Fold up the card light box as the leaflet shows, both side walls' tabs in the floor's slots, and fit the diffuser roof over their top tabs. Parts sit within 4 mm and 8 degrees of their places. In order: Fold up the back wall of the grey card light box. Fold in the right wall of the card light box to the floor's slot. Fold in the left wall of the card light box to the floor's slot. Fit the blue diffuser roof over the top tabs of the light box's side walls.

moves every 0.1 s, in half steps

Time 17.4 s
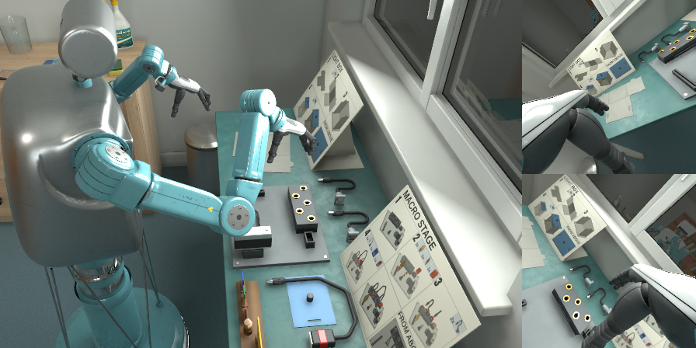C539 R522701518500600500591500541096t515488623i521606624m504606625e485699455 L444714596500600500409500459096t515512623i521394624m504394625e368712605

hold
B502503499
B506510495
B511520491
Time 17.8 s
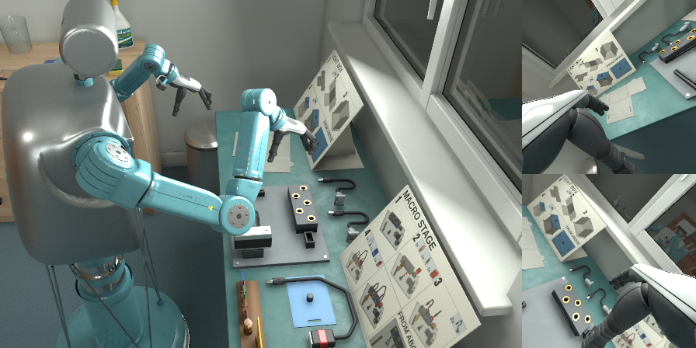C539 R523701519500600500591500541096t515488623i521606624m504606625e485699456 L445714597500600500408500460096t515512623i521394624m504394625e369712607

B516530487
B522539483
B526545479
B529550477
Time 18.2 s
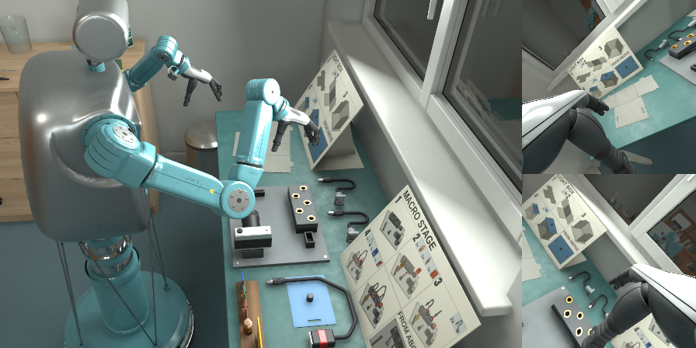C539 R527701533500600500594500535096t515488623i521606624m504606625e485699469 L453714615500600500406500465096t515512623i521394624m504394625e377712626

B531554475
B531555475
B531554475
B530552476
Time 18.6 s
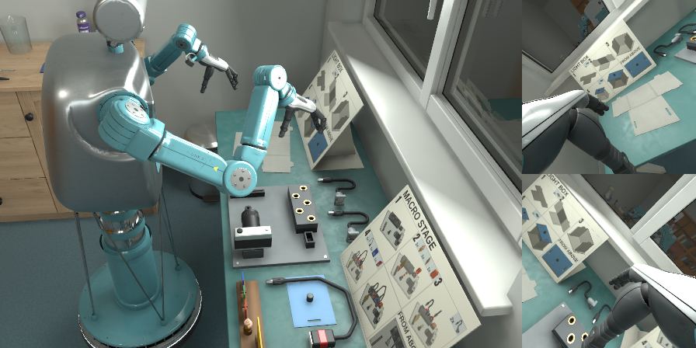C539 R533701549500600500596500528096t515488623i521606624m504606625e486699489 L466714638500600500404500473096t515512623i521394624m504394625e391712654

B528549478
B524543481
B520535484
B515527487
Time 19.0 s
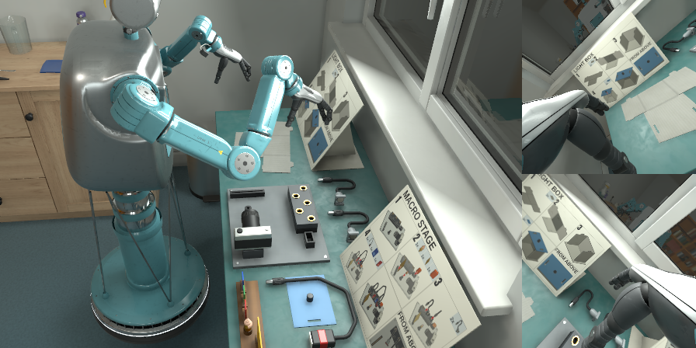C539 R538701561500600500598500522096t515488623i521606624m504606625e488699505 L477715653500600500402500478096t515512623i521394624m504394625e403712675

B510518491
B504508496
hold
hold
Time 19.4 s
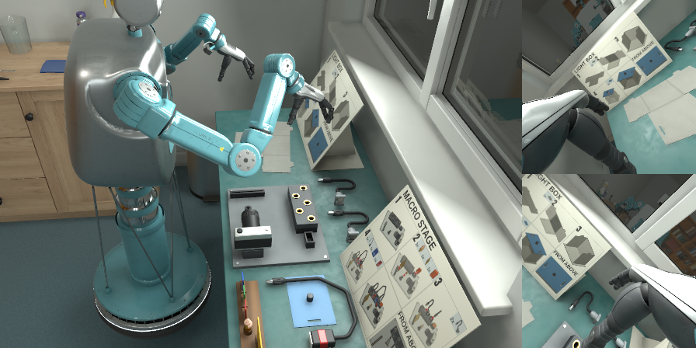C539 R539701563500600500598500521096t515488623i521606624m504606625e489699509 L479714656500600500402500479096t515512623i521394624m504394625e406712680

hold
hold
hold
hold
hold
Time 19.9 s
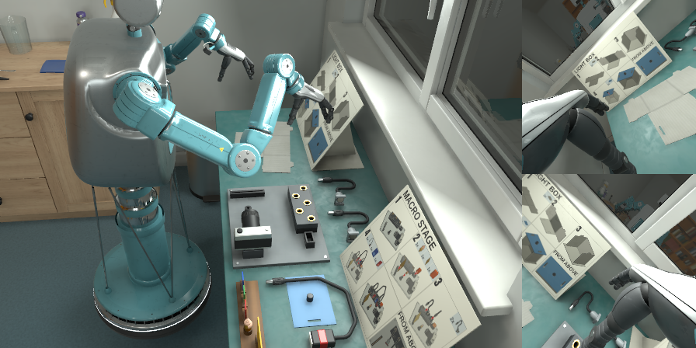C539 R539701563500600500598500521096t515488623i521606624m504606625e489699508 L479714656500600500402500479096t515512623i521394624m504394625e406712680

Ri498500500m500487500
Ri496500500m500461491
Ri495500500m501444468
Rm502455454
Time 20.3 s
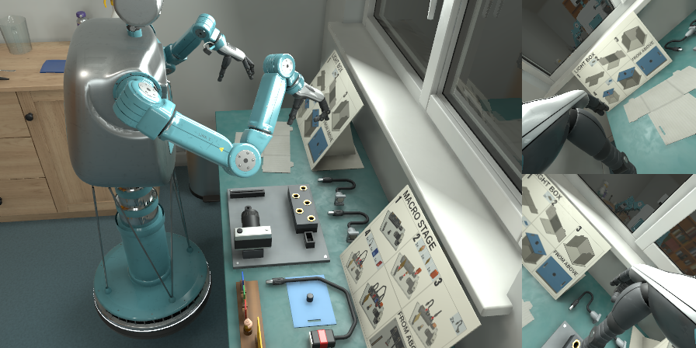C539 R539701563500600500598500521077t515488623i517605624m505555605e489699509 L479714656500600500402500479096t515512623i521394624m504394625e406712680

Ri498500500m502478461
hold
Rm500499493
Rm500500498
hold
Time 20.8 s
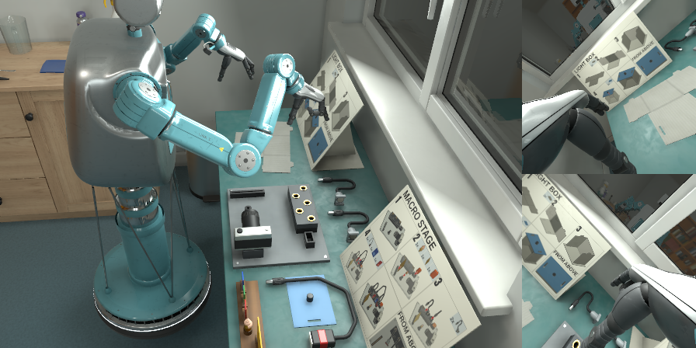C539 R539701563500600500598500521072t515488623i516605624m506544575e489699509 L479714656500600500402500479096t515512623i521394624m504394625e406712680

Li499500500m500513500
Li496500500m500539491
Li495500500m501556468
Li496500500m502545454
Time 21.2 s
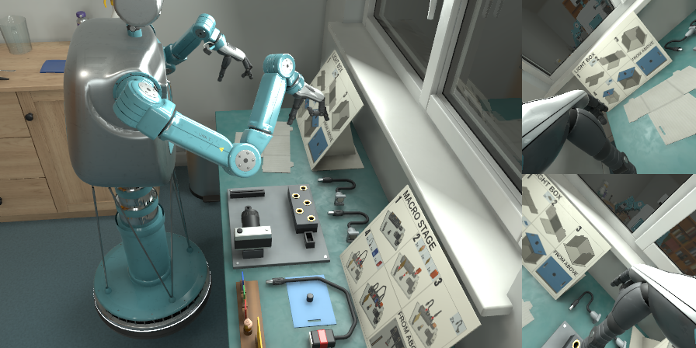C539 R539701563500600500598500521072t515488623i516605624m506544575e489699509 L479714656500600500402500479082t515512623i518394624m504435614e406712680

Lm502522461
hold
Lm500501493
hold
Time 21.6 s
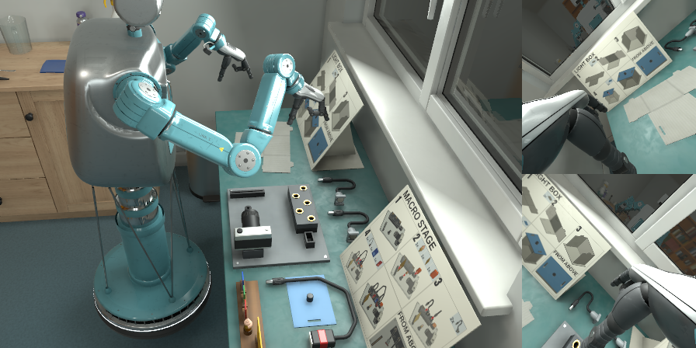C539 R539701563500600500598500521072t515488623i516605624m506544575e489699509 L479714656500600500402500479072t515512623i516395624m506456575e406712680

R491510512t500504501i500496501 L510508494500504500500t500496501i499509501m500500499e504494504
R468534539504496500500t500510501i500491501 L533526484502518504500t500490501i499515501e513484515
R449556562506492502500t500511501i500488501e480530509 L553542477502528506500t500488501i500515496e528488509
R443566571506492502500t500506500i500493500e482524501 L561548473502532506500t500488499i500513489
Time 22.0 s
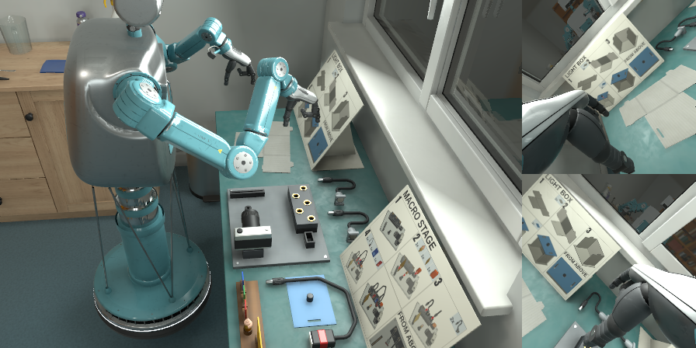C539 R533707570499600502597500524058t515497624i516596625m506544575e486703510 L485719653497600501401497490055t515503624i515410624m506456574e409710682

R441566571506492502500t500505500i500495500e486518501 L563548471502532506500t500490494i501513483
R441564571506492502500i500496500e484518507 L563548471502532506500t500488487i501511487
R441566571506492502500t500510501i500490501m500500498e492510508 L561550471500532506500t500489484i500503493
R440566573508492502500t500502500i499500500m500500499e496506510 L561550471500532506500t500490488i500503499
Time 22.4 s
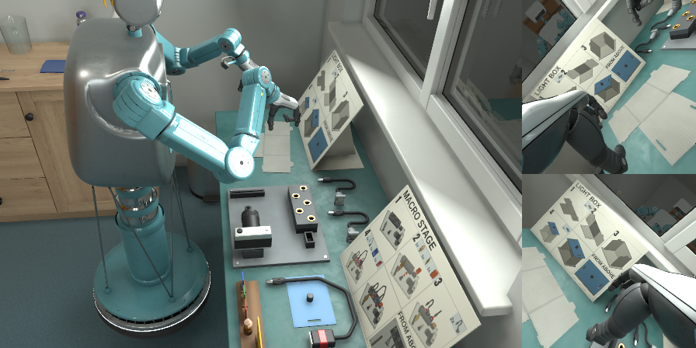C539 R520721585498600506596500529049t515503625i516588625m506544574e483706512 L498730647492600503401492513032t516487613i516424607m506456574e419711678

R442566571508492502500e487516519 L562550469502534506500t500497500i501505499m500500499
R442564571508492502500m500500501 L564548469502534506500t499503503i500501500m500501500
R441564571506492500500i500501500 L561548471502532506500t501498498i500500501m500500501
R443564569506492500500 L555548473502528504500t501493496i501505499m500500499
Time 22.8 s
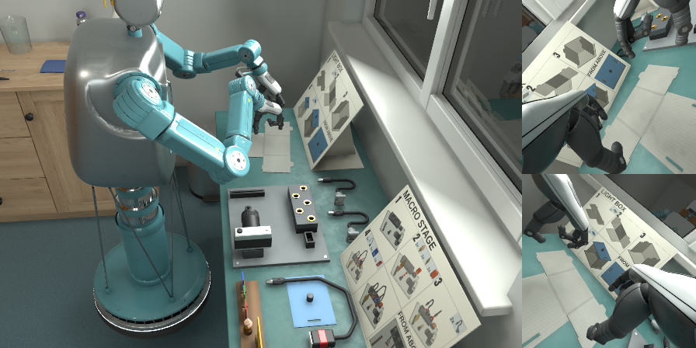C539 R508735601496599510594500534050t515503624i515591625m506544574e479711518 L510740642487599507408486536028t516485610i516426608m506457574e431711672

R447562566506492502500 L549548476500526504500t500501498i500499500m500499500
R451560558506492502500 L541546480500522502500t500499498i500499500
R458556550506494500500 L535544484500518502500
R464552544506496500500 L529544485502516502500
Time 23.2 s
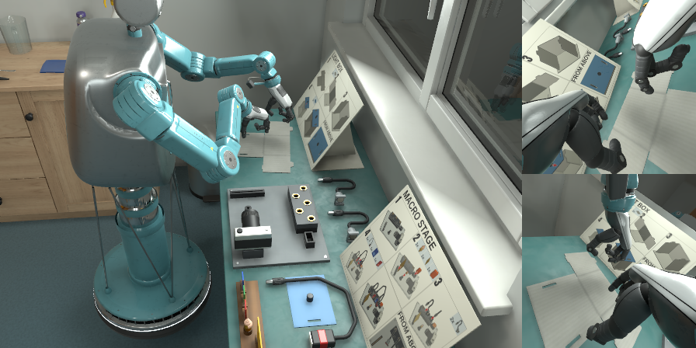C539 R497748613495599513592500539050t515503624i515590625m506544574e471716525 L520750637486599509415483551025t516481607i517426608m506456574e439710666

R466550540504496500500e479510523 L527544487502514502500
R468550539504496502500e491500522 L527542487500514502500
R472542533504496500500e503492516 L523536489500512502500
R485522519e510490508 L514520493
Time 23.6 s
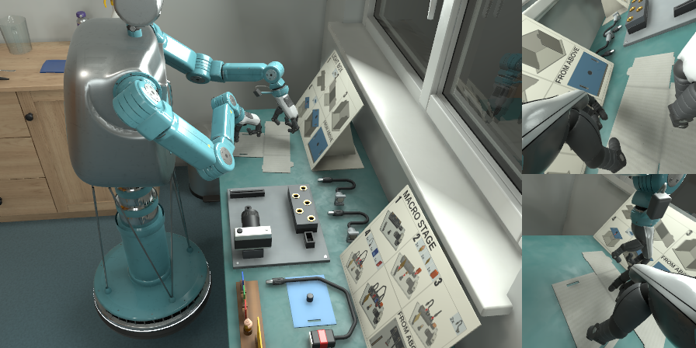C539 R490758621494599516591499542050t515503624i515590625m506544574e469716530 L525759635485598511421481559024t516481606i517426608m506456574e445709660

R496506506e510492502
hold
hold
hold
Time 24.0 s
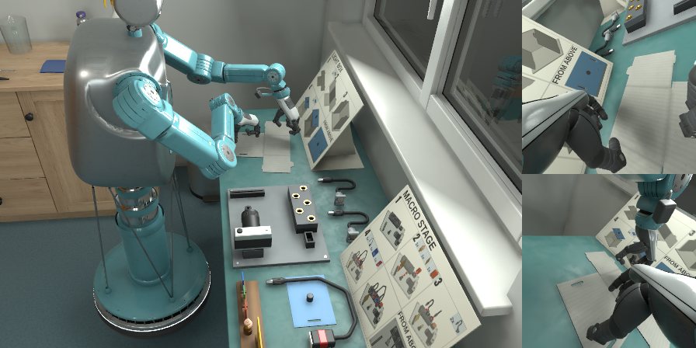C539 R489759622494598516591499542050t515503624i515590625m506544574e470715530 L526759635485598511422481559024t516481606i517426608m506456574e446709660

R500520498e506496498 L502506500
R500540498e510492498 L502510500
R500542498e508492498 L502512498
R500532500e506496500 L502512498
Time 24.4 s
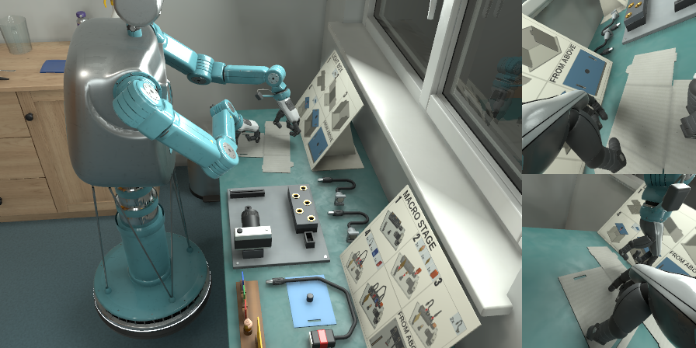C539 R489765622494598517591498542050t515502624i515590625m506544574e472714530 L526761635485598511422481559024t516481606i517426608m506456574e446709659

R500518500 L502514498
L504514500
hold
R498516496500500498500t500502501
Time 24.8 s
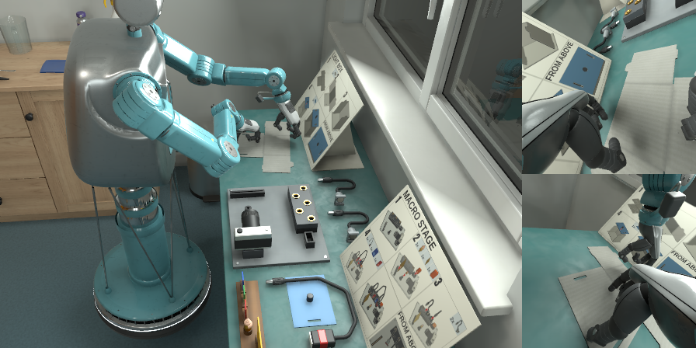C539 R490765622492598516591500542051t515502624i515591625m506544574e473713530 L526763634485598511422481559024t516481606i517426608m506456574e447709658

Rt501503501
hold
hold
L506516500
Rt500503500e502498498 L510530500
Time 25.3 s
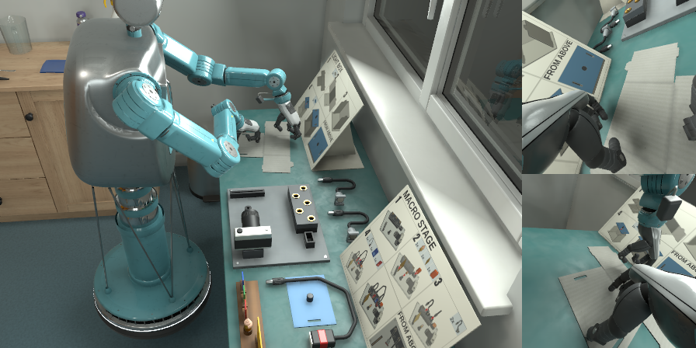C539 R490765622492598516590500543051t515502624i515591625m506544574e473713530 L527765634485598511422481559024t516481606i517426608m506456574e447709658

L506530498
L502520500
Rt500504500 L498512502
L498506502
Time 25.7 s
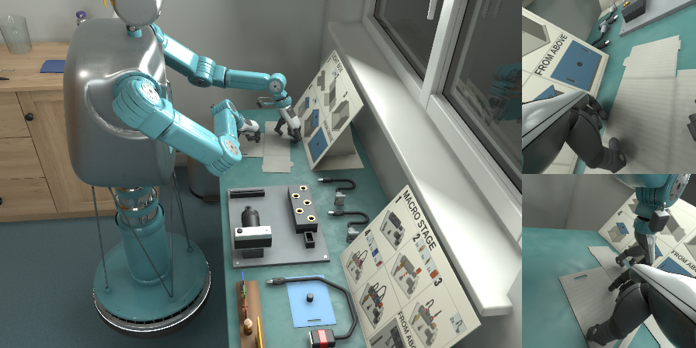C539 R490765622492598516590500543051t515502624i515591625m506544574e474712530 L527769634485598511422481559024t516481606i517426607m506456574e448710656

L490504502i500499500
Rt501504501 L482502501
L486490501504496506500
Rt501505501 L490476498508492510500i500502500
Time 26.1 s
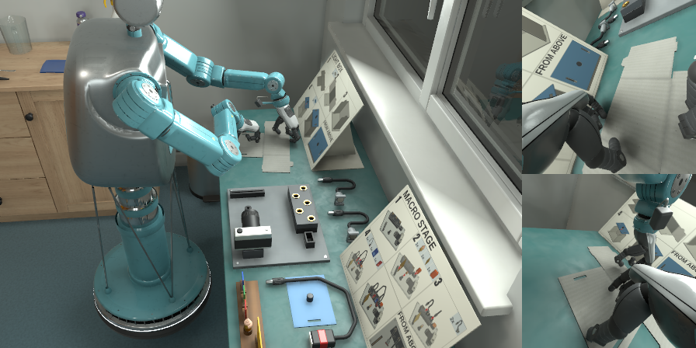C539 R489765622492598516590500543051t515501624i515590625m506544574e474712530 L525767635483598513421479557027t516481606i516422608m506456574e446710657

L492460496511488515500i500504499
Rt500506501 L486454495511484519500i501505499
L480450495509482518500i501506498
Rt500507501 L474452497507482516500i501507498
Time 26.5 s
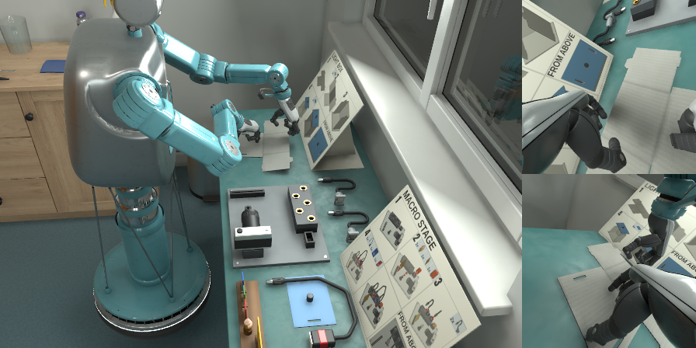C539 R489765622492598516590500543051t515501624i515590625m506544574e474712530 L522757634470594517418466545025t516481606i516425607m506456574e449708657

L468454500504490506500
L468456502498496496500i500500501
L460464504494500492500i500498501
Rt500507500 L454470504492500490500
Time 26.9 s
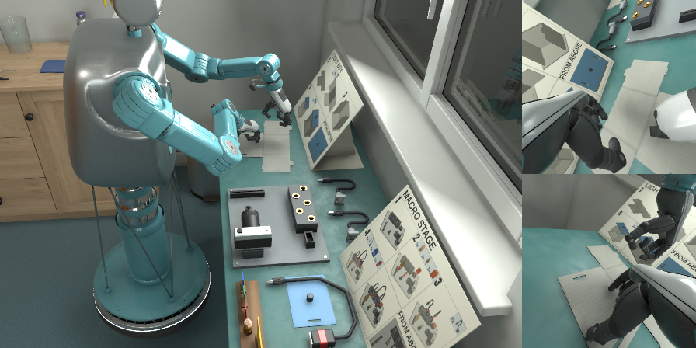C539 R489765622492598516590500543051t515502625i515591625m506544574e474712530 L514749634473595514415469543024t516481606i517426608m506456574e443709662

Rt500504500i500499500 L450480504492500490500
Rt500502500m500500499 L450490504493500488500
L458504504491500484500
L468514504487500477500
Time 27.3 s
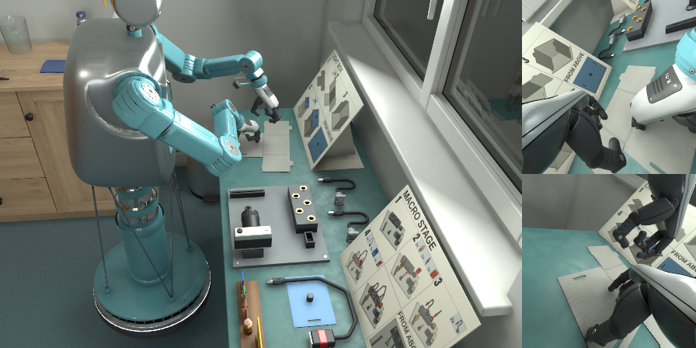C539 R489765622492598516590500543051t515501624i515590625m506544574e474712530 L505747634484598509412482545025t516481606i517426608m506456574e430713669

Rm500500499 L480524505489500479500
L488528503493500488500
L496520500496500494500
L500510500498500498500
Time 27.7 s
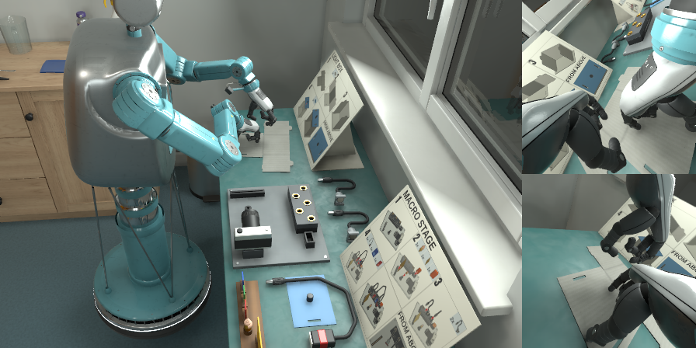C539 R489765622492598516590500543051t516501624i515590625m506544573e474712530 L503751634493600504411492545025t516481606i517426608m506456574e420716671

hold
hold
hold
L538496500507500514500
L574492498515500527500
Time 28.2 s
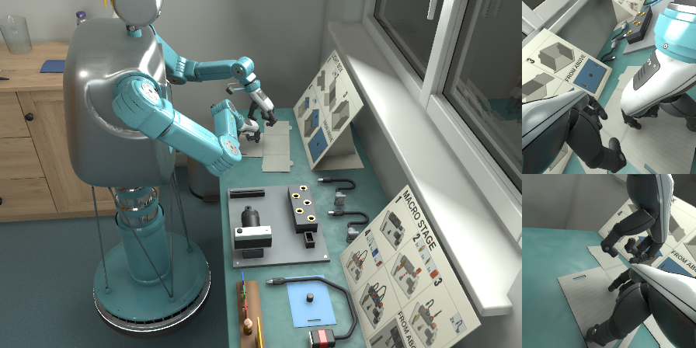C539 R489765622493598516590500543051t515501624i515590625m506544573e474712530 L505752635490599505411488545025t516481606i517426608m506456574e424715670

L590494494517500531500
L584506494513502527500
L566530497506510510500
L548558500500516496500
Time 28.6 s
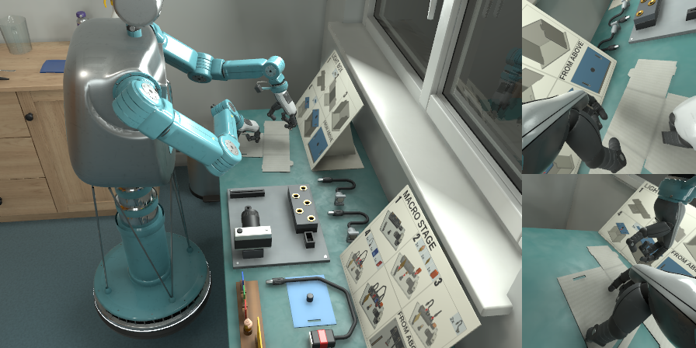C539 R490765622493598516590500543051t516501624i515590625m506544573e474712530 L522753634473595514417469546025t516481606i517426608m506456574e447708659

L536576504495518488500
L528576505493518486500
L514558505493514488500
L500534504494508490500
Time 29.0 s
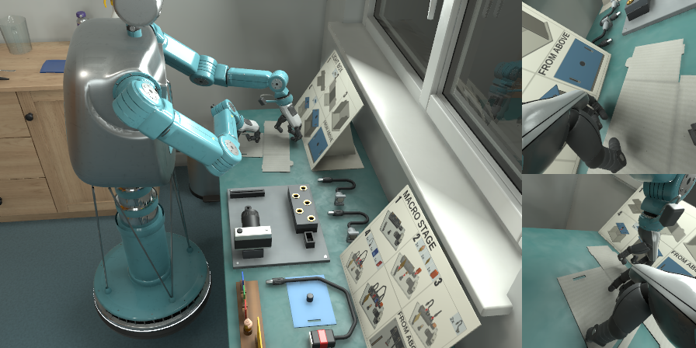C539 R489765622493598516590500543051t516501624i515590625m506544573e474712530 L527767635482597513421478557025t516481606i517426608m506456574e449709655

L494518502496504494500
L494510502
L488506501
L480504501
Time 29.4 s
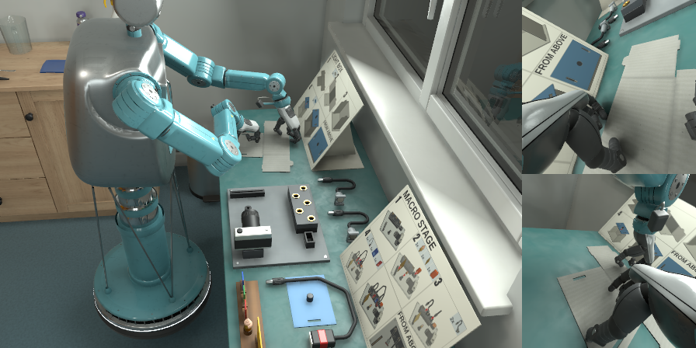C539 R489765622493598516590500543051t516501624i515590625m506544573e474712530 L526769635485598512421481559025t516481606i517426607m506456574e446710656

L484492501504496504500
L490478500508492510500i500502500
L490462498509486516500
L486454497511484519500i501505499
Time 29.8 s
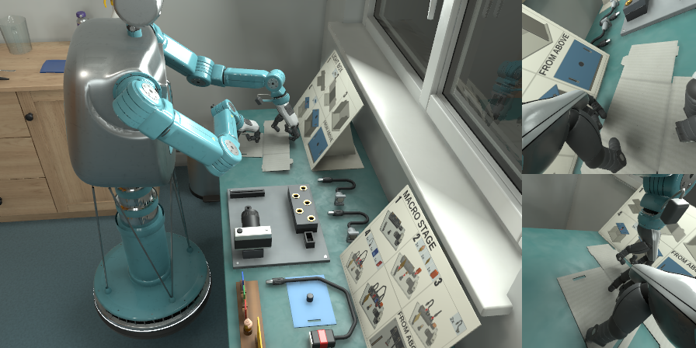C539 R489765622493598517590500543052t516500624i515590625m506544573e474712530 L524764635479597514419474553027t516481606i516422608m506456574e447710657

L480452497511482519500i501506499
L476452497509482514500
L468454498504488506500i501507498
L460458502498496498500i501507498
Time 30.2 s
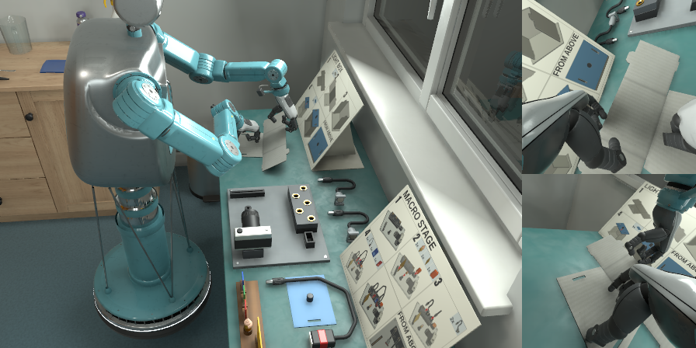C539 R489765622493598517590500543052t515500624i516589625m506544573e474712530 L520753634469594517416465542026t516481606i516424608m506456574e447708659

L454466504494500494500
L450474504492500492500i501505499
L446482505492500490500
L444492505492500490500i500502500
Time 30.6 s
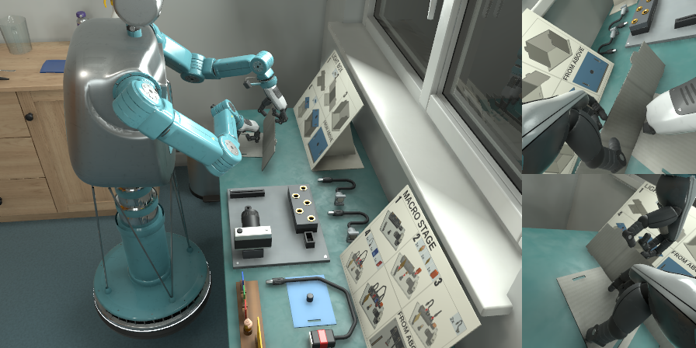C539 R489765622492598517590500543052t515500624i516590625m506544573e474712530 L510747634477596512414474543023t516481606i517429606m506456574e437711666

L452504506491500484500i500501501
L464516504489500477500i499500501
L476526503489500481500i499499501
L486530503493500488500
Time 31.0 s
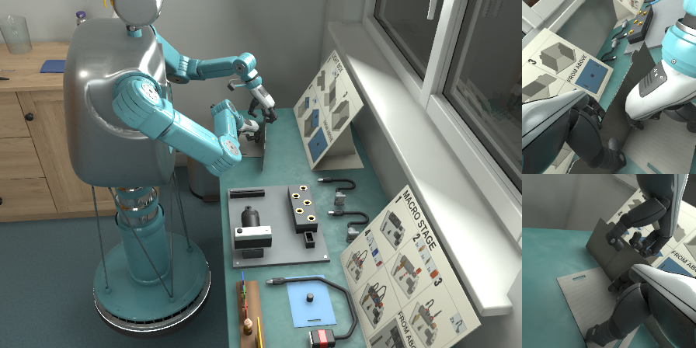C539 R489765622493598517590500543052t515500624i516590625m506544573e474712530 L503749635491599505411489544023t516481606i517428607m506456574e423715671

L492524502496500494500i500499501
Li500498500
Lm500500503
Lm500501504
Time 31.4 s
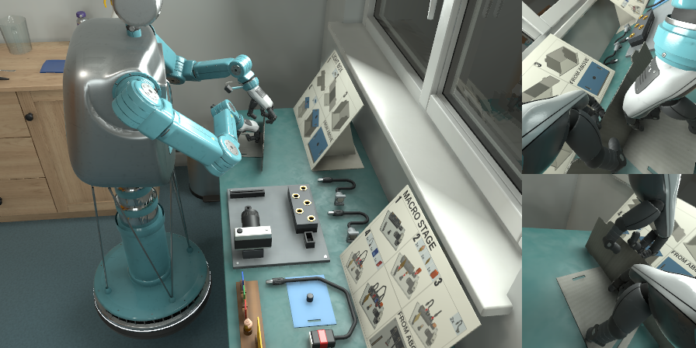C539 R489765622493598517590500543052t516500624i515590625m506544573e474712530 L503749634495600504411494545024t516481606i517426608m506456571e420716671

Lm500501505
R496496490498502494500 L494520504m500500506
R491460480499502488500 L494524504
R489426473499502482500t499501500i500501500m500500502
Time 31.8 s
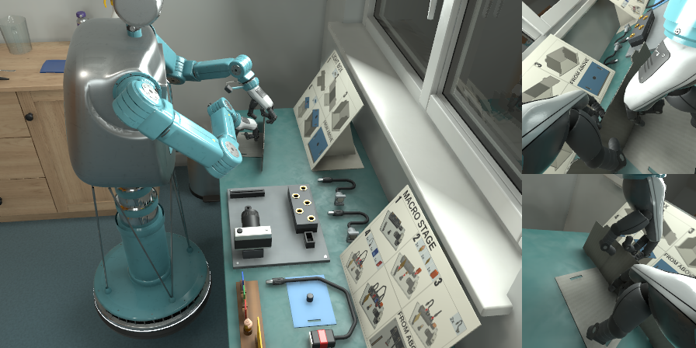C539 R488760619498599516591495542049t516503624i515590625m506544573e474713528 L503749634496600504411495545024t516481606i517426607m507457571e420716672

R489412469499502480500e521484483 L492524504500500506500m499499507
R496414466497502482500m500500501e527480481
R512420457497504482500e529478475 L492526502
R535434446497504484500e530478461 L492526502m500499507
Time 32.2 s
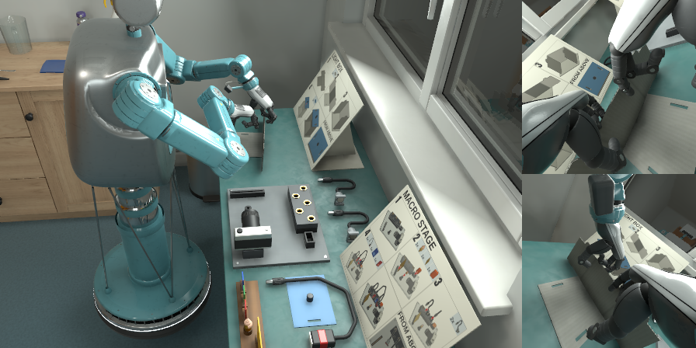C539 R489742611512598515590483540049t515503624i515591625m506544574e479709524 L503749634496600503411495545024t516481606i517426607m506457572e420716672

R557450439497502486500e531474443 Lm500499508
R573464433497502486500e531472433
R577472434499502488500e527472429
R581482442499502488500 Lm500499507
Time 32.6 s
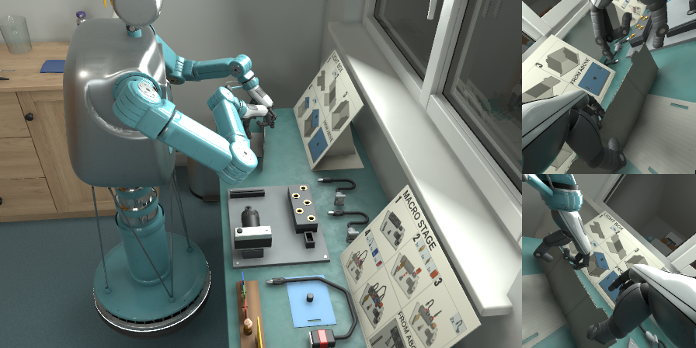C539 R505735597521597514589475539049t515503624i515591625m506544574e486704510 L503749635496600503411495545024t516481606i517426607m506457573e420716672

R584492452499502488500
R574510466498502490500
R551532478498500494500
R514536491498500496500
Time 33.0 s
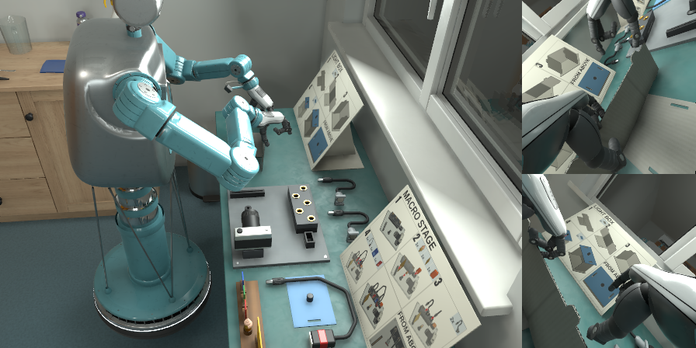C539 R517737591527595513587470539049t515503624i515591625m506544574e487701501 L503749635496600503411495545024t516481606i517426607m506457574e420716672

R476522501e492512500
R456508508e492512508
R455504512e491512514
R459506516t500499500e491514518
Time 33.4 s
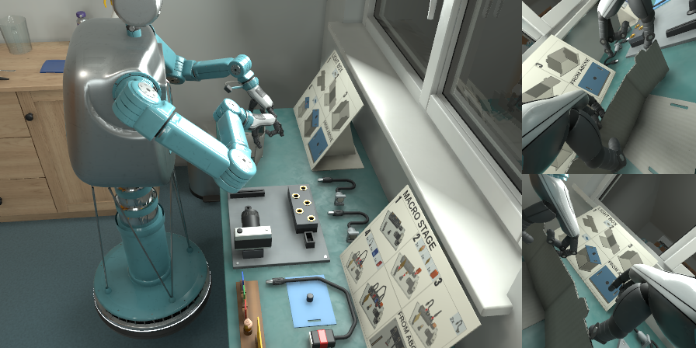C539 R510739592528595513587469539048t515504624i515591625m506544574e485704502 L503749635496600503411495545024t516481606i517426607m506457574e420716672

R459506520e491516524
R461506528t501498500e490516532
R462506534e490516540
R466506540t501498500e490514546
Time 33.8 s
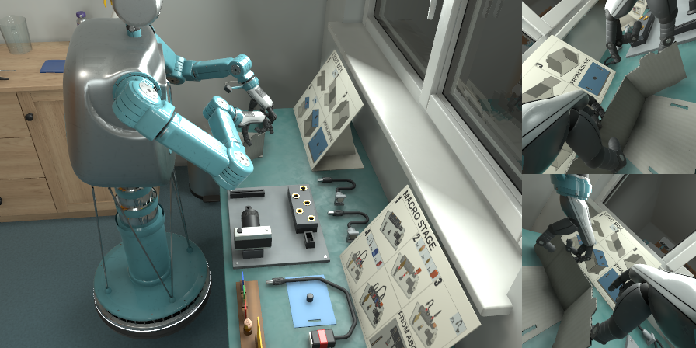C539 R501740598528595513587469539049t514504624i515591625m506544574e483707509 L503749635496600503411495545024t516481606i517426607m506457574e420716672

R472502545t501498500e490510548
R478500545e492506548
R484500541t502498500
R492502536
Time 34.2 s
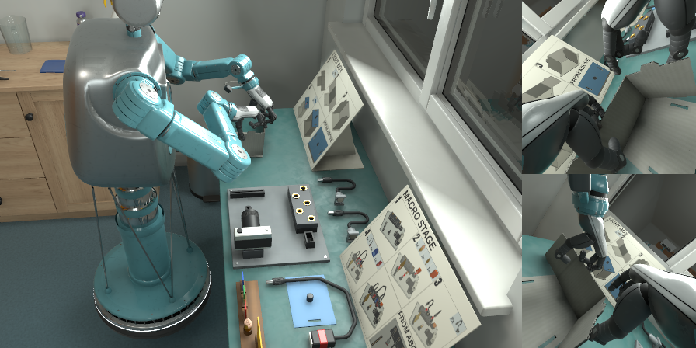C539 R496740606528595512587469539050t515502624i515591625m506544574e481708519 L503749635496600503411495545024t516481606i517426607m506457574e420716672

R497500528t502499500 Lm499498507
R499500518
hold
R502502504
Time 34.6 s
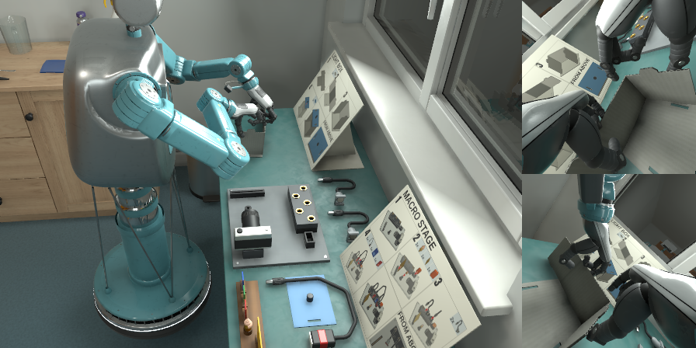C539 R496740609528595512587469539051t515502624i515591625m506544574e480709523 L503749635496600503411495545024t516481606i517426607m506457574e420716672

hold
Rt502500500 Lm500499506
Rt501501500
hold
Lm500499506
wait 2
R504502502t501501500 Lm500499506
hold
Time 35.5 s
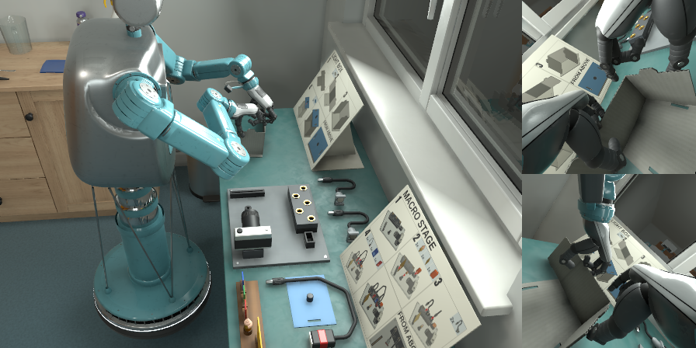C539 R496740609528595512587469539050t515502624i515591625m506544574e480709523 L503749635496600503411495545024t516481606i517426607m506457574e420716672

hold
hold
R522510503497492514500
R540520506497484528500 Lm500499505
R534524508496480534500t500501500
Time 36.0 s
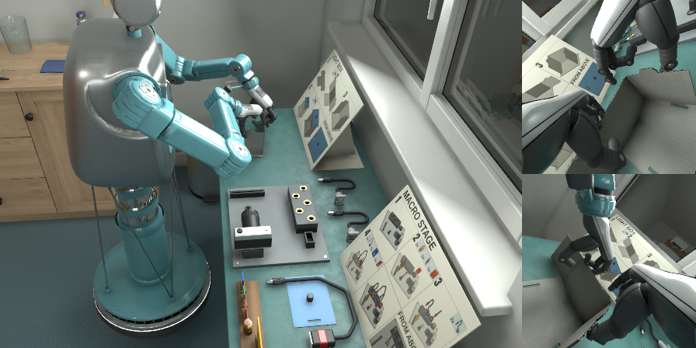C539 R500742610518598512587478544050t516503624i515591625m506544574e482707521 L503749635496600503411495545024t516481606i517426607m506457574e420716672

R516524509494478536500e521478487
R506524510494476536500
R504524510496478534500 Lm500500505
R500530506499486522500
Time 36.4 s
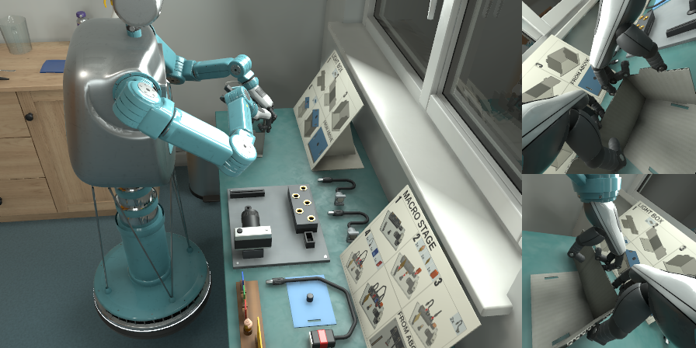C539 R500747611494599509582499557050t515503624i515591625m506544574e485703519 L503749635496600503411495545024t516481606i517426607m507457574e420716672

R496534502500492508500
R494528500
Lm499499506
hold
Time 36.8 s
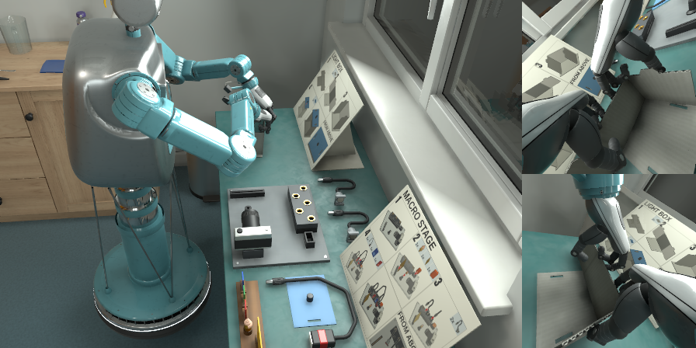C539 R500749612489599509579503561050t515502624i515591625m506543571e485704519 L503749634496600504411495545024t516481606i517426607m507458573e420716672

Rt501502500m500501504
hold
Rm500501505 L494508508t499506503i499494503m499498507
Rm499501505 L495472516t499511511i499488511
Rm499501506 L504446534496500496500t499513515i499487517m500499505
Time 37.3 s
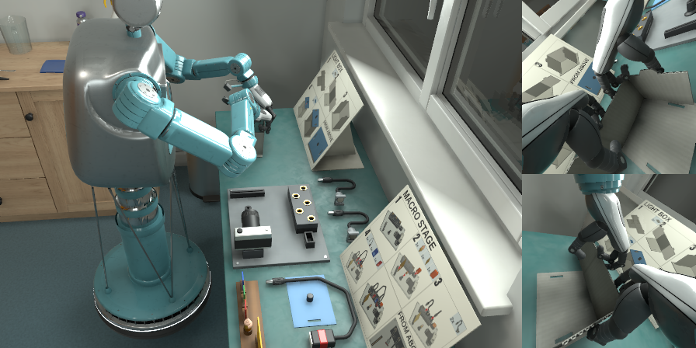C539 R500749612490599509579502561050t515503624i515591625m507543571e485704519 L502747636494600504411493545033t516486611i516420613m505456579e420715673

R492526498 L517438555489500479500t501510514m501500499
Rm500501507 L525450571483500471500i500497506m501501496
Rm500501507 L532460578480498465500t500502503i500498501m500501495
L547474570482498467500
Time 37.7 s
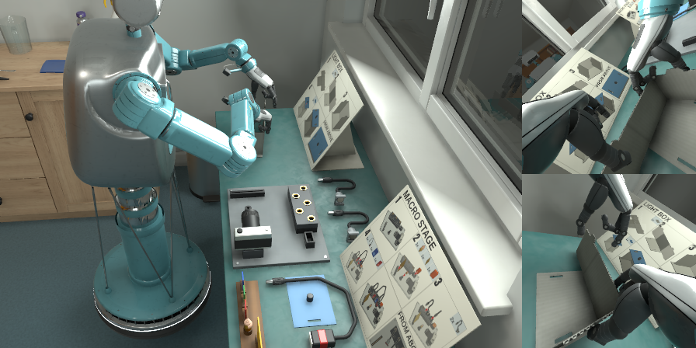C539 R500749612490599510579502561049t515503624i515591625m506543573e485704519 L507735649514599493411515544048t516496624i515410625m506457576e413711680

Rm499502507 L565490555487500475500t500501500i500499500
L566512537493500484500t499501500
L549534520494500490500
L514538511
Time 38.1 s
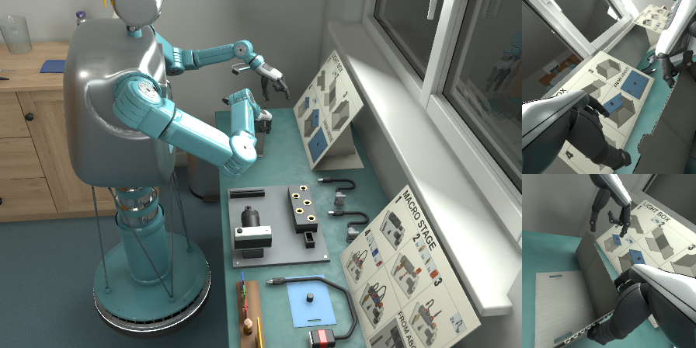C539 R500749612490599510579502561049t515503624i515591625m506543574e485704519 L519737657527595486415530542049t515497625i515409625m506457574e417711678

Rt501501501m500502506 L476522505
L454508500
L454506496
R492528500t502500500 L458508490t501501500
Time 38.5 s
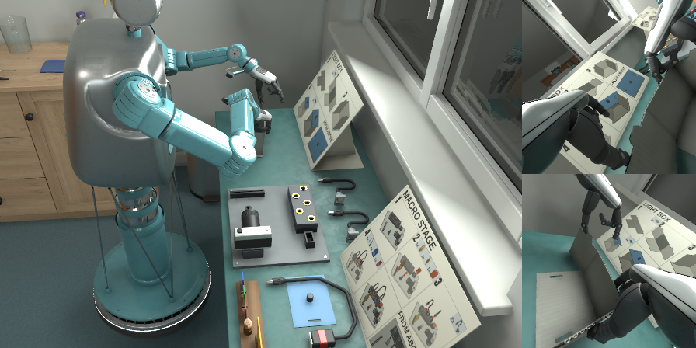C539 R500749612490599510579502561048t515504625i515591625m506543574e485704519 L513739657528595486415531542048t514496625i515409625m506457574e409712680

L459508484
L459508478
L459508472
Rt502500500 L464506466t502502499
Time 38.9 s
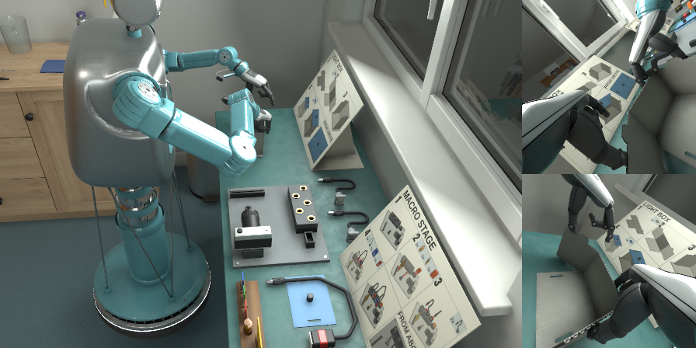C539 R500749612490599510579502561048t515504625i515591625m506543574e485704519 L503740652528595487415531542048t514496625i515409625m506457574e400712680

L470502461
Rt503499500 L476502459
L484502461t502502500e487518477
L490502467e493518478
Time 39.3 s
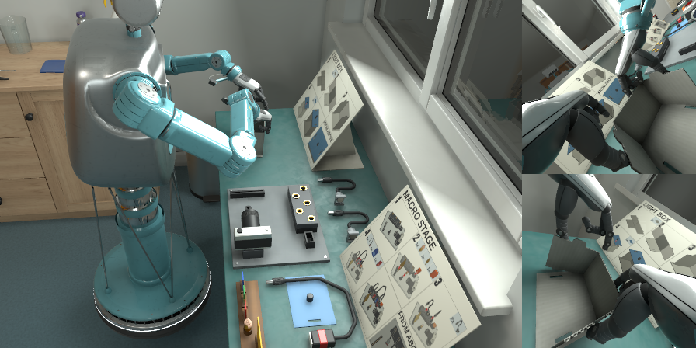C539 R500749612490599510579502561049t516503625i515591625m506543574e485704519 L498740643528595486415531542049t515497624i515409625m506457574e396715677

L495500474e497514484
L497502482500500500500e498508492
L500502492
L502502498
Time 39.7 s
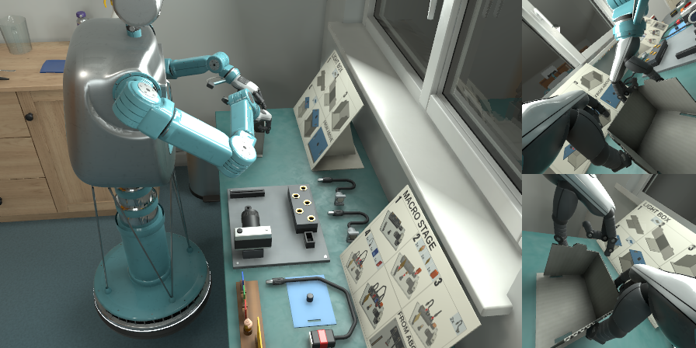C539 R500749612490599510579502561049t517503625i515591625m506543574e485704519 L497740639528595487415531542050t515498624i515409625m506457574e396717675

Rm500503505
hold
Lt501499501
Rm499502505
Rm499501505
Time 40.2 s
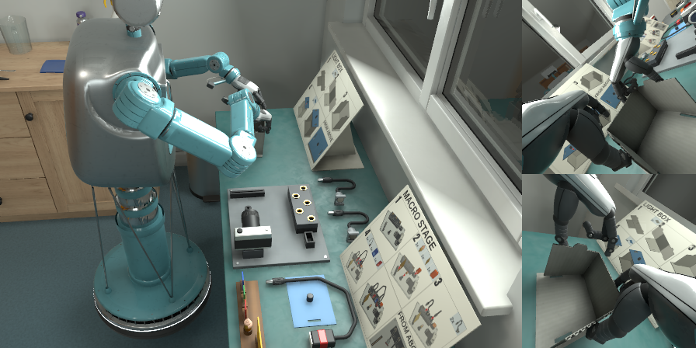C539 R500749612490599510579502561050t517503625i515591625m506544574e485704519 L497740639528595487415531542050t515498625i515409625m506457574e396717675

hold
L502504502t501499500
Rt501500499
L502504502
Lt500499500
Rt501500500m500500505
Lt500499499
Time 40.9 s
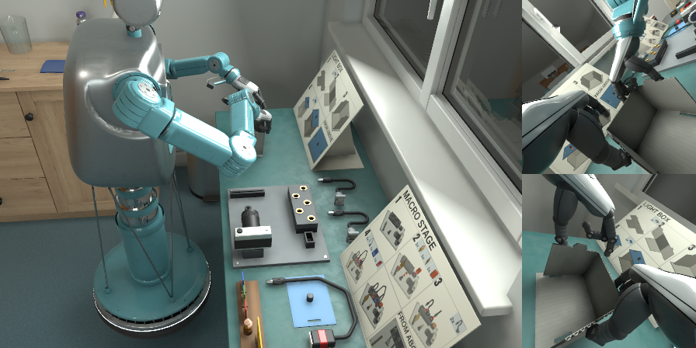C539 R500749612490599510579502561050t517502624i515591625m506543574e485704519 L497740639528595487415531542049t515497624i515409625m506457574e396717675

hold
R492528500496502506500
R492528500496504506500t501501501
R490528500496504506500
R490528500496504508500 L504502502500502500500
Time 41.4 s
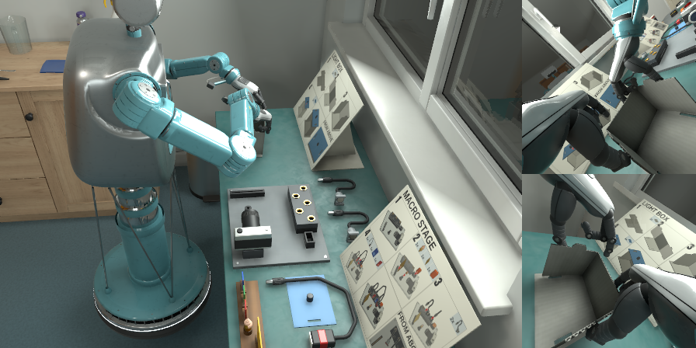C539 R500749612491599510580502559050t517502624i515591625m506543574e485704519 L497740639528595487415531542049t515497624i515409625m506457574e396717675

Lt501499501
Rt501501500
hold
hold
R492528500498504506500 L500502500500498500500
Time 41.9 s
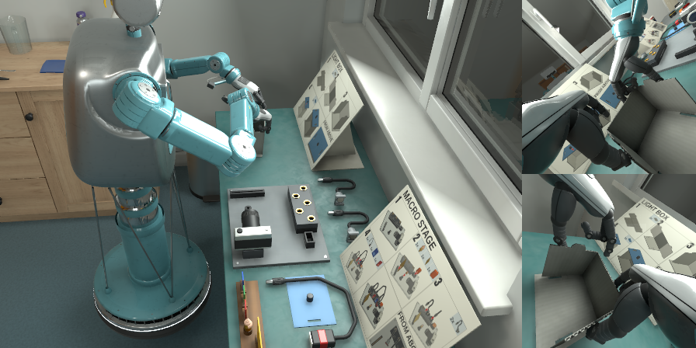C539 R500749612490599510581503559049t517503625i515591625m506543574e484704520 L497740639528595486415531543049t515497624i515409625m506457574e396716675

R490528500498508506500 L500502500500496500500
R488528499 L498502500498496498500
R486528499 L496504500498498496500
R486528499 L494504502500500494500
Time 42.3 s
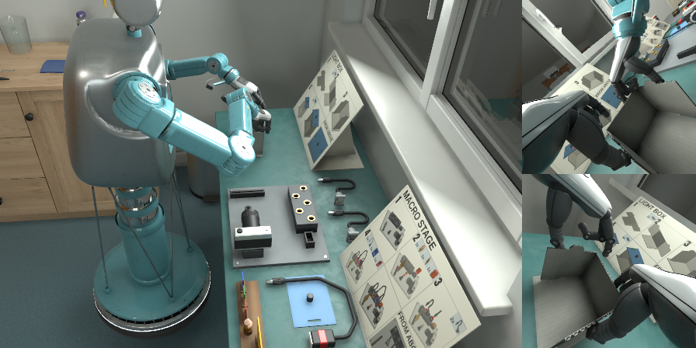C539 R500749612490599511583502556049t517503625i515591625m506543574e484705520 L496741639529595486415532541049t515497625i515409625m506457574e394717674

R486528499 L494504502500500494500
R486528499
Rm499501504 L500502502500500498500
L502502500
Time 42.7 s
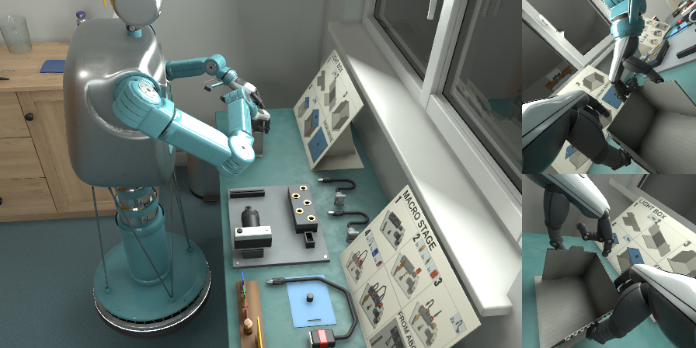C539 R499748612491599510583502556049t517503625i515591625m506543574e484705520 L495741639533594487416535541048t515497625i515409625m506457574e392717674

R488528499
hold
R488528499496500506500 Lt501500499
hold
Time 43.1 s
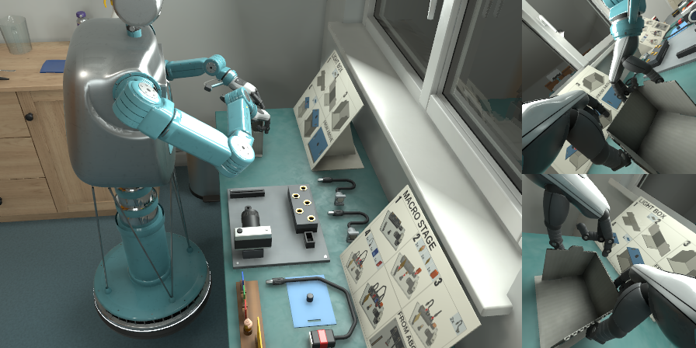C539 R499749612491599510583502555049t517503625i515591625m506543574e484705520 L496741639533594487416535542049t515497624i515409625m506457574e392717674

hold
L494486506t502499500
Rm500501503 L488472507
L490470500
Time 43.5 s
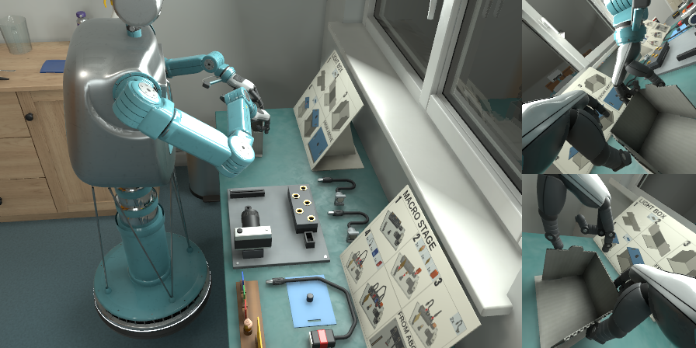C539 R499749612491599510583502555049t517503625i515591625m506544574e484705520 L494737639533594487416535541049t517497624i515409625m506457574e391716675

L497478488t499500501
Rt500500499m500500504 L501494488
L500508492
L500516498
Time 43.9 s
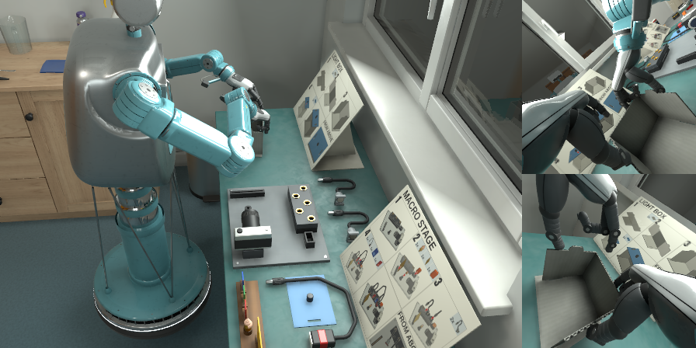C539 R499749612491599510583502555050t516503624i515591625m506543574e484705520 L493736637533594487416535541049t516497625i515409625m506457574e391716675

R492526498t501500500m500500504 L502520500
R500506496 L502518502
R508480494t500501501
R512448491t499500501m501500502e522472493 Lt499500500
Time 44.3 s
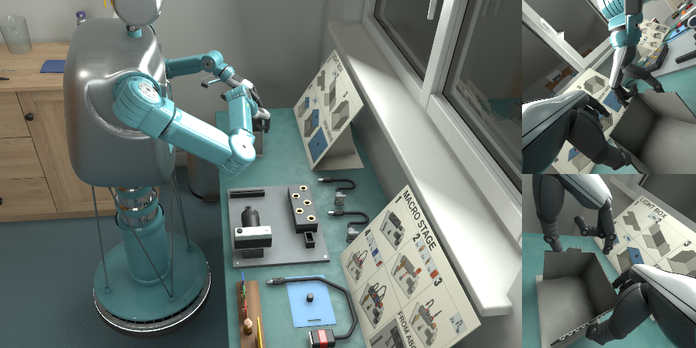C539 R499745612489599509583505556049t517503624i515591625m506543578e484704520 L493737637532594487416534541049t516497625i515409625m506457574e391717674

R509424486t498500501m500500498
R505448488m500500497
R502482496t499500500
Lt498500500
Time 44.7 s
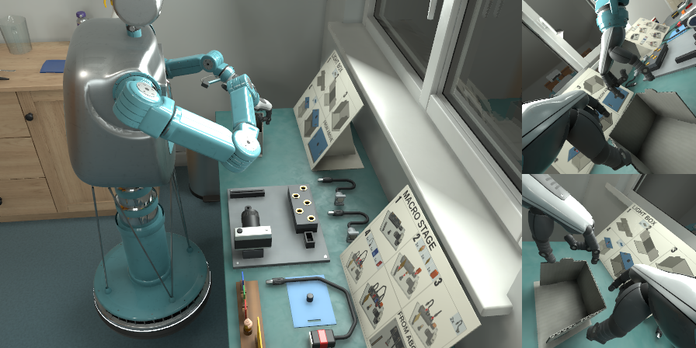C539 R500737610488599509583505555050t515503625i515591625m506543575e488700519 L493737637532594487416534542049t516497624i515409625m506457574e392716674

Rm500500499
Lt497501500
R511500479t500502498i500494492 L504506502
R527496437498502498500t500506493i500489484 L504490506
R537492406498504498500t501511485i501489483 L505480520
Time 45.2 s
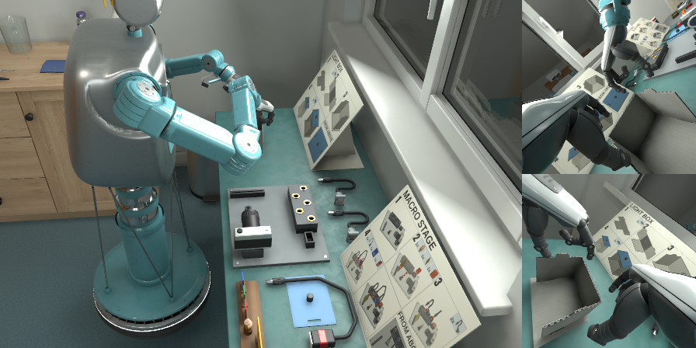C539 R502736604489599508583505555042t515506622i515582618m506543574e488699514 L493736638531594487416534541050t514498624i515409625m506457574e392716675

R539490394498504498500t500510484i501491490e503486400 L504480542t500499500
R537492396498504498500t500510489i501490497e499480400 L503486558t501499500
R539492396t501511495i501495500 L505490566
R537492396498502500500t501507499i500498500 L507490564t501500500
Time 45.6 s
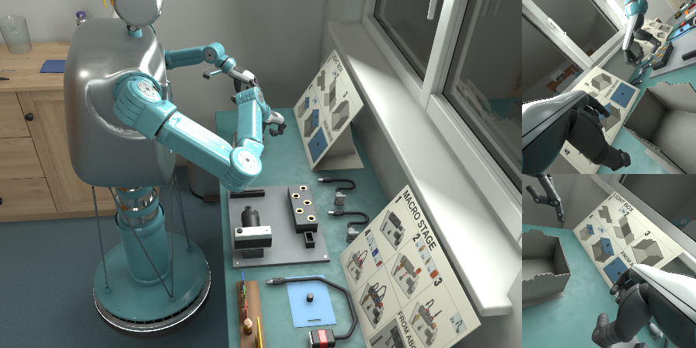C539 R511734582491599508585504553023t516520607i517571608m506543574e488696492 L494732649533594487416535541049t514497624i515409625m506457574e391710682

R535494394496504498500t500503498i501494498m500500499 L507492562e497476522
R533496393496504498500t500497500i500498500m500501500 L506494548
R531496393498504498500t501500500m500500501 L503498524
R529496393498504498500t500501500i500499500m500500501 L502498506
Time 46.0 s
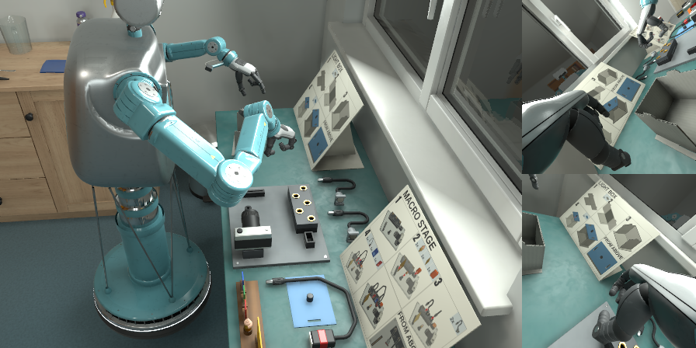C539 R518733559493600506586503550020t517522606i517568608m506544574e482691473 L495731658533594487416535541049t515497624i515409625m506457574e390706685

R525498391t500508498i501492497m500500498e458458418
R523498391496502498500t500501500i500499500m500500499e454454422
R521498391496504498500t500500501i499503501e449454429 L500502500
R519500391m500500501
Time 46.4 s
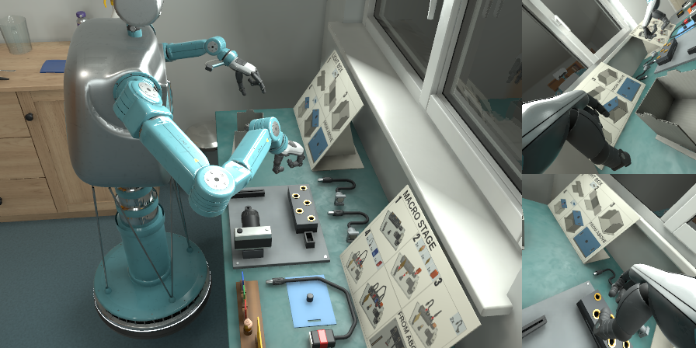C539 R524732536495600505587502548015t517525606i517566607m506544573e473682456 L495731658533594487416535541049t515497624i515409625m506457574e390706685

R519500389498504500500m500500501
R519500389498504498500i500501500
R519500391
R519500391498502498500
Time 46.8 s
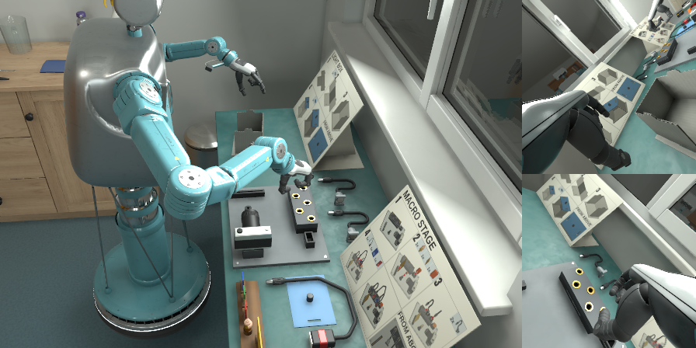C539 R528732513496600504589502546017t517525607i517569608m506544574e461672445 L495731658533594487416535541049t515497624i515409625m506457574e390706685

R519500391498504498500
R519500389498504498500
R519500389498504498500
R519500391496504498500
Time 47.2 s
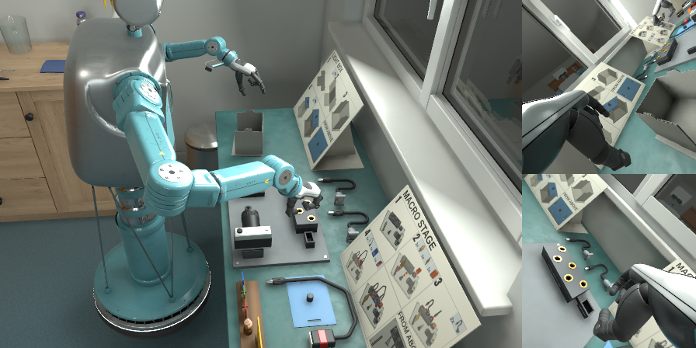C539 R532732492497600503590501545017t517525607i517569608m506544574e453665440 L495731658533594487416535541049t515497624i515409625m506457574e390706685

R519504391
R517516393498502498500
R513534397498502498500
R507554406498502498500
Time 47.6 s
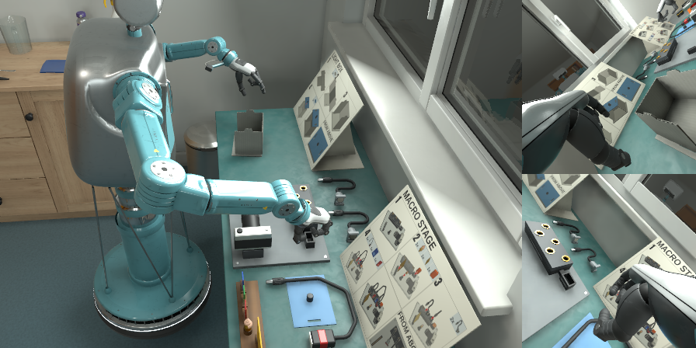C539 R536735467499600502591500542017t517525607i517569608m506544574e450663439 L495731658533594487416535541049t515497624i515409625m506457574e390706685

R504570416498502498500
R501580428
R499586436498502500500
R498584452
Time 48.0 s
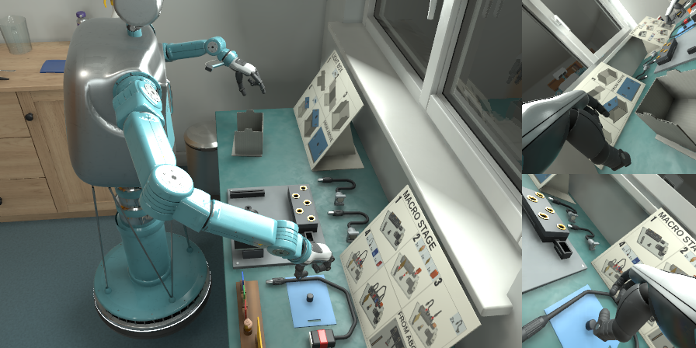C539 R537751451499600501591500541017t517524607i517569608m506544574e453670441 L495731658533594487416535541049t515497624i515409625m506457574e390706685

R499576474
R498554492e513530515
R500526500498500498500e510510506
R502506500
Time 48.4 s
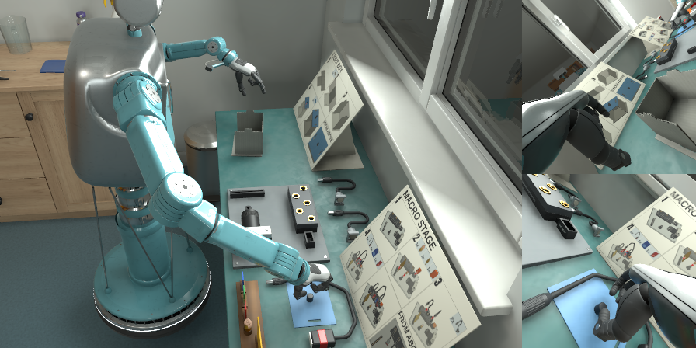C539 R537762447500600501591500541017t517524607i517569608m506544574e456677444 L495731658533594487416535541049t515497624i515409625m506457574e390706685

R500502500
hold
hold
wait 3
R498498500 L498498500
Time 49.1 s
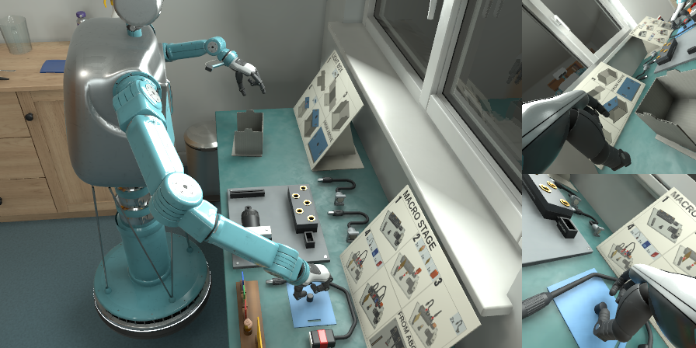C539 R537763447500600500591500541017t517524607i517569608m506544574e456677444 L495731658533594487416535541049t515497624i515409625m506457574e390706685

hold
hold
L500500498
hold
hold
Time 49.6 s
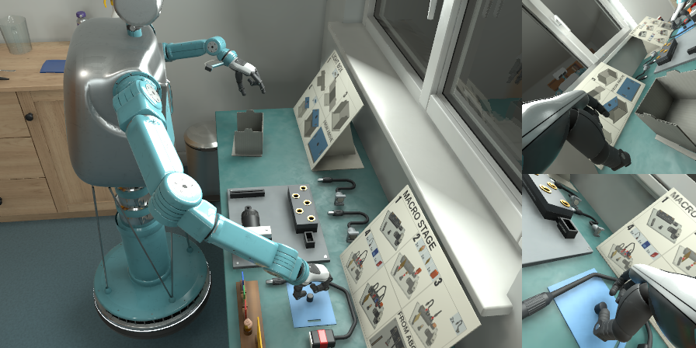C539 R537763447500600500591500541017t517524607i517569608m506544574e456677443 L495731658533594487416535541049t515497624i515409625m506457574e390706685

R500514496t501505499i501495500
R500528494
R500532498i501495500
R500528500t500502500i500495500
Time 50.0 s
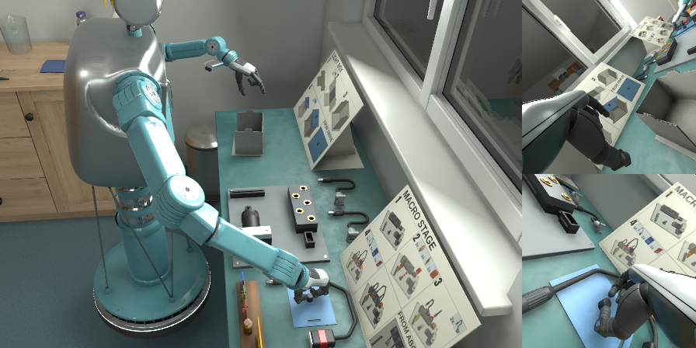C539 R537767447500600501591500541010t518529606i518564608m506544574e457680445 L495731658533594487416535541049t515497624i515409625m506457574e390706685

R498516500i500495500
Rt500502500i500495500
R500500498t500503500i500498500
Rt500501499i500499499
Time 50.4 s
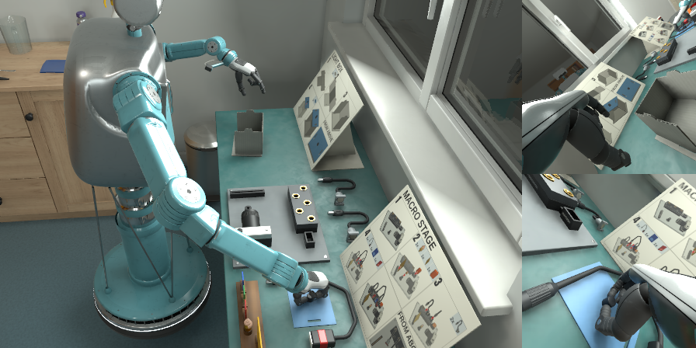C539 R537769447500600500591500541007t517531606i518560608m506544574e458682446 L495731658533594487416535541049t515497624i515409625m506457574e390706685

Rt501504498i501495497m500500498
Rt501507496i502491495m500500497
Rt501508496m500500497
Rt501509496i502489495m500500497
Rt500506498i501492497m500500497
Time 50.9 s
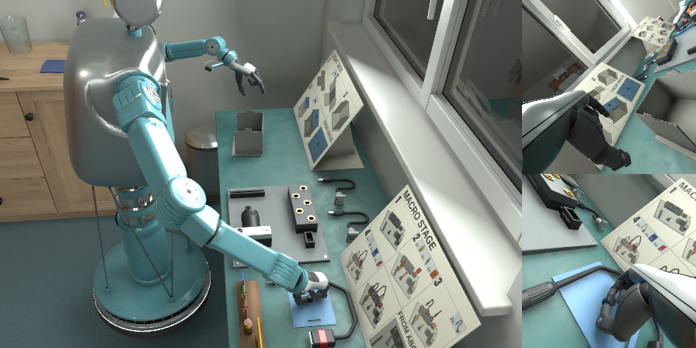C539 R537769447500600500591500541005t518532606i519560608m506544571e458682446 L495731658533594487416535541049t515497624i515409625m506457574e390706685

Rt500503499i501494498m500500497
Rm500500497
Rt500503498m500500497
Rm500500497
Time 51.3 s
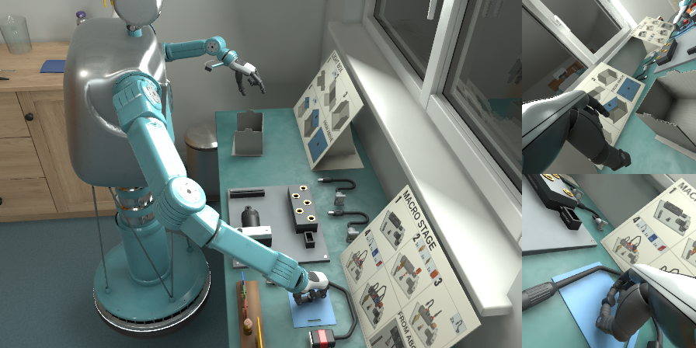C539 R537769447500600500591500541005t518532607i519560608m506544567e458682446 L495731658533594487416535541049t515497624i515409625m506457574e390706685

R500500498
R500500494m500501497
R501496488496498500500
R501494484490498500500
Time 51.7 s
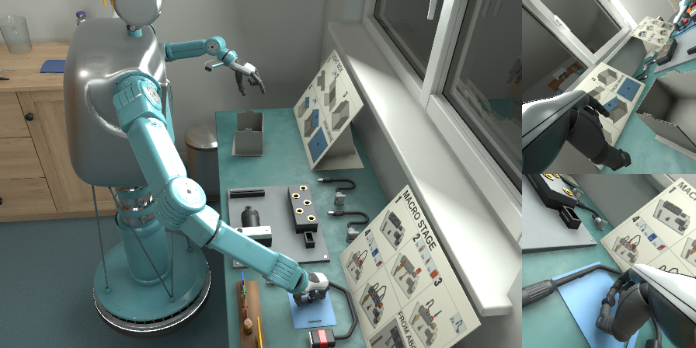C539 R537769445500600499591500541006t518532607i519560608m506545563e458682446 L495731658533594487416535541049t515497624i515409625m506457574e390706685

R501490484484500499500
R499486488480500499500
R499482488476500499500t500504498
R497482484476500497500
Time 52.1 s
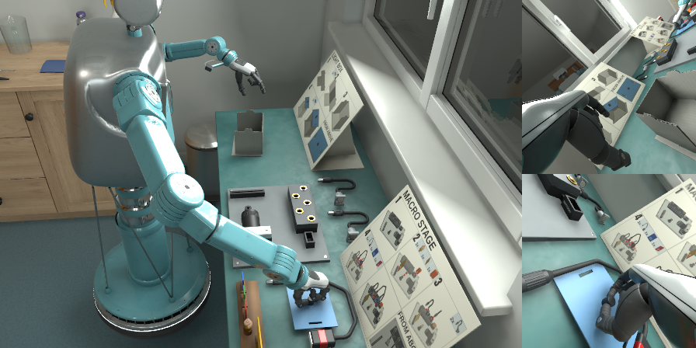C539 R537766442501599485591505541006t518532607i519560608m506545563e457677444 L495731658533594487416535541049t515497624i515409625m506457574e390706685

R495484478482500497500i501493497
R491488470
R491484470i501493496
R493474478506500502500
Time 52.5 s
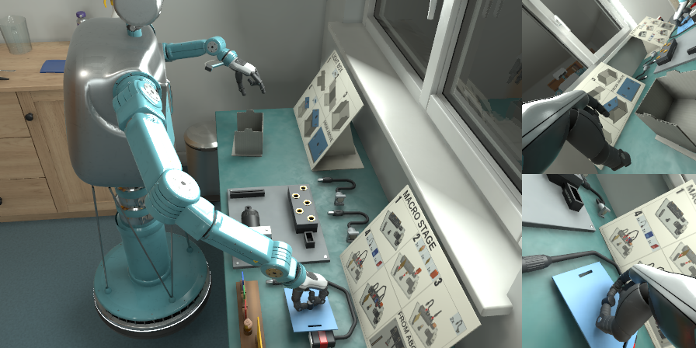C539 R535763436503597478591507541005t518532607i519560609m506545563e455673442 L495731658533594487416535541049t515497624i515409625m506457574e390706685

R497462488512500503500t500505497i501492496
R502454500518500501500t500506496i501491495
R504462504518500501500t500507496
R504480504t500508496i502489494
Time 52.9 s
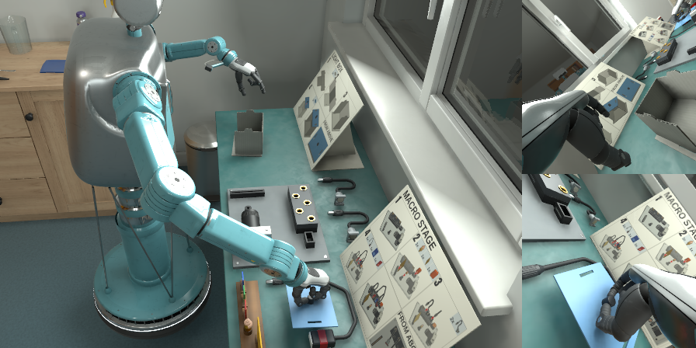C539 R535755435502599488591504541005t518532606i518560608m506545563e453670441 L495731658533594487416535541049t515497624i515409625m506457574e390706685

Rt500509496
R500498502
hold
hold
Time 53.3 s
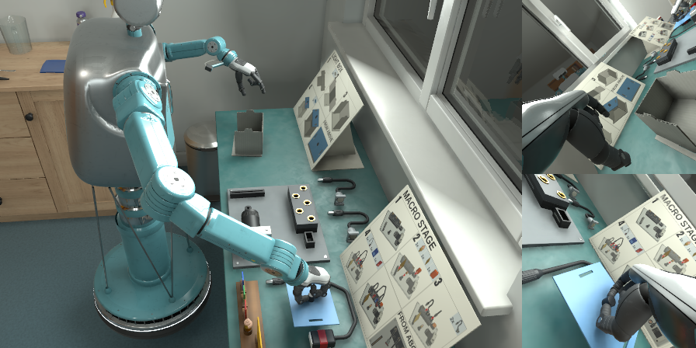C539 R535754436501599489591503541005t518532607i518560609m506545563e453670441 L495731658533594487416535541049t515497624i515409625m506457574e390706685

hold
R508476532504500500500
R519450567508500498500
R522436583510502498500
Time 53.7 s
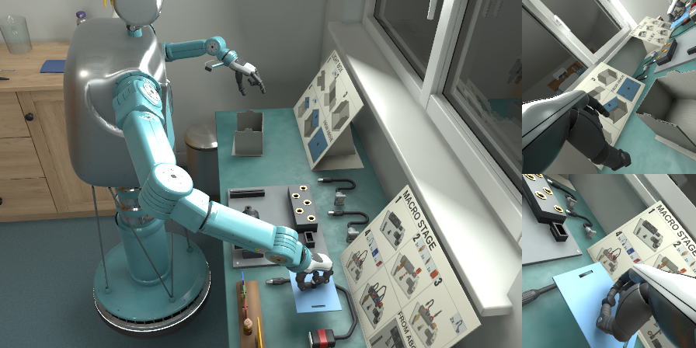C539 R538747445502600493591501541005t518532607i518560609m506545563e452668440 L495731658533594487416535541049t515497624i515409625m506457574e390706685

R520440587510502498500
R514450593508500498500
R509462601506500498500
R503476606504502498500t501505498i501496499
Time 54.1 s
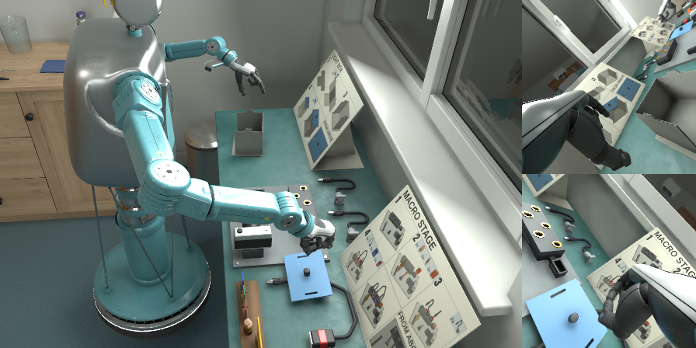C539 R540738465503600498591498541000t518539603i520551604m506545563e452665439 L495731658533594487416535541049t515497624i515409625m506457574e390706685

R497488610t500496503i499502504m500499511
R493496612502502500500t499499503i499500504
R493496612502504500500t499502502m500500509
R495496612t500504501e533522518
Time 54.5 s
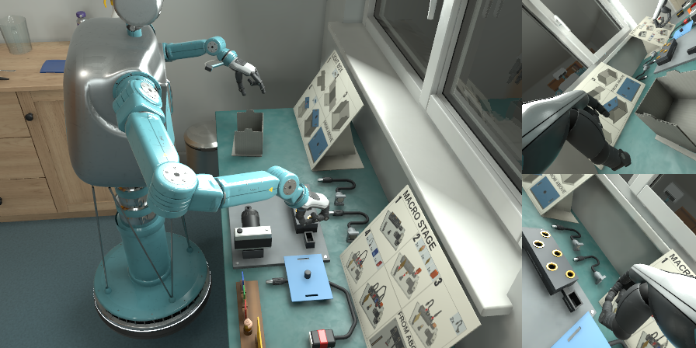C539 R538736489503600498592498539000t517539606i519552608m507543574e456668441 L495731658533594487416535541049t515497624i515409625m506457574e390706685

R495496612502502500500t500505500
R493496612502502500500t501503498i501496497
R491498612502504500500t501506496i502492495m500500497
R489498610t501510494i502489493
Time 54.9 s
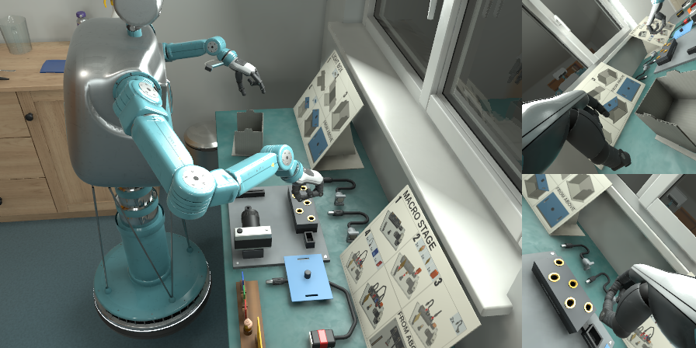C539 R537736509503600499593497537000t518541606i520551608m507544573e464675447 L495731658533594487416535541049t515497624i515409625m506457574e390706685

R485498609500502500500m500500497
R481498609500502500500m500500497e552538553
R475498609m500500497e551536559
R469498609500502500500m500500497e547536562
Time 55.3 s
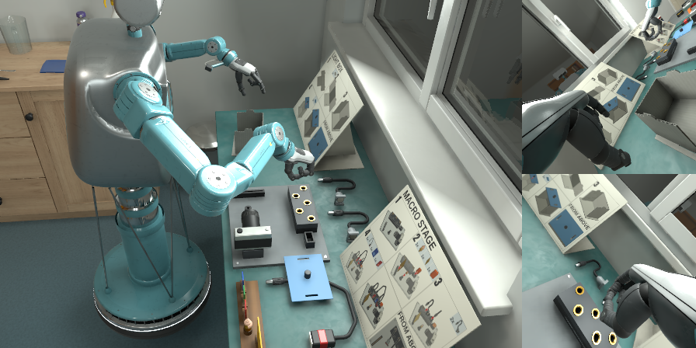C539 R532735535503600499593498536000t517541606i520550607m507544569e475683458 L495731658533594487416535541049t515497624i515409625m506457574e390706685

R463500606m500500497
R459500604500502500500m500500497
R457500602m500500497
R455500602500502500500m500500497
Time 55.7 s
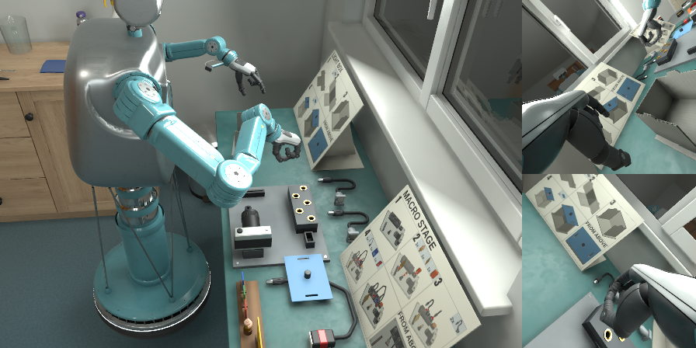C539 R523735557503600499594498534000t517541606i520550607m507544565e483691474 L495731658533594487416535541049t515497624i515409625m506457574e390706685

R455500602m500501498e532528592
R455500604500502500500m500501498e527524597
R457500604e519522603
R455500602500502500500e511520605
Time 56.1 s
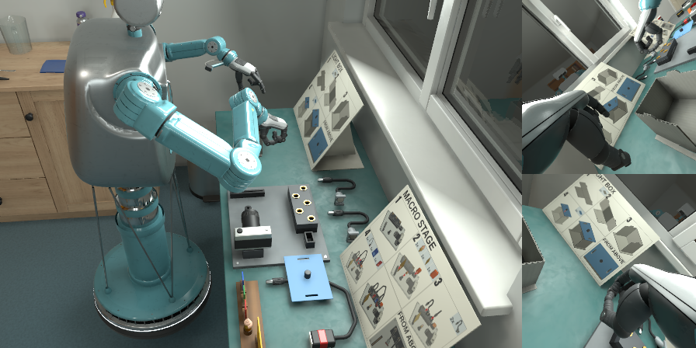C539 R513735579503600499594498533000t517541606i520550607m507545563e488697495 L495731658533594487416535541049t515497624i515409625m506457574e390706685

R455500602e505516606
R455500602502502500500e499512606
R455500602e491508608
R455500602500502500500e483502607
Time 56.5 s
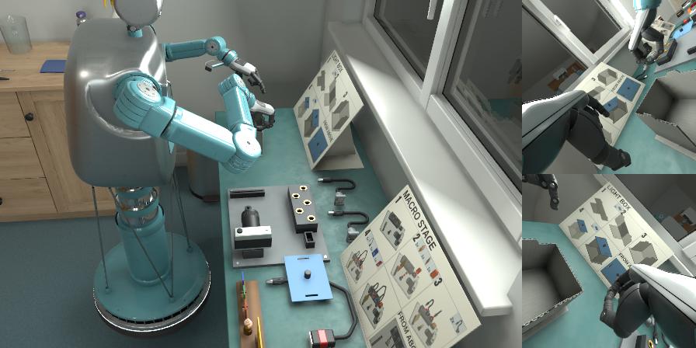C539 R503735600502600500595498531000t517541606i520550607m507545562e488700518 L495731658533594487416535541049t515497624i515409625m506457574e390706685

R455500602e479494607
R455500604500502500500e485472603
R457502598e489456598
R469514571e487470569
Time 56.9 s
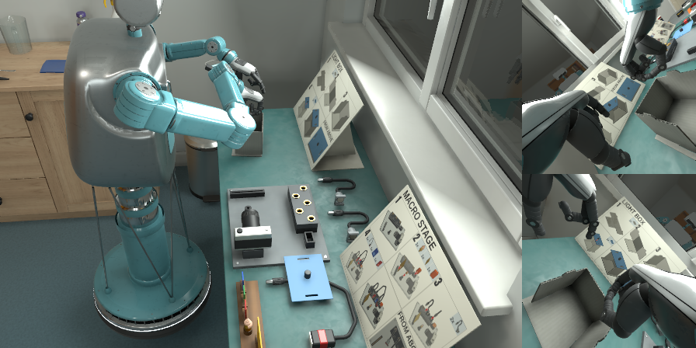C539 R495736619502600499595498530000t517541606i520550607m507545562e484695540 L495731658533594487416535541049t515497624i515409625m506457574e390706685

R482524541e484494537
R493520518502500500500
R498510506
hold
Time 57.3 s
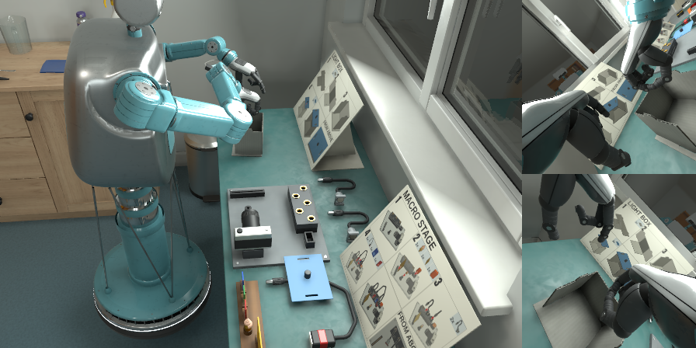C539 R492739625502600499595498530000t517541606i520550607m507545562e482694545 L495731658533594487416535541049t515497624i515409625m506457574e390706685

hold
hold
R518484465500498500500t502507495i501493495m500500501
R535470430500496500500t501499499i499503498m500499505e548480428
R544468410500496500500t501489500i498515500m500498508e556466411
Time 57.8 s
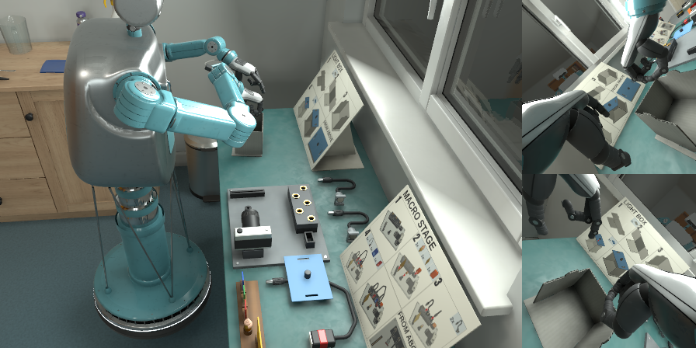C539 R496736618503600500595498531000t517540606i519551607m507544564e486693538 L495731658533594487416535541049t515497624i515409625m506457574e390706685

R543472406498496502500t500485501i498518501m500499506e547470404
R541482402498494502500t500487502e533482395
R541490396498494502500t500492501m500501505e523488389
R541496392498494502500t500497500e510500384
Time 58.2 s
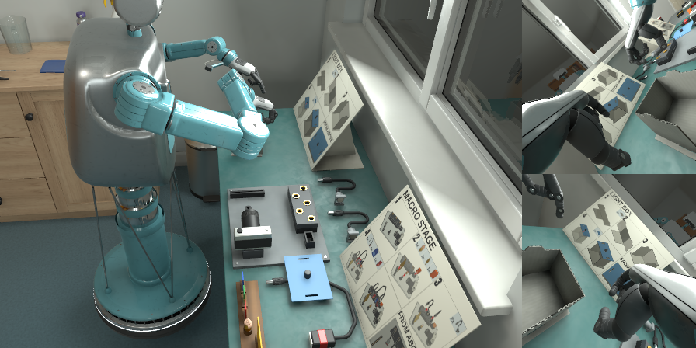C539 R505732597502600499594498535015t517526607i517568608m507543571e494688517 L495731658533594487416535541049t515497624i515409625m506457574e390706685

R541498392e498500384
R539500394500496502500e490490383
R539500394500494502500e484482385
R539500392498494500500e477478389
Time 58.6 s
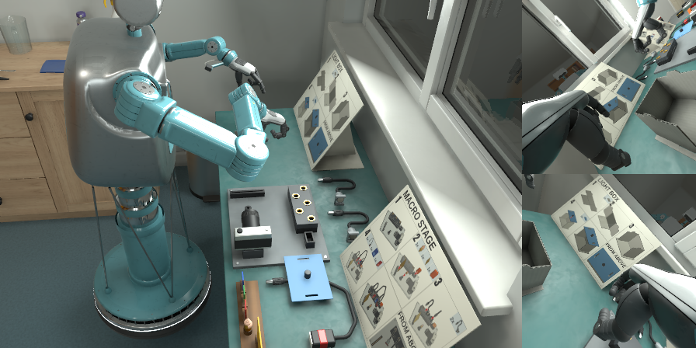C539 R513732575501600499592499539017t517525607i517569608m507544574e493687492 L495731658533594487416535541049t515497624i515409625m506457574e390706685

R539500392498494500500e469474392
R539498394e463470398
R539500394500496502500e456468406
R537500392500494502500e450466411
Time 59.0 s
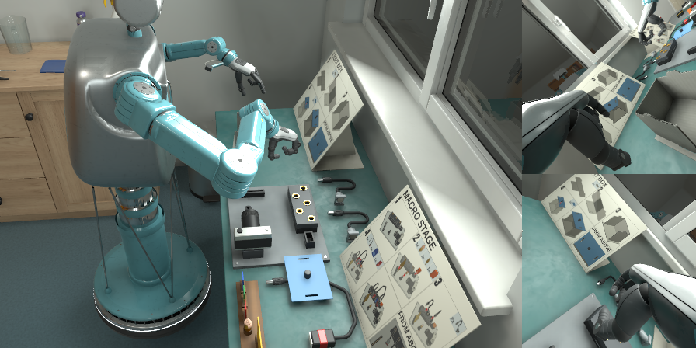C539 R521732555501600499591499542017t517525607i517569608m507544574e485681470 L495731658533594487416535541049t515497624i515409625m506457574e390706685

R535500392498494502500e448464419
R533500391498494502500
R531502389500494502500
R527504389500494500500
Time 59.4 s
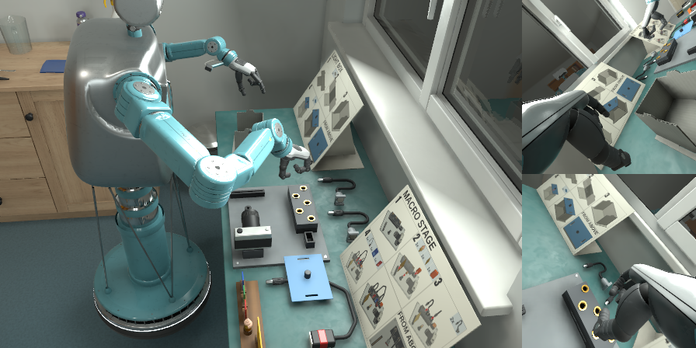C539 R529732529500600498589501546017t517525607i517569608m507544574e474673454 L495731658533594487416535541049t515497624i515409625m506457574e390706685

R523506389500494500500
R519506389498494502500
R517506387498494502500
R515506387500494500500
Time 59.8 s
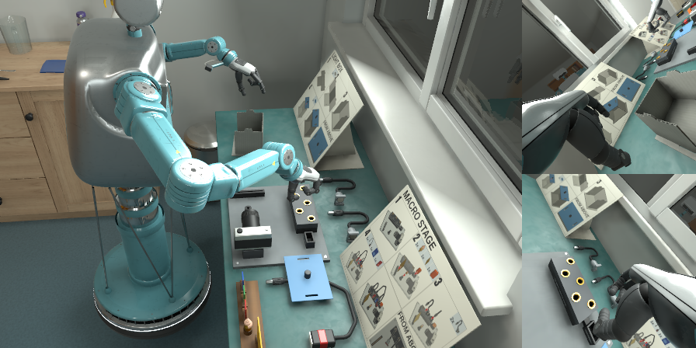C539 R533733508499600497587502550017t517525607i517569608m507544574e463668445 L495731658533594487416535541049t515497624i515409625m506457574e390706685

R513508387500492500500
R513510387498492502500
R511516390498494502500
R507536402500494500500
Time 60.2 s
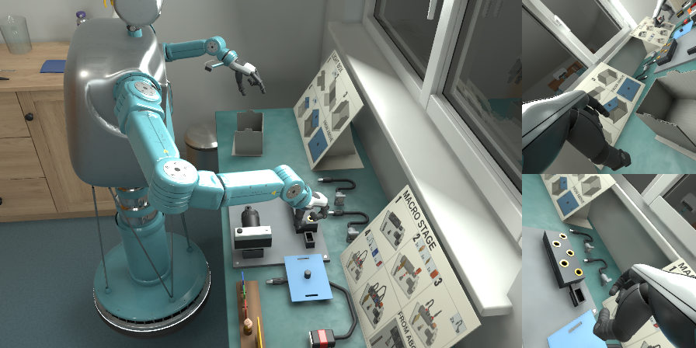C539 R537735482499600497584503555017t517525607i517569608m507544574e456665441 L495731658533594487416535541049t515497624i515409625m506457574e390706685

R500556412500496500500
R495574430
R493582446
R494580468
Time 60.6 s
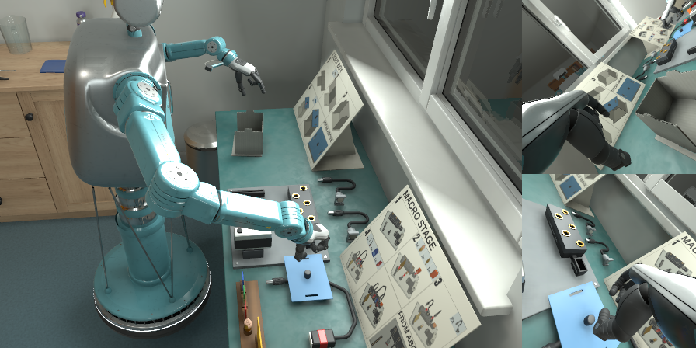C539 R537750466499600497583503556017t517525607i517569608m507544574e456668441 L495731658533594487416535541049t515497624i515409625m506457574e390706685

R497568484e519524513
R498542494
R500516498
hold
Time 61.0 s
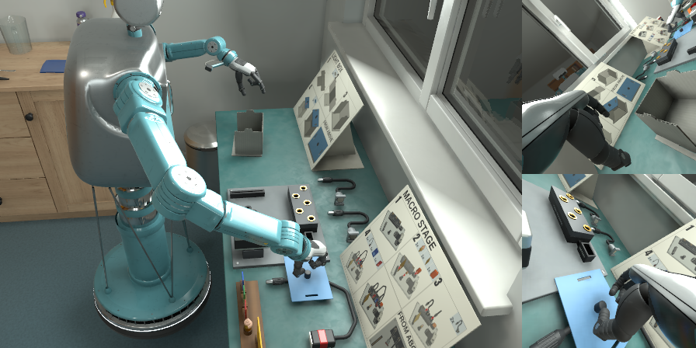C539 R536759464499600497583503556017t517525607i517569608m507544574e459672443 L495731658533594487416535541049t515497624i515409625m506457574e390706685

hold
R500514498500500498500t500503500i500497500
R500528496t500505500i500495500
R498534498500500498500i500495500
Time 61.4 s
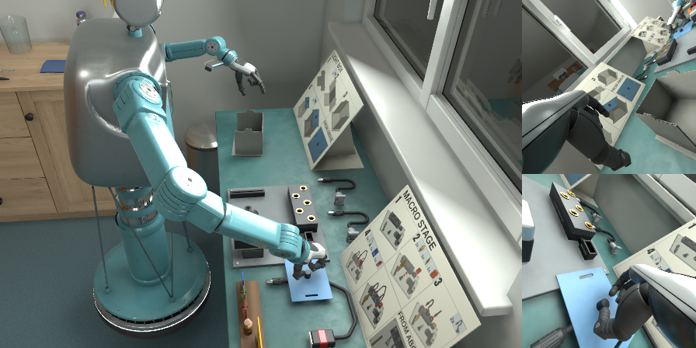C539 R536762463500600497583502556013t517527607i517566608m507544574e459673444 L495731658533594487416535541049t515497624i515409625m506457574e390706685

R498528498i501495500
R500516500i501495500
Rt500502500i500495500
R500502500t500503500i500495500
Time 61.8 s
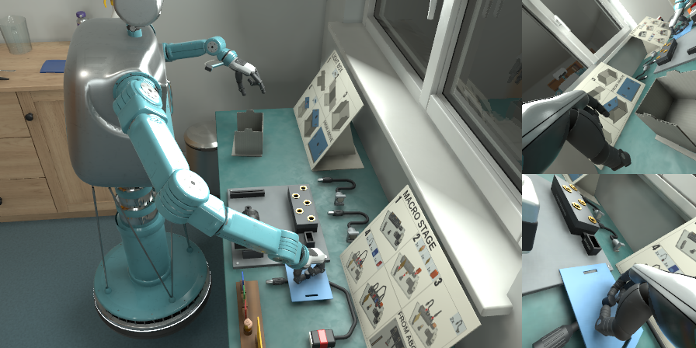C539 R536766463500600497583501556007t517530607i518560608m507544574e460676445 L495731658533594487416535541049t515497624i515409625m506457574e390706685

Rt500500499i500498499
Rt501504497i501496497m500500497
Rt501508495i502492495
Rt501509496m500500497
Rt501509496i502490496m500500497
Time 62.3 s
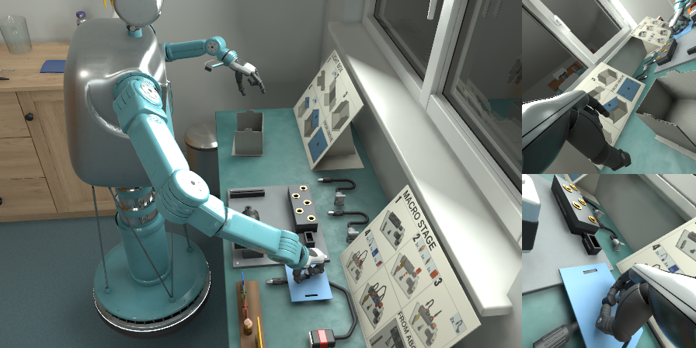C539 R536766463500600497583501556005t518532606i519560607m507544571e460676445 L495731658533594487416535541049t515497624i515409625m506457574e390706685

Rm500500497
Rm500500497
Ri501490495m500500497
hold
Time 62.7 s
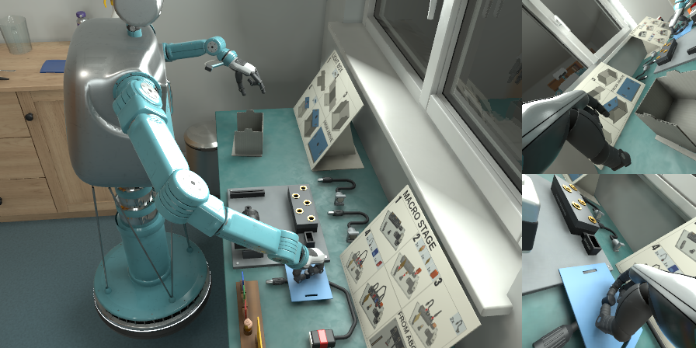C539 R536766463500600497583501556005t518532607i519560608m507544568e460676445 L495731658533594487416535541049t515497624i515409625m506457574e390706685

Rm500500497
R500486500
R500458500m500500497
R504432504
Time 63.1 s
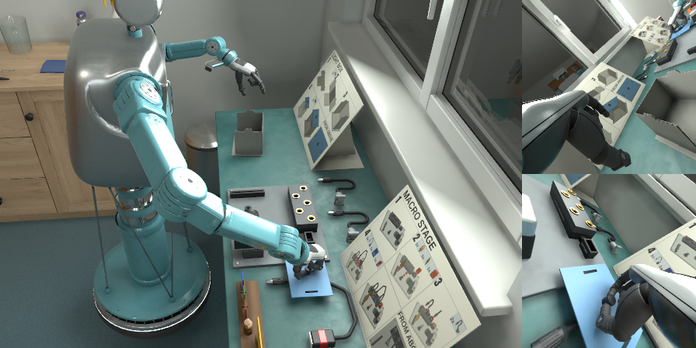C539 R536760463500600497583501556005t518532607i519560608m507544564e459673444 L495731658533594487416535541049t515497624i515409625m506457574e390706685

R503420512
R507414522502502500500
R510412533506502500500
R509430530
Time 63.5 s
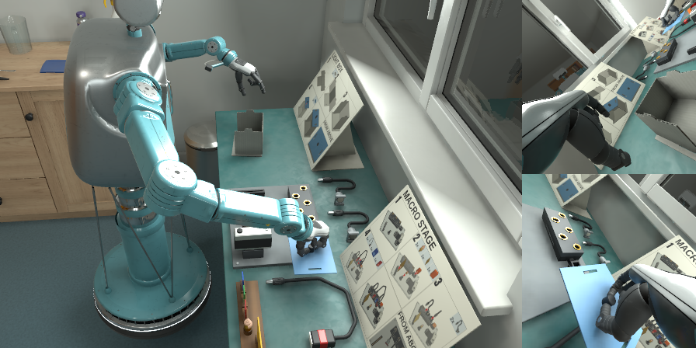C539 R537745468500600499583500555005t518532607i519560608m507544563e455666441 L495731658533594487416535541049t515497624i515409625m506457574e390706685

R503464516502502500500
R502490504
hold
hold
hold
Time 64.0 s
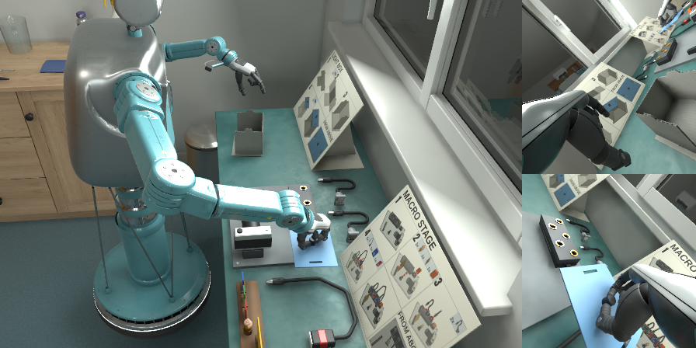C539 R538740470500600500584500554005t518532607i519560608m507544563e454665440 L495731658533594487416535541049t515497624i515409625m506457574e390706685

R494496544
R490494588
R489492608502500498500
R489492608502502498500
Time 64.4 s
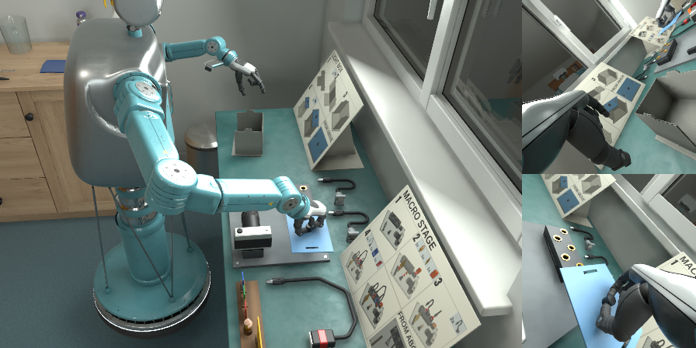C539 R536739484501600500584499555005t518532607i519560608m507544563e456665441 L495731658533594487416535541049t515497624i515409625m506457574e390706685

R489492606
R487492605e533510518
R487492605502502498500
R485492605
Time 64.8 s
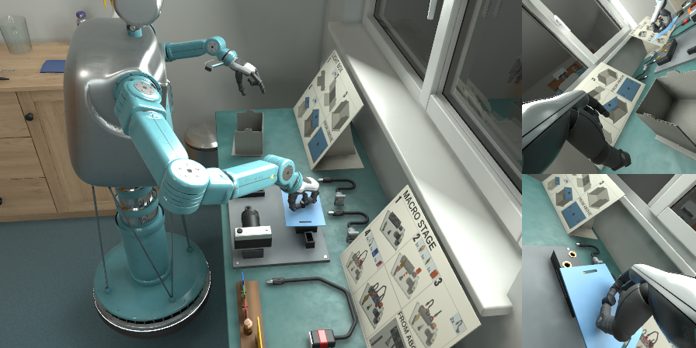C539 R533737507502600501584498554005t518532607i519560608m507544563e462668445 L495731658533594487416535541049t515497624i515409625m506457574e390706685

R481494605
R481494605502502500500
R477496605
R473498603500502498500e550530548
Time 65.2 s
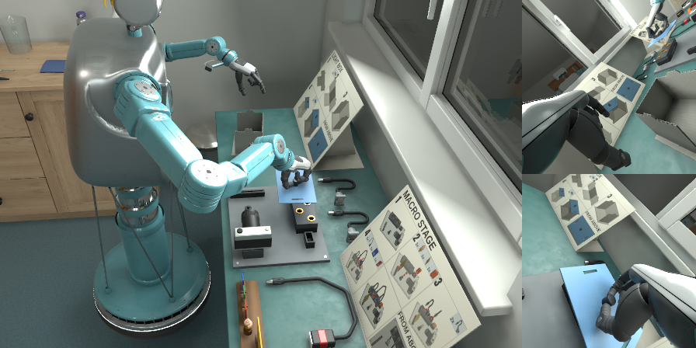C539 R529736529502600501585498552005t518532607i519560608m507544563e472675453 L495731658533594487416535541049t515497624i515409625m506457574e390706685

R469498603500502498500e551528555
R467498603t500508496i502489494m500501499
R465498600500502500500
R463498600
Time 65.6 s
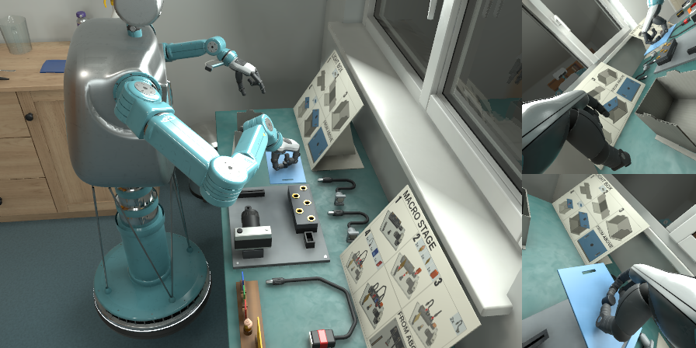C539 R522736550503600501586497551005t518532607i520560608m507545562e482682466 L495731658533594487416535541049t515497624i515409625m506457574e390706685

R461500600500502500500
R461502600e538530590
R461500598500502500500e534524594
R463498598500502500500e527524599
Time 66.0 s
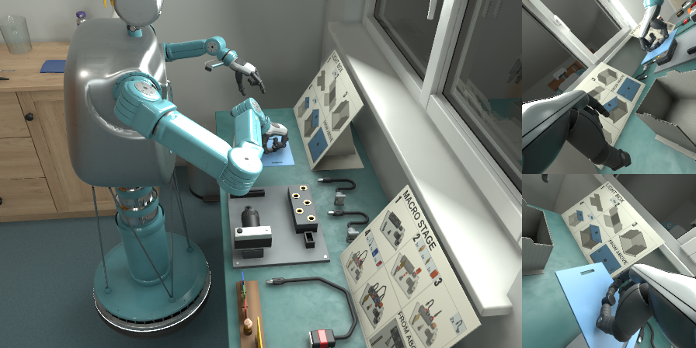C539 R513736571503600501587497550005t518532607i520560608m507545562e490688484 L495731658533594487416535541049t515497624i515409625m506457574e390706685

R461500600500502500500e521524603
R461502600500502500500e513520607
R461500600e505516606
R461500600500502500500e497512606
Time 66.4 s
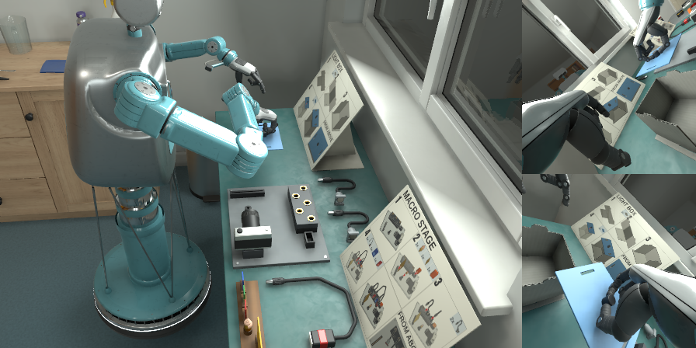C539 R505736592503600501587497548005t518532607i520560608m507545562e493693507 L495731658533594487416535541049t515497624i515409625m506457574e390706685

R461500600e491508606
R461500600502502500500e485506603
R463498598e477502601
R465500594e471500597
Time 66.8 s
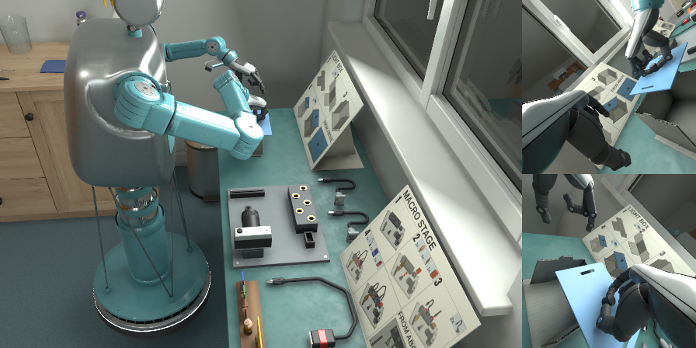C539 R497736614502600501588497547005t518532607i520560608m507545562e489694529 L495731658533594487416535541049t515497624i515409625m506457574e390706685

R472512573500502498500e472502573
R482524545e478506545
R491518520
R498506506
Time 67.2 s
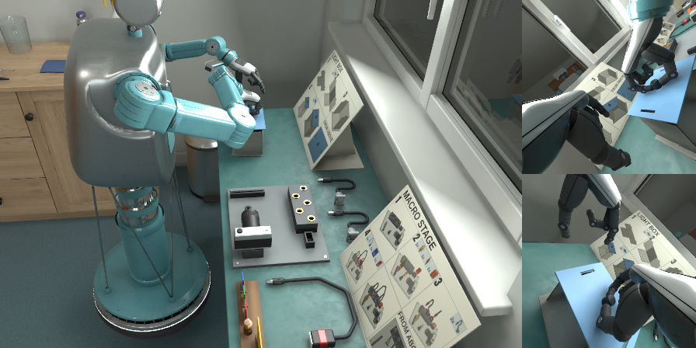C539 R492739625503600501589497546005t518532607i520560608m507545562e484694540 L495731658533594487416535541049t515497624i515409625m506457574e390706685

hold
hold
R500500500
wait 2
R500502500500506500500
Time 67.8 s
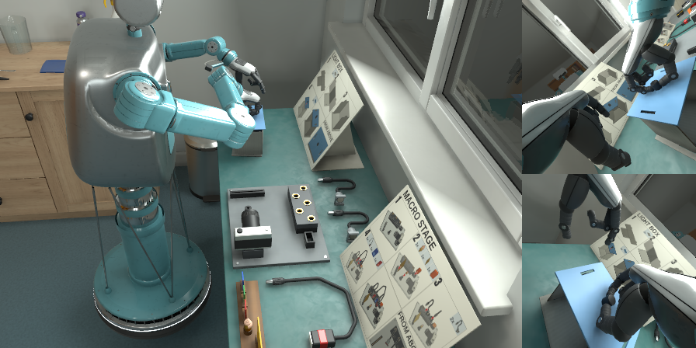C539 R492740625503600501589497546005t518532607i520560608m507545562e484694540 L495731658533594487416535541049t515497624i515409625m506457574e390706685

R500502500500512500500
R500502500500514500500
R502502500500514500500
R502506502
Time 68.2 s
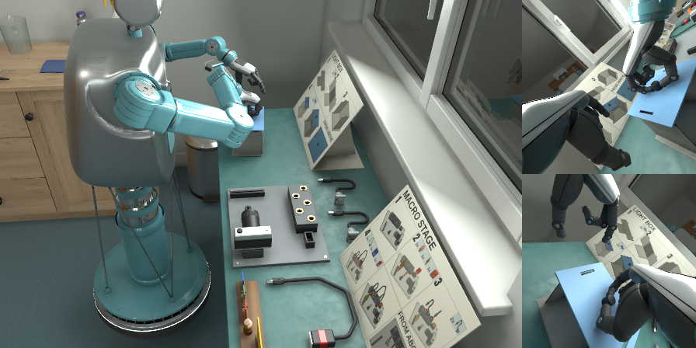C539 R492740625503600501592497538005t518532607i520560608m507545562e482695542 L495731658533594487416535541049t515497624i515409625m506457574e390706685

R500510500
R500514500
R500516500t502508496i500489493
R500514500
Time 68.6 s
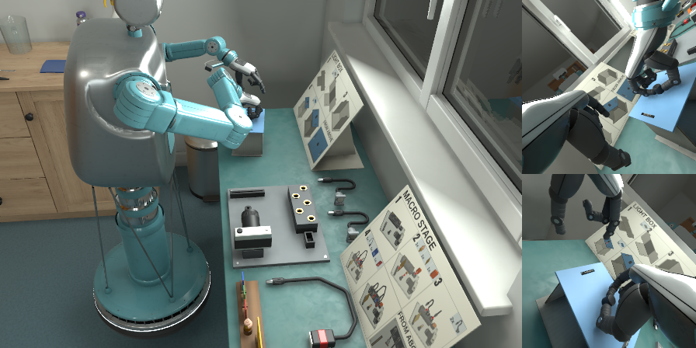C539 R492743625503600501593497537006t518532607i520560608m507545562e482696543 L495731658533594487416535541049t515497624i515409625m506457574e390706685

R500510500
hold
R500502500
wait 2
Rt500504498i501494497
Rt500500501i500499500
Rt500499500i500501500
Rt500498500i500502500
R500504500498502500500t500497501i500502500
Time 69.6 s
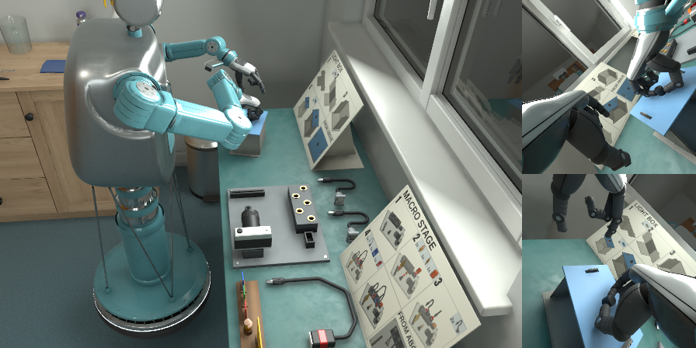C539 R492744625503600501593497537008t519531607i518561608m507545562e481697543 L495731658533594487416535541049t515497624i515409625m506457574e390706685

Rt500496501i500503500
R500502500500500500500t500495500i499505500
Rt500495500
Rt500495500i499503500
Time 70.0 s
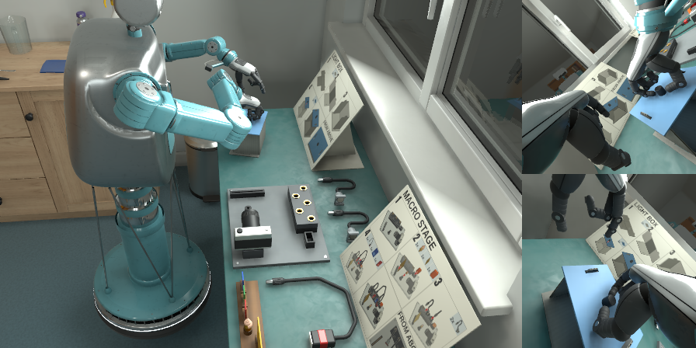C539 R492744625503600500593497536014t519526606i517566608m507545562e481697543 L495731658533594487416535541049t515497624i515409625m506457574e390706685

hold
Rt498500501m499498512
R500498500t498502500i500498499
R498482498t499505499i501495498m500500507
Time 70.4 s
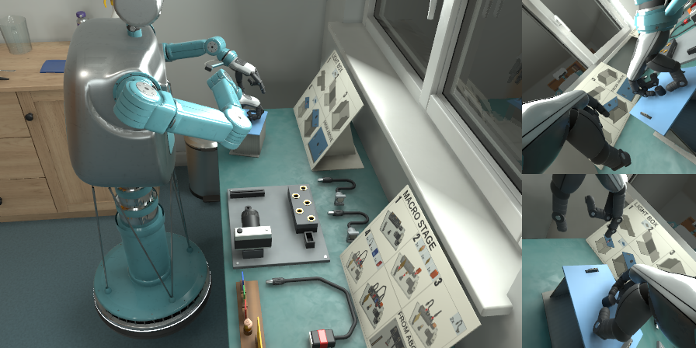C539 R492744625503600500593497536013t517526606i517565607m506543573e481697543 L495731658533594487416535541049t515497624i515409625m506457574e390706685

R498454496t500508498i501492497m500500498
R489440483t500501501i500502501m500500501e518476493
R478446465t500498501m500500502e529470481
R468460452e529474473
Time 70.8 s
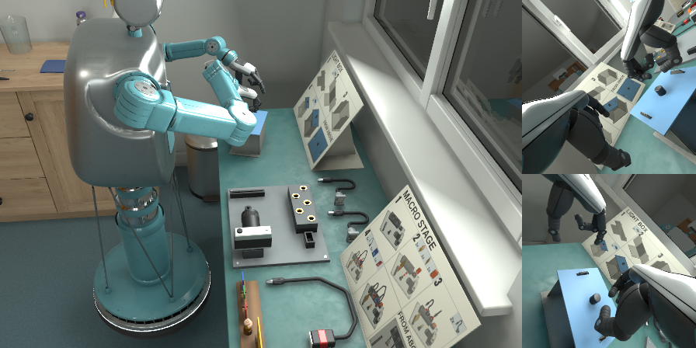C539 R489733620504600501593496537011t518529606i518565608m506543573e485693541 L495731658533594487416535541049t515497624i515409625m506457574e390706685

R463472446m500501501e522488469
R468480454m500500501
R483492475
hold
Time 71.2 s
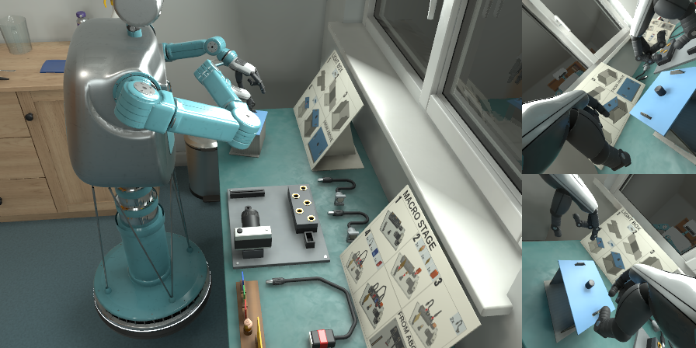C539 R484729612504600501593496537012t518528606i518566608m506543574e488691536 L495731658533594487416535541049t515497624i515409625m506457574e390706685

R498500500
R498500500
hold
hold
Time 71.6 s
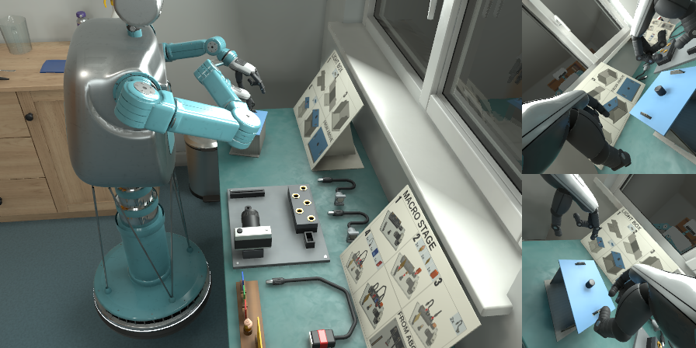C539 R484729612503600500593497536012t518528606i518566608m506543574e488691536 L495731658533594487416535541049t515497624i515409625m506457574e390706685

hold
hold
hold
hold
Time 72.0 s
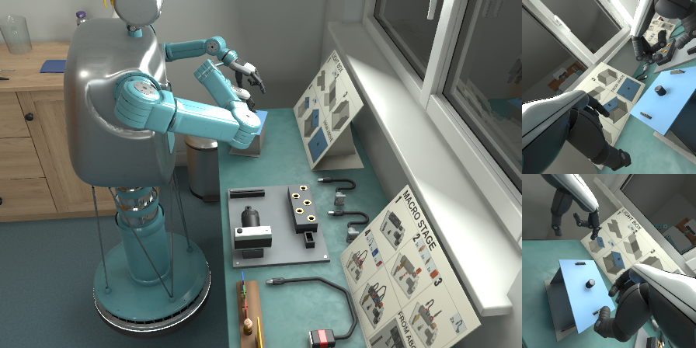C539 R484730612503600500593497536012t518528606i518566608m506543574e488691536 L495731658533594487416535541049t515497624i515409625m506457574e390706685

hold
hold
hold
hold
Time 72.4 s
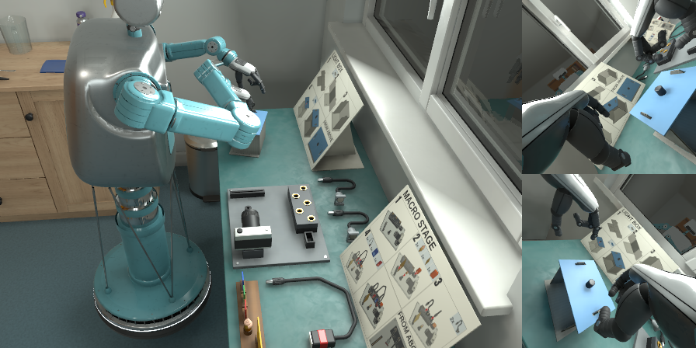C539 R484730612503600500593497536012t518528606i518566608m506543574e488691536 L495731658533594487416535541049t515497624i515409625m506457574e390706685

done
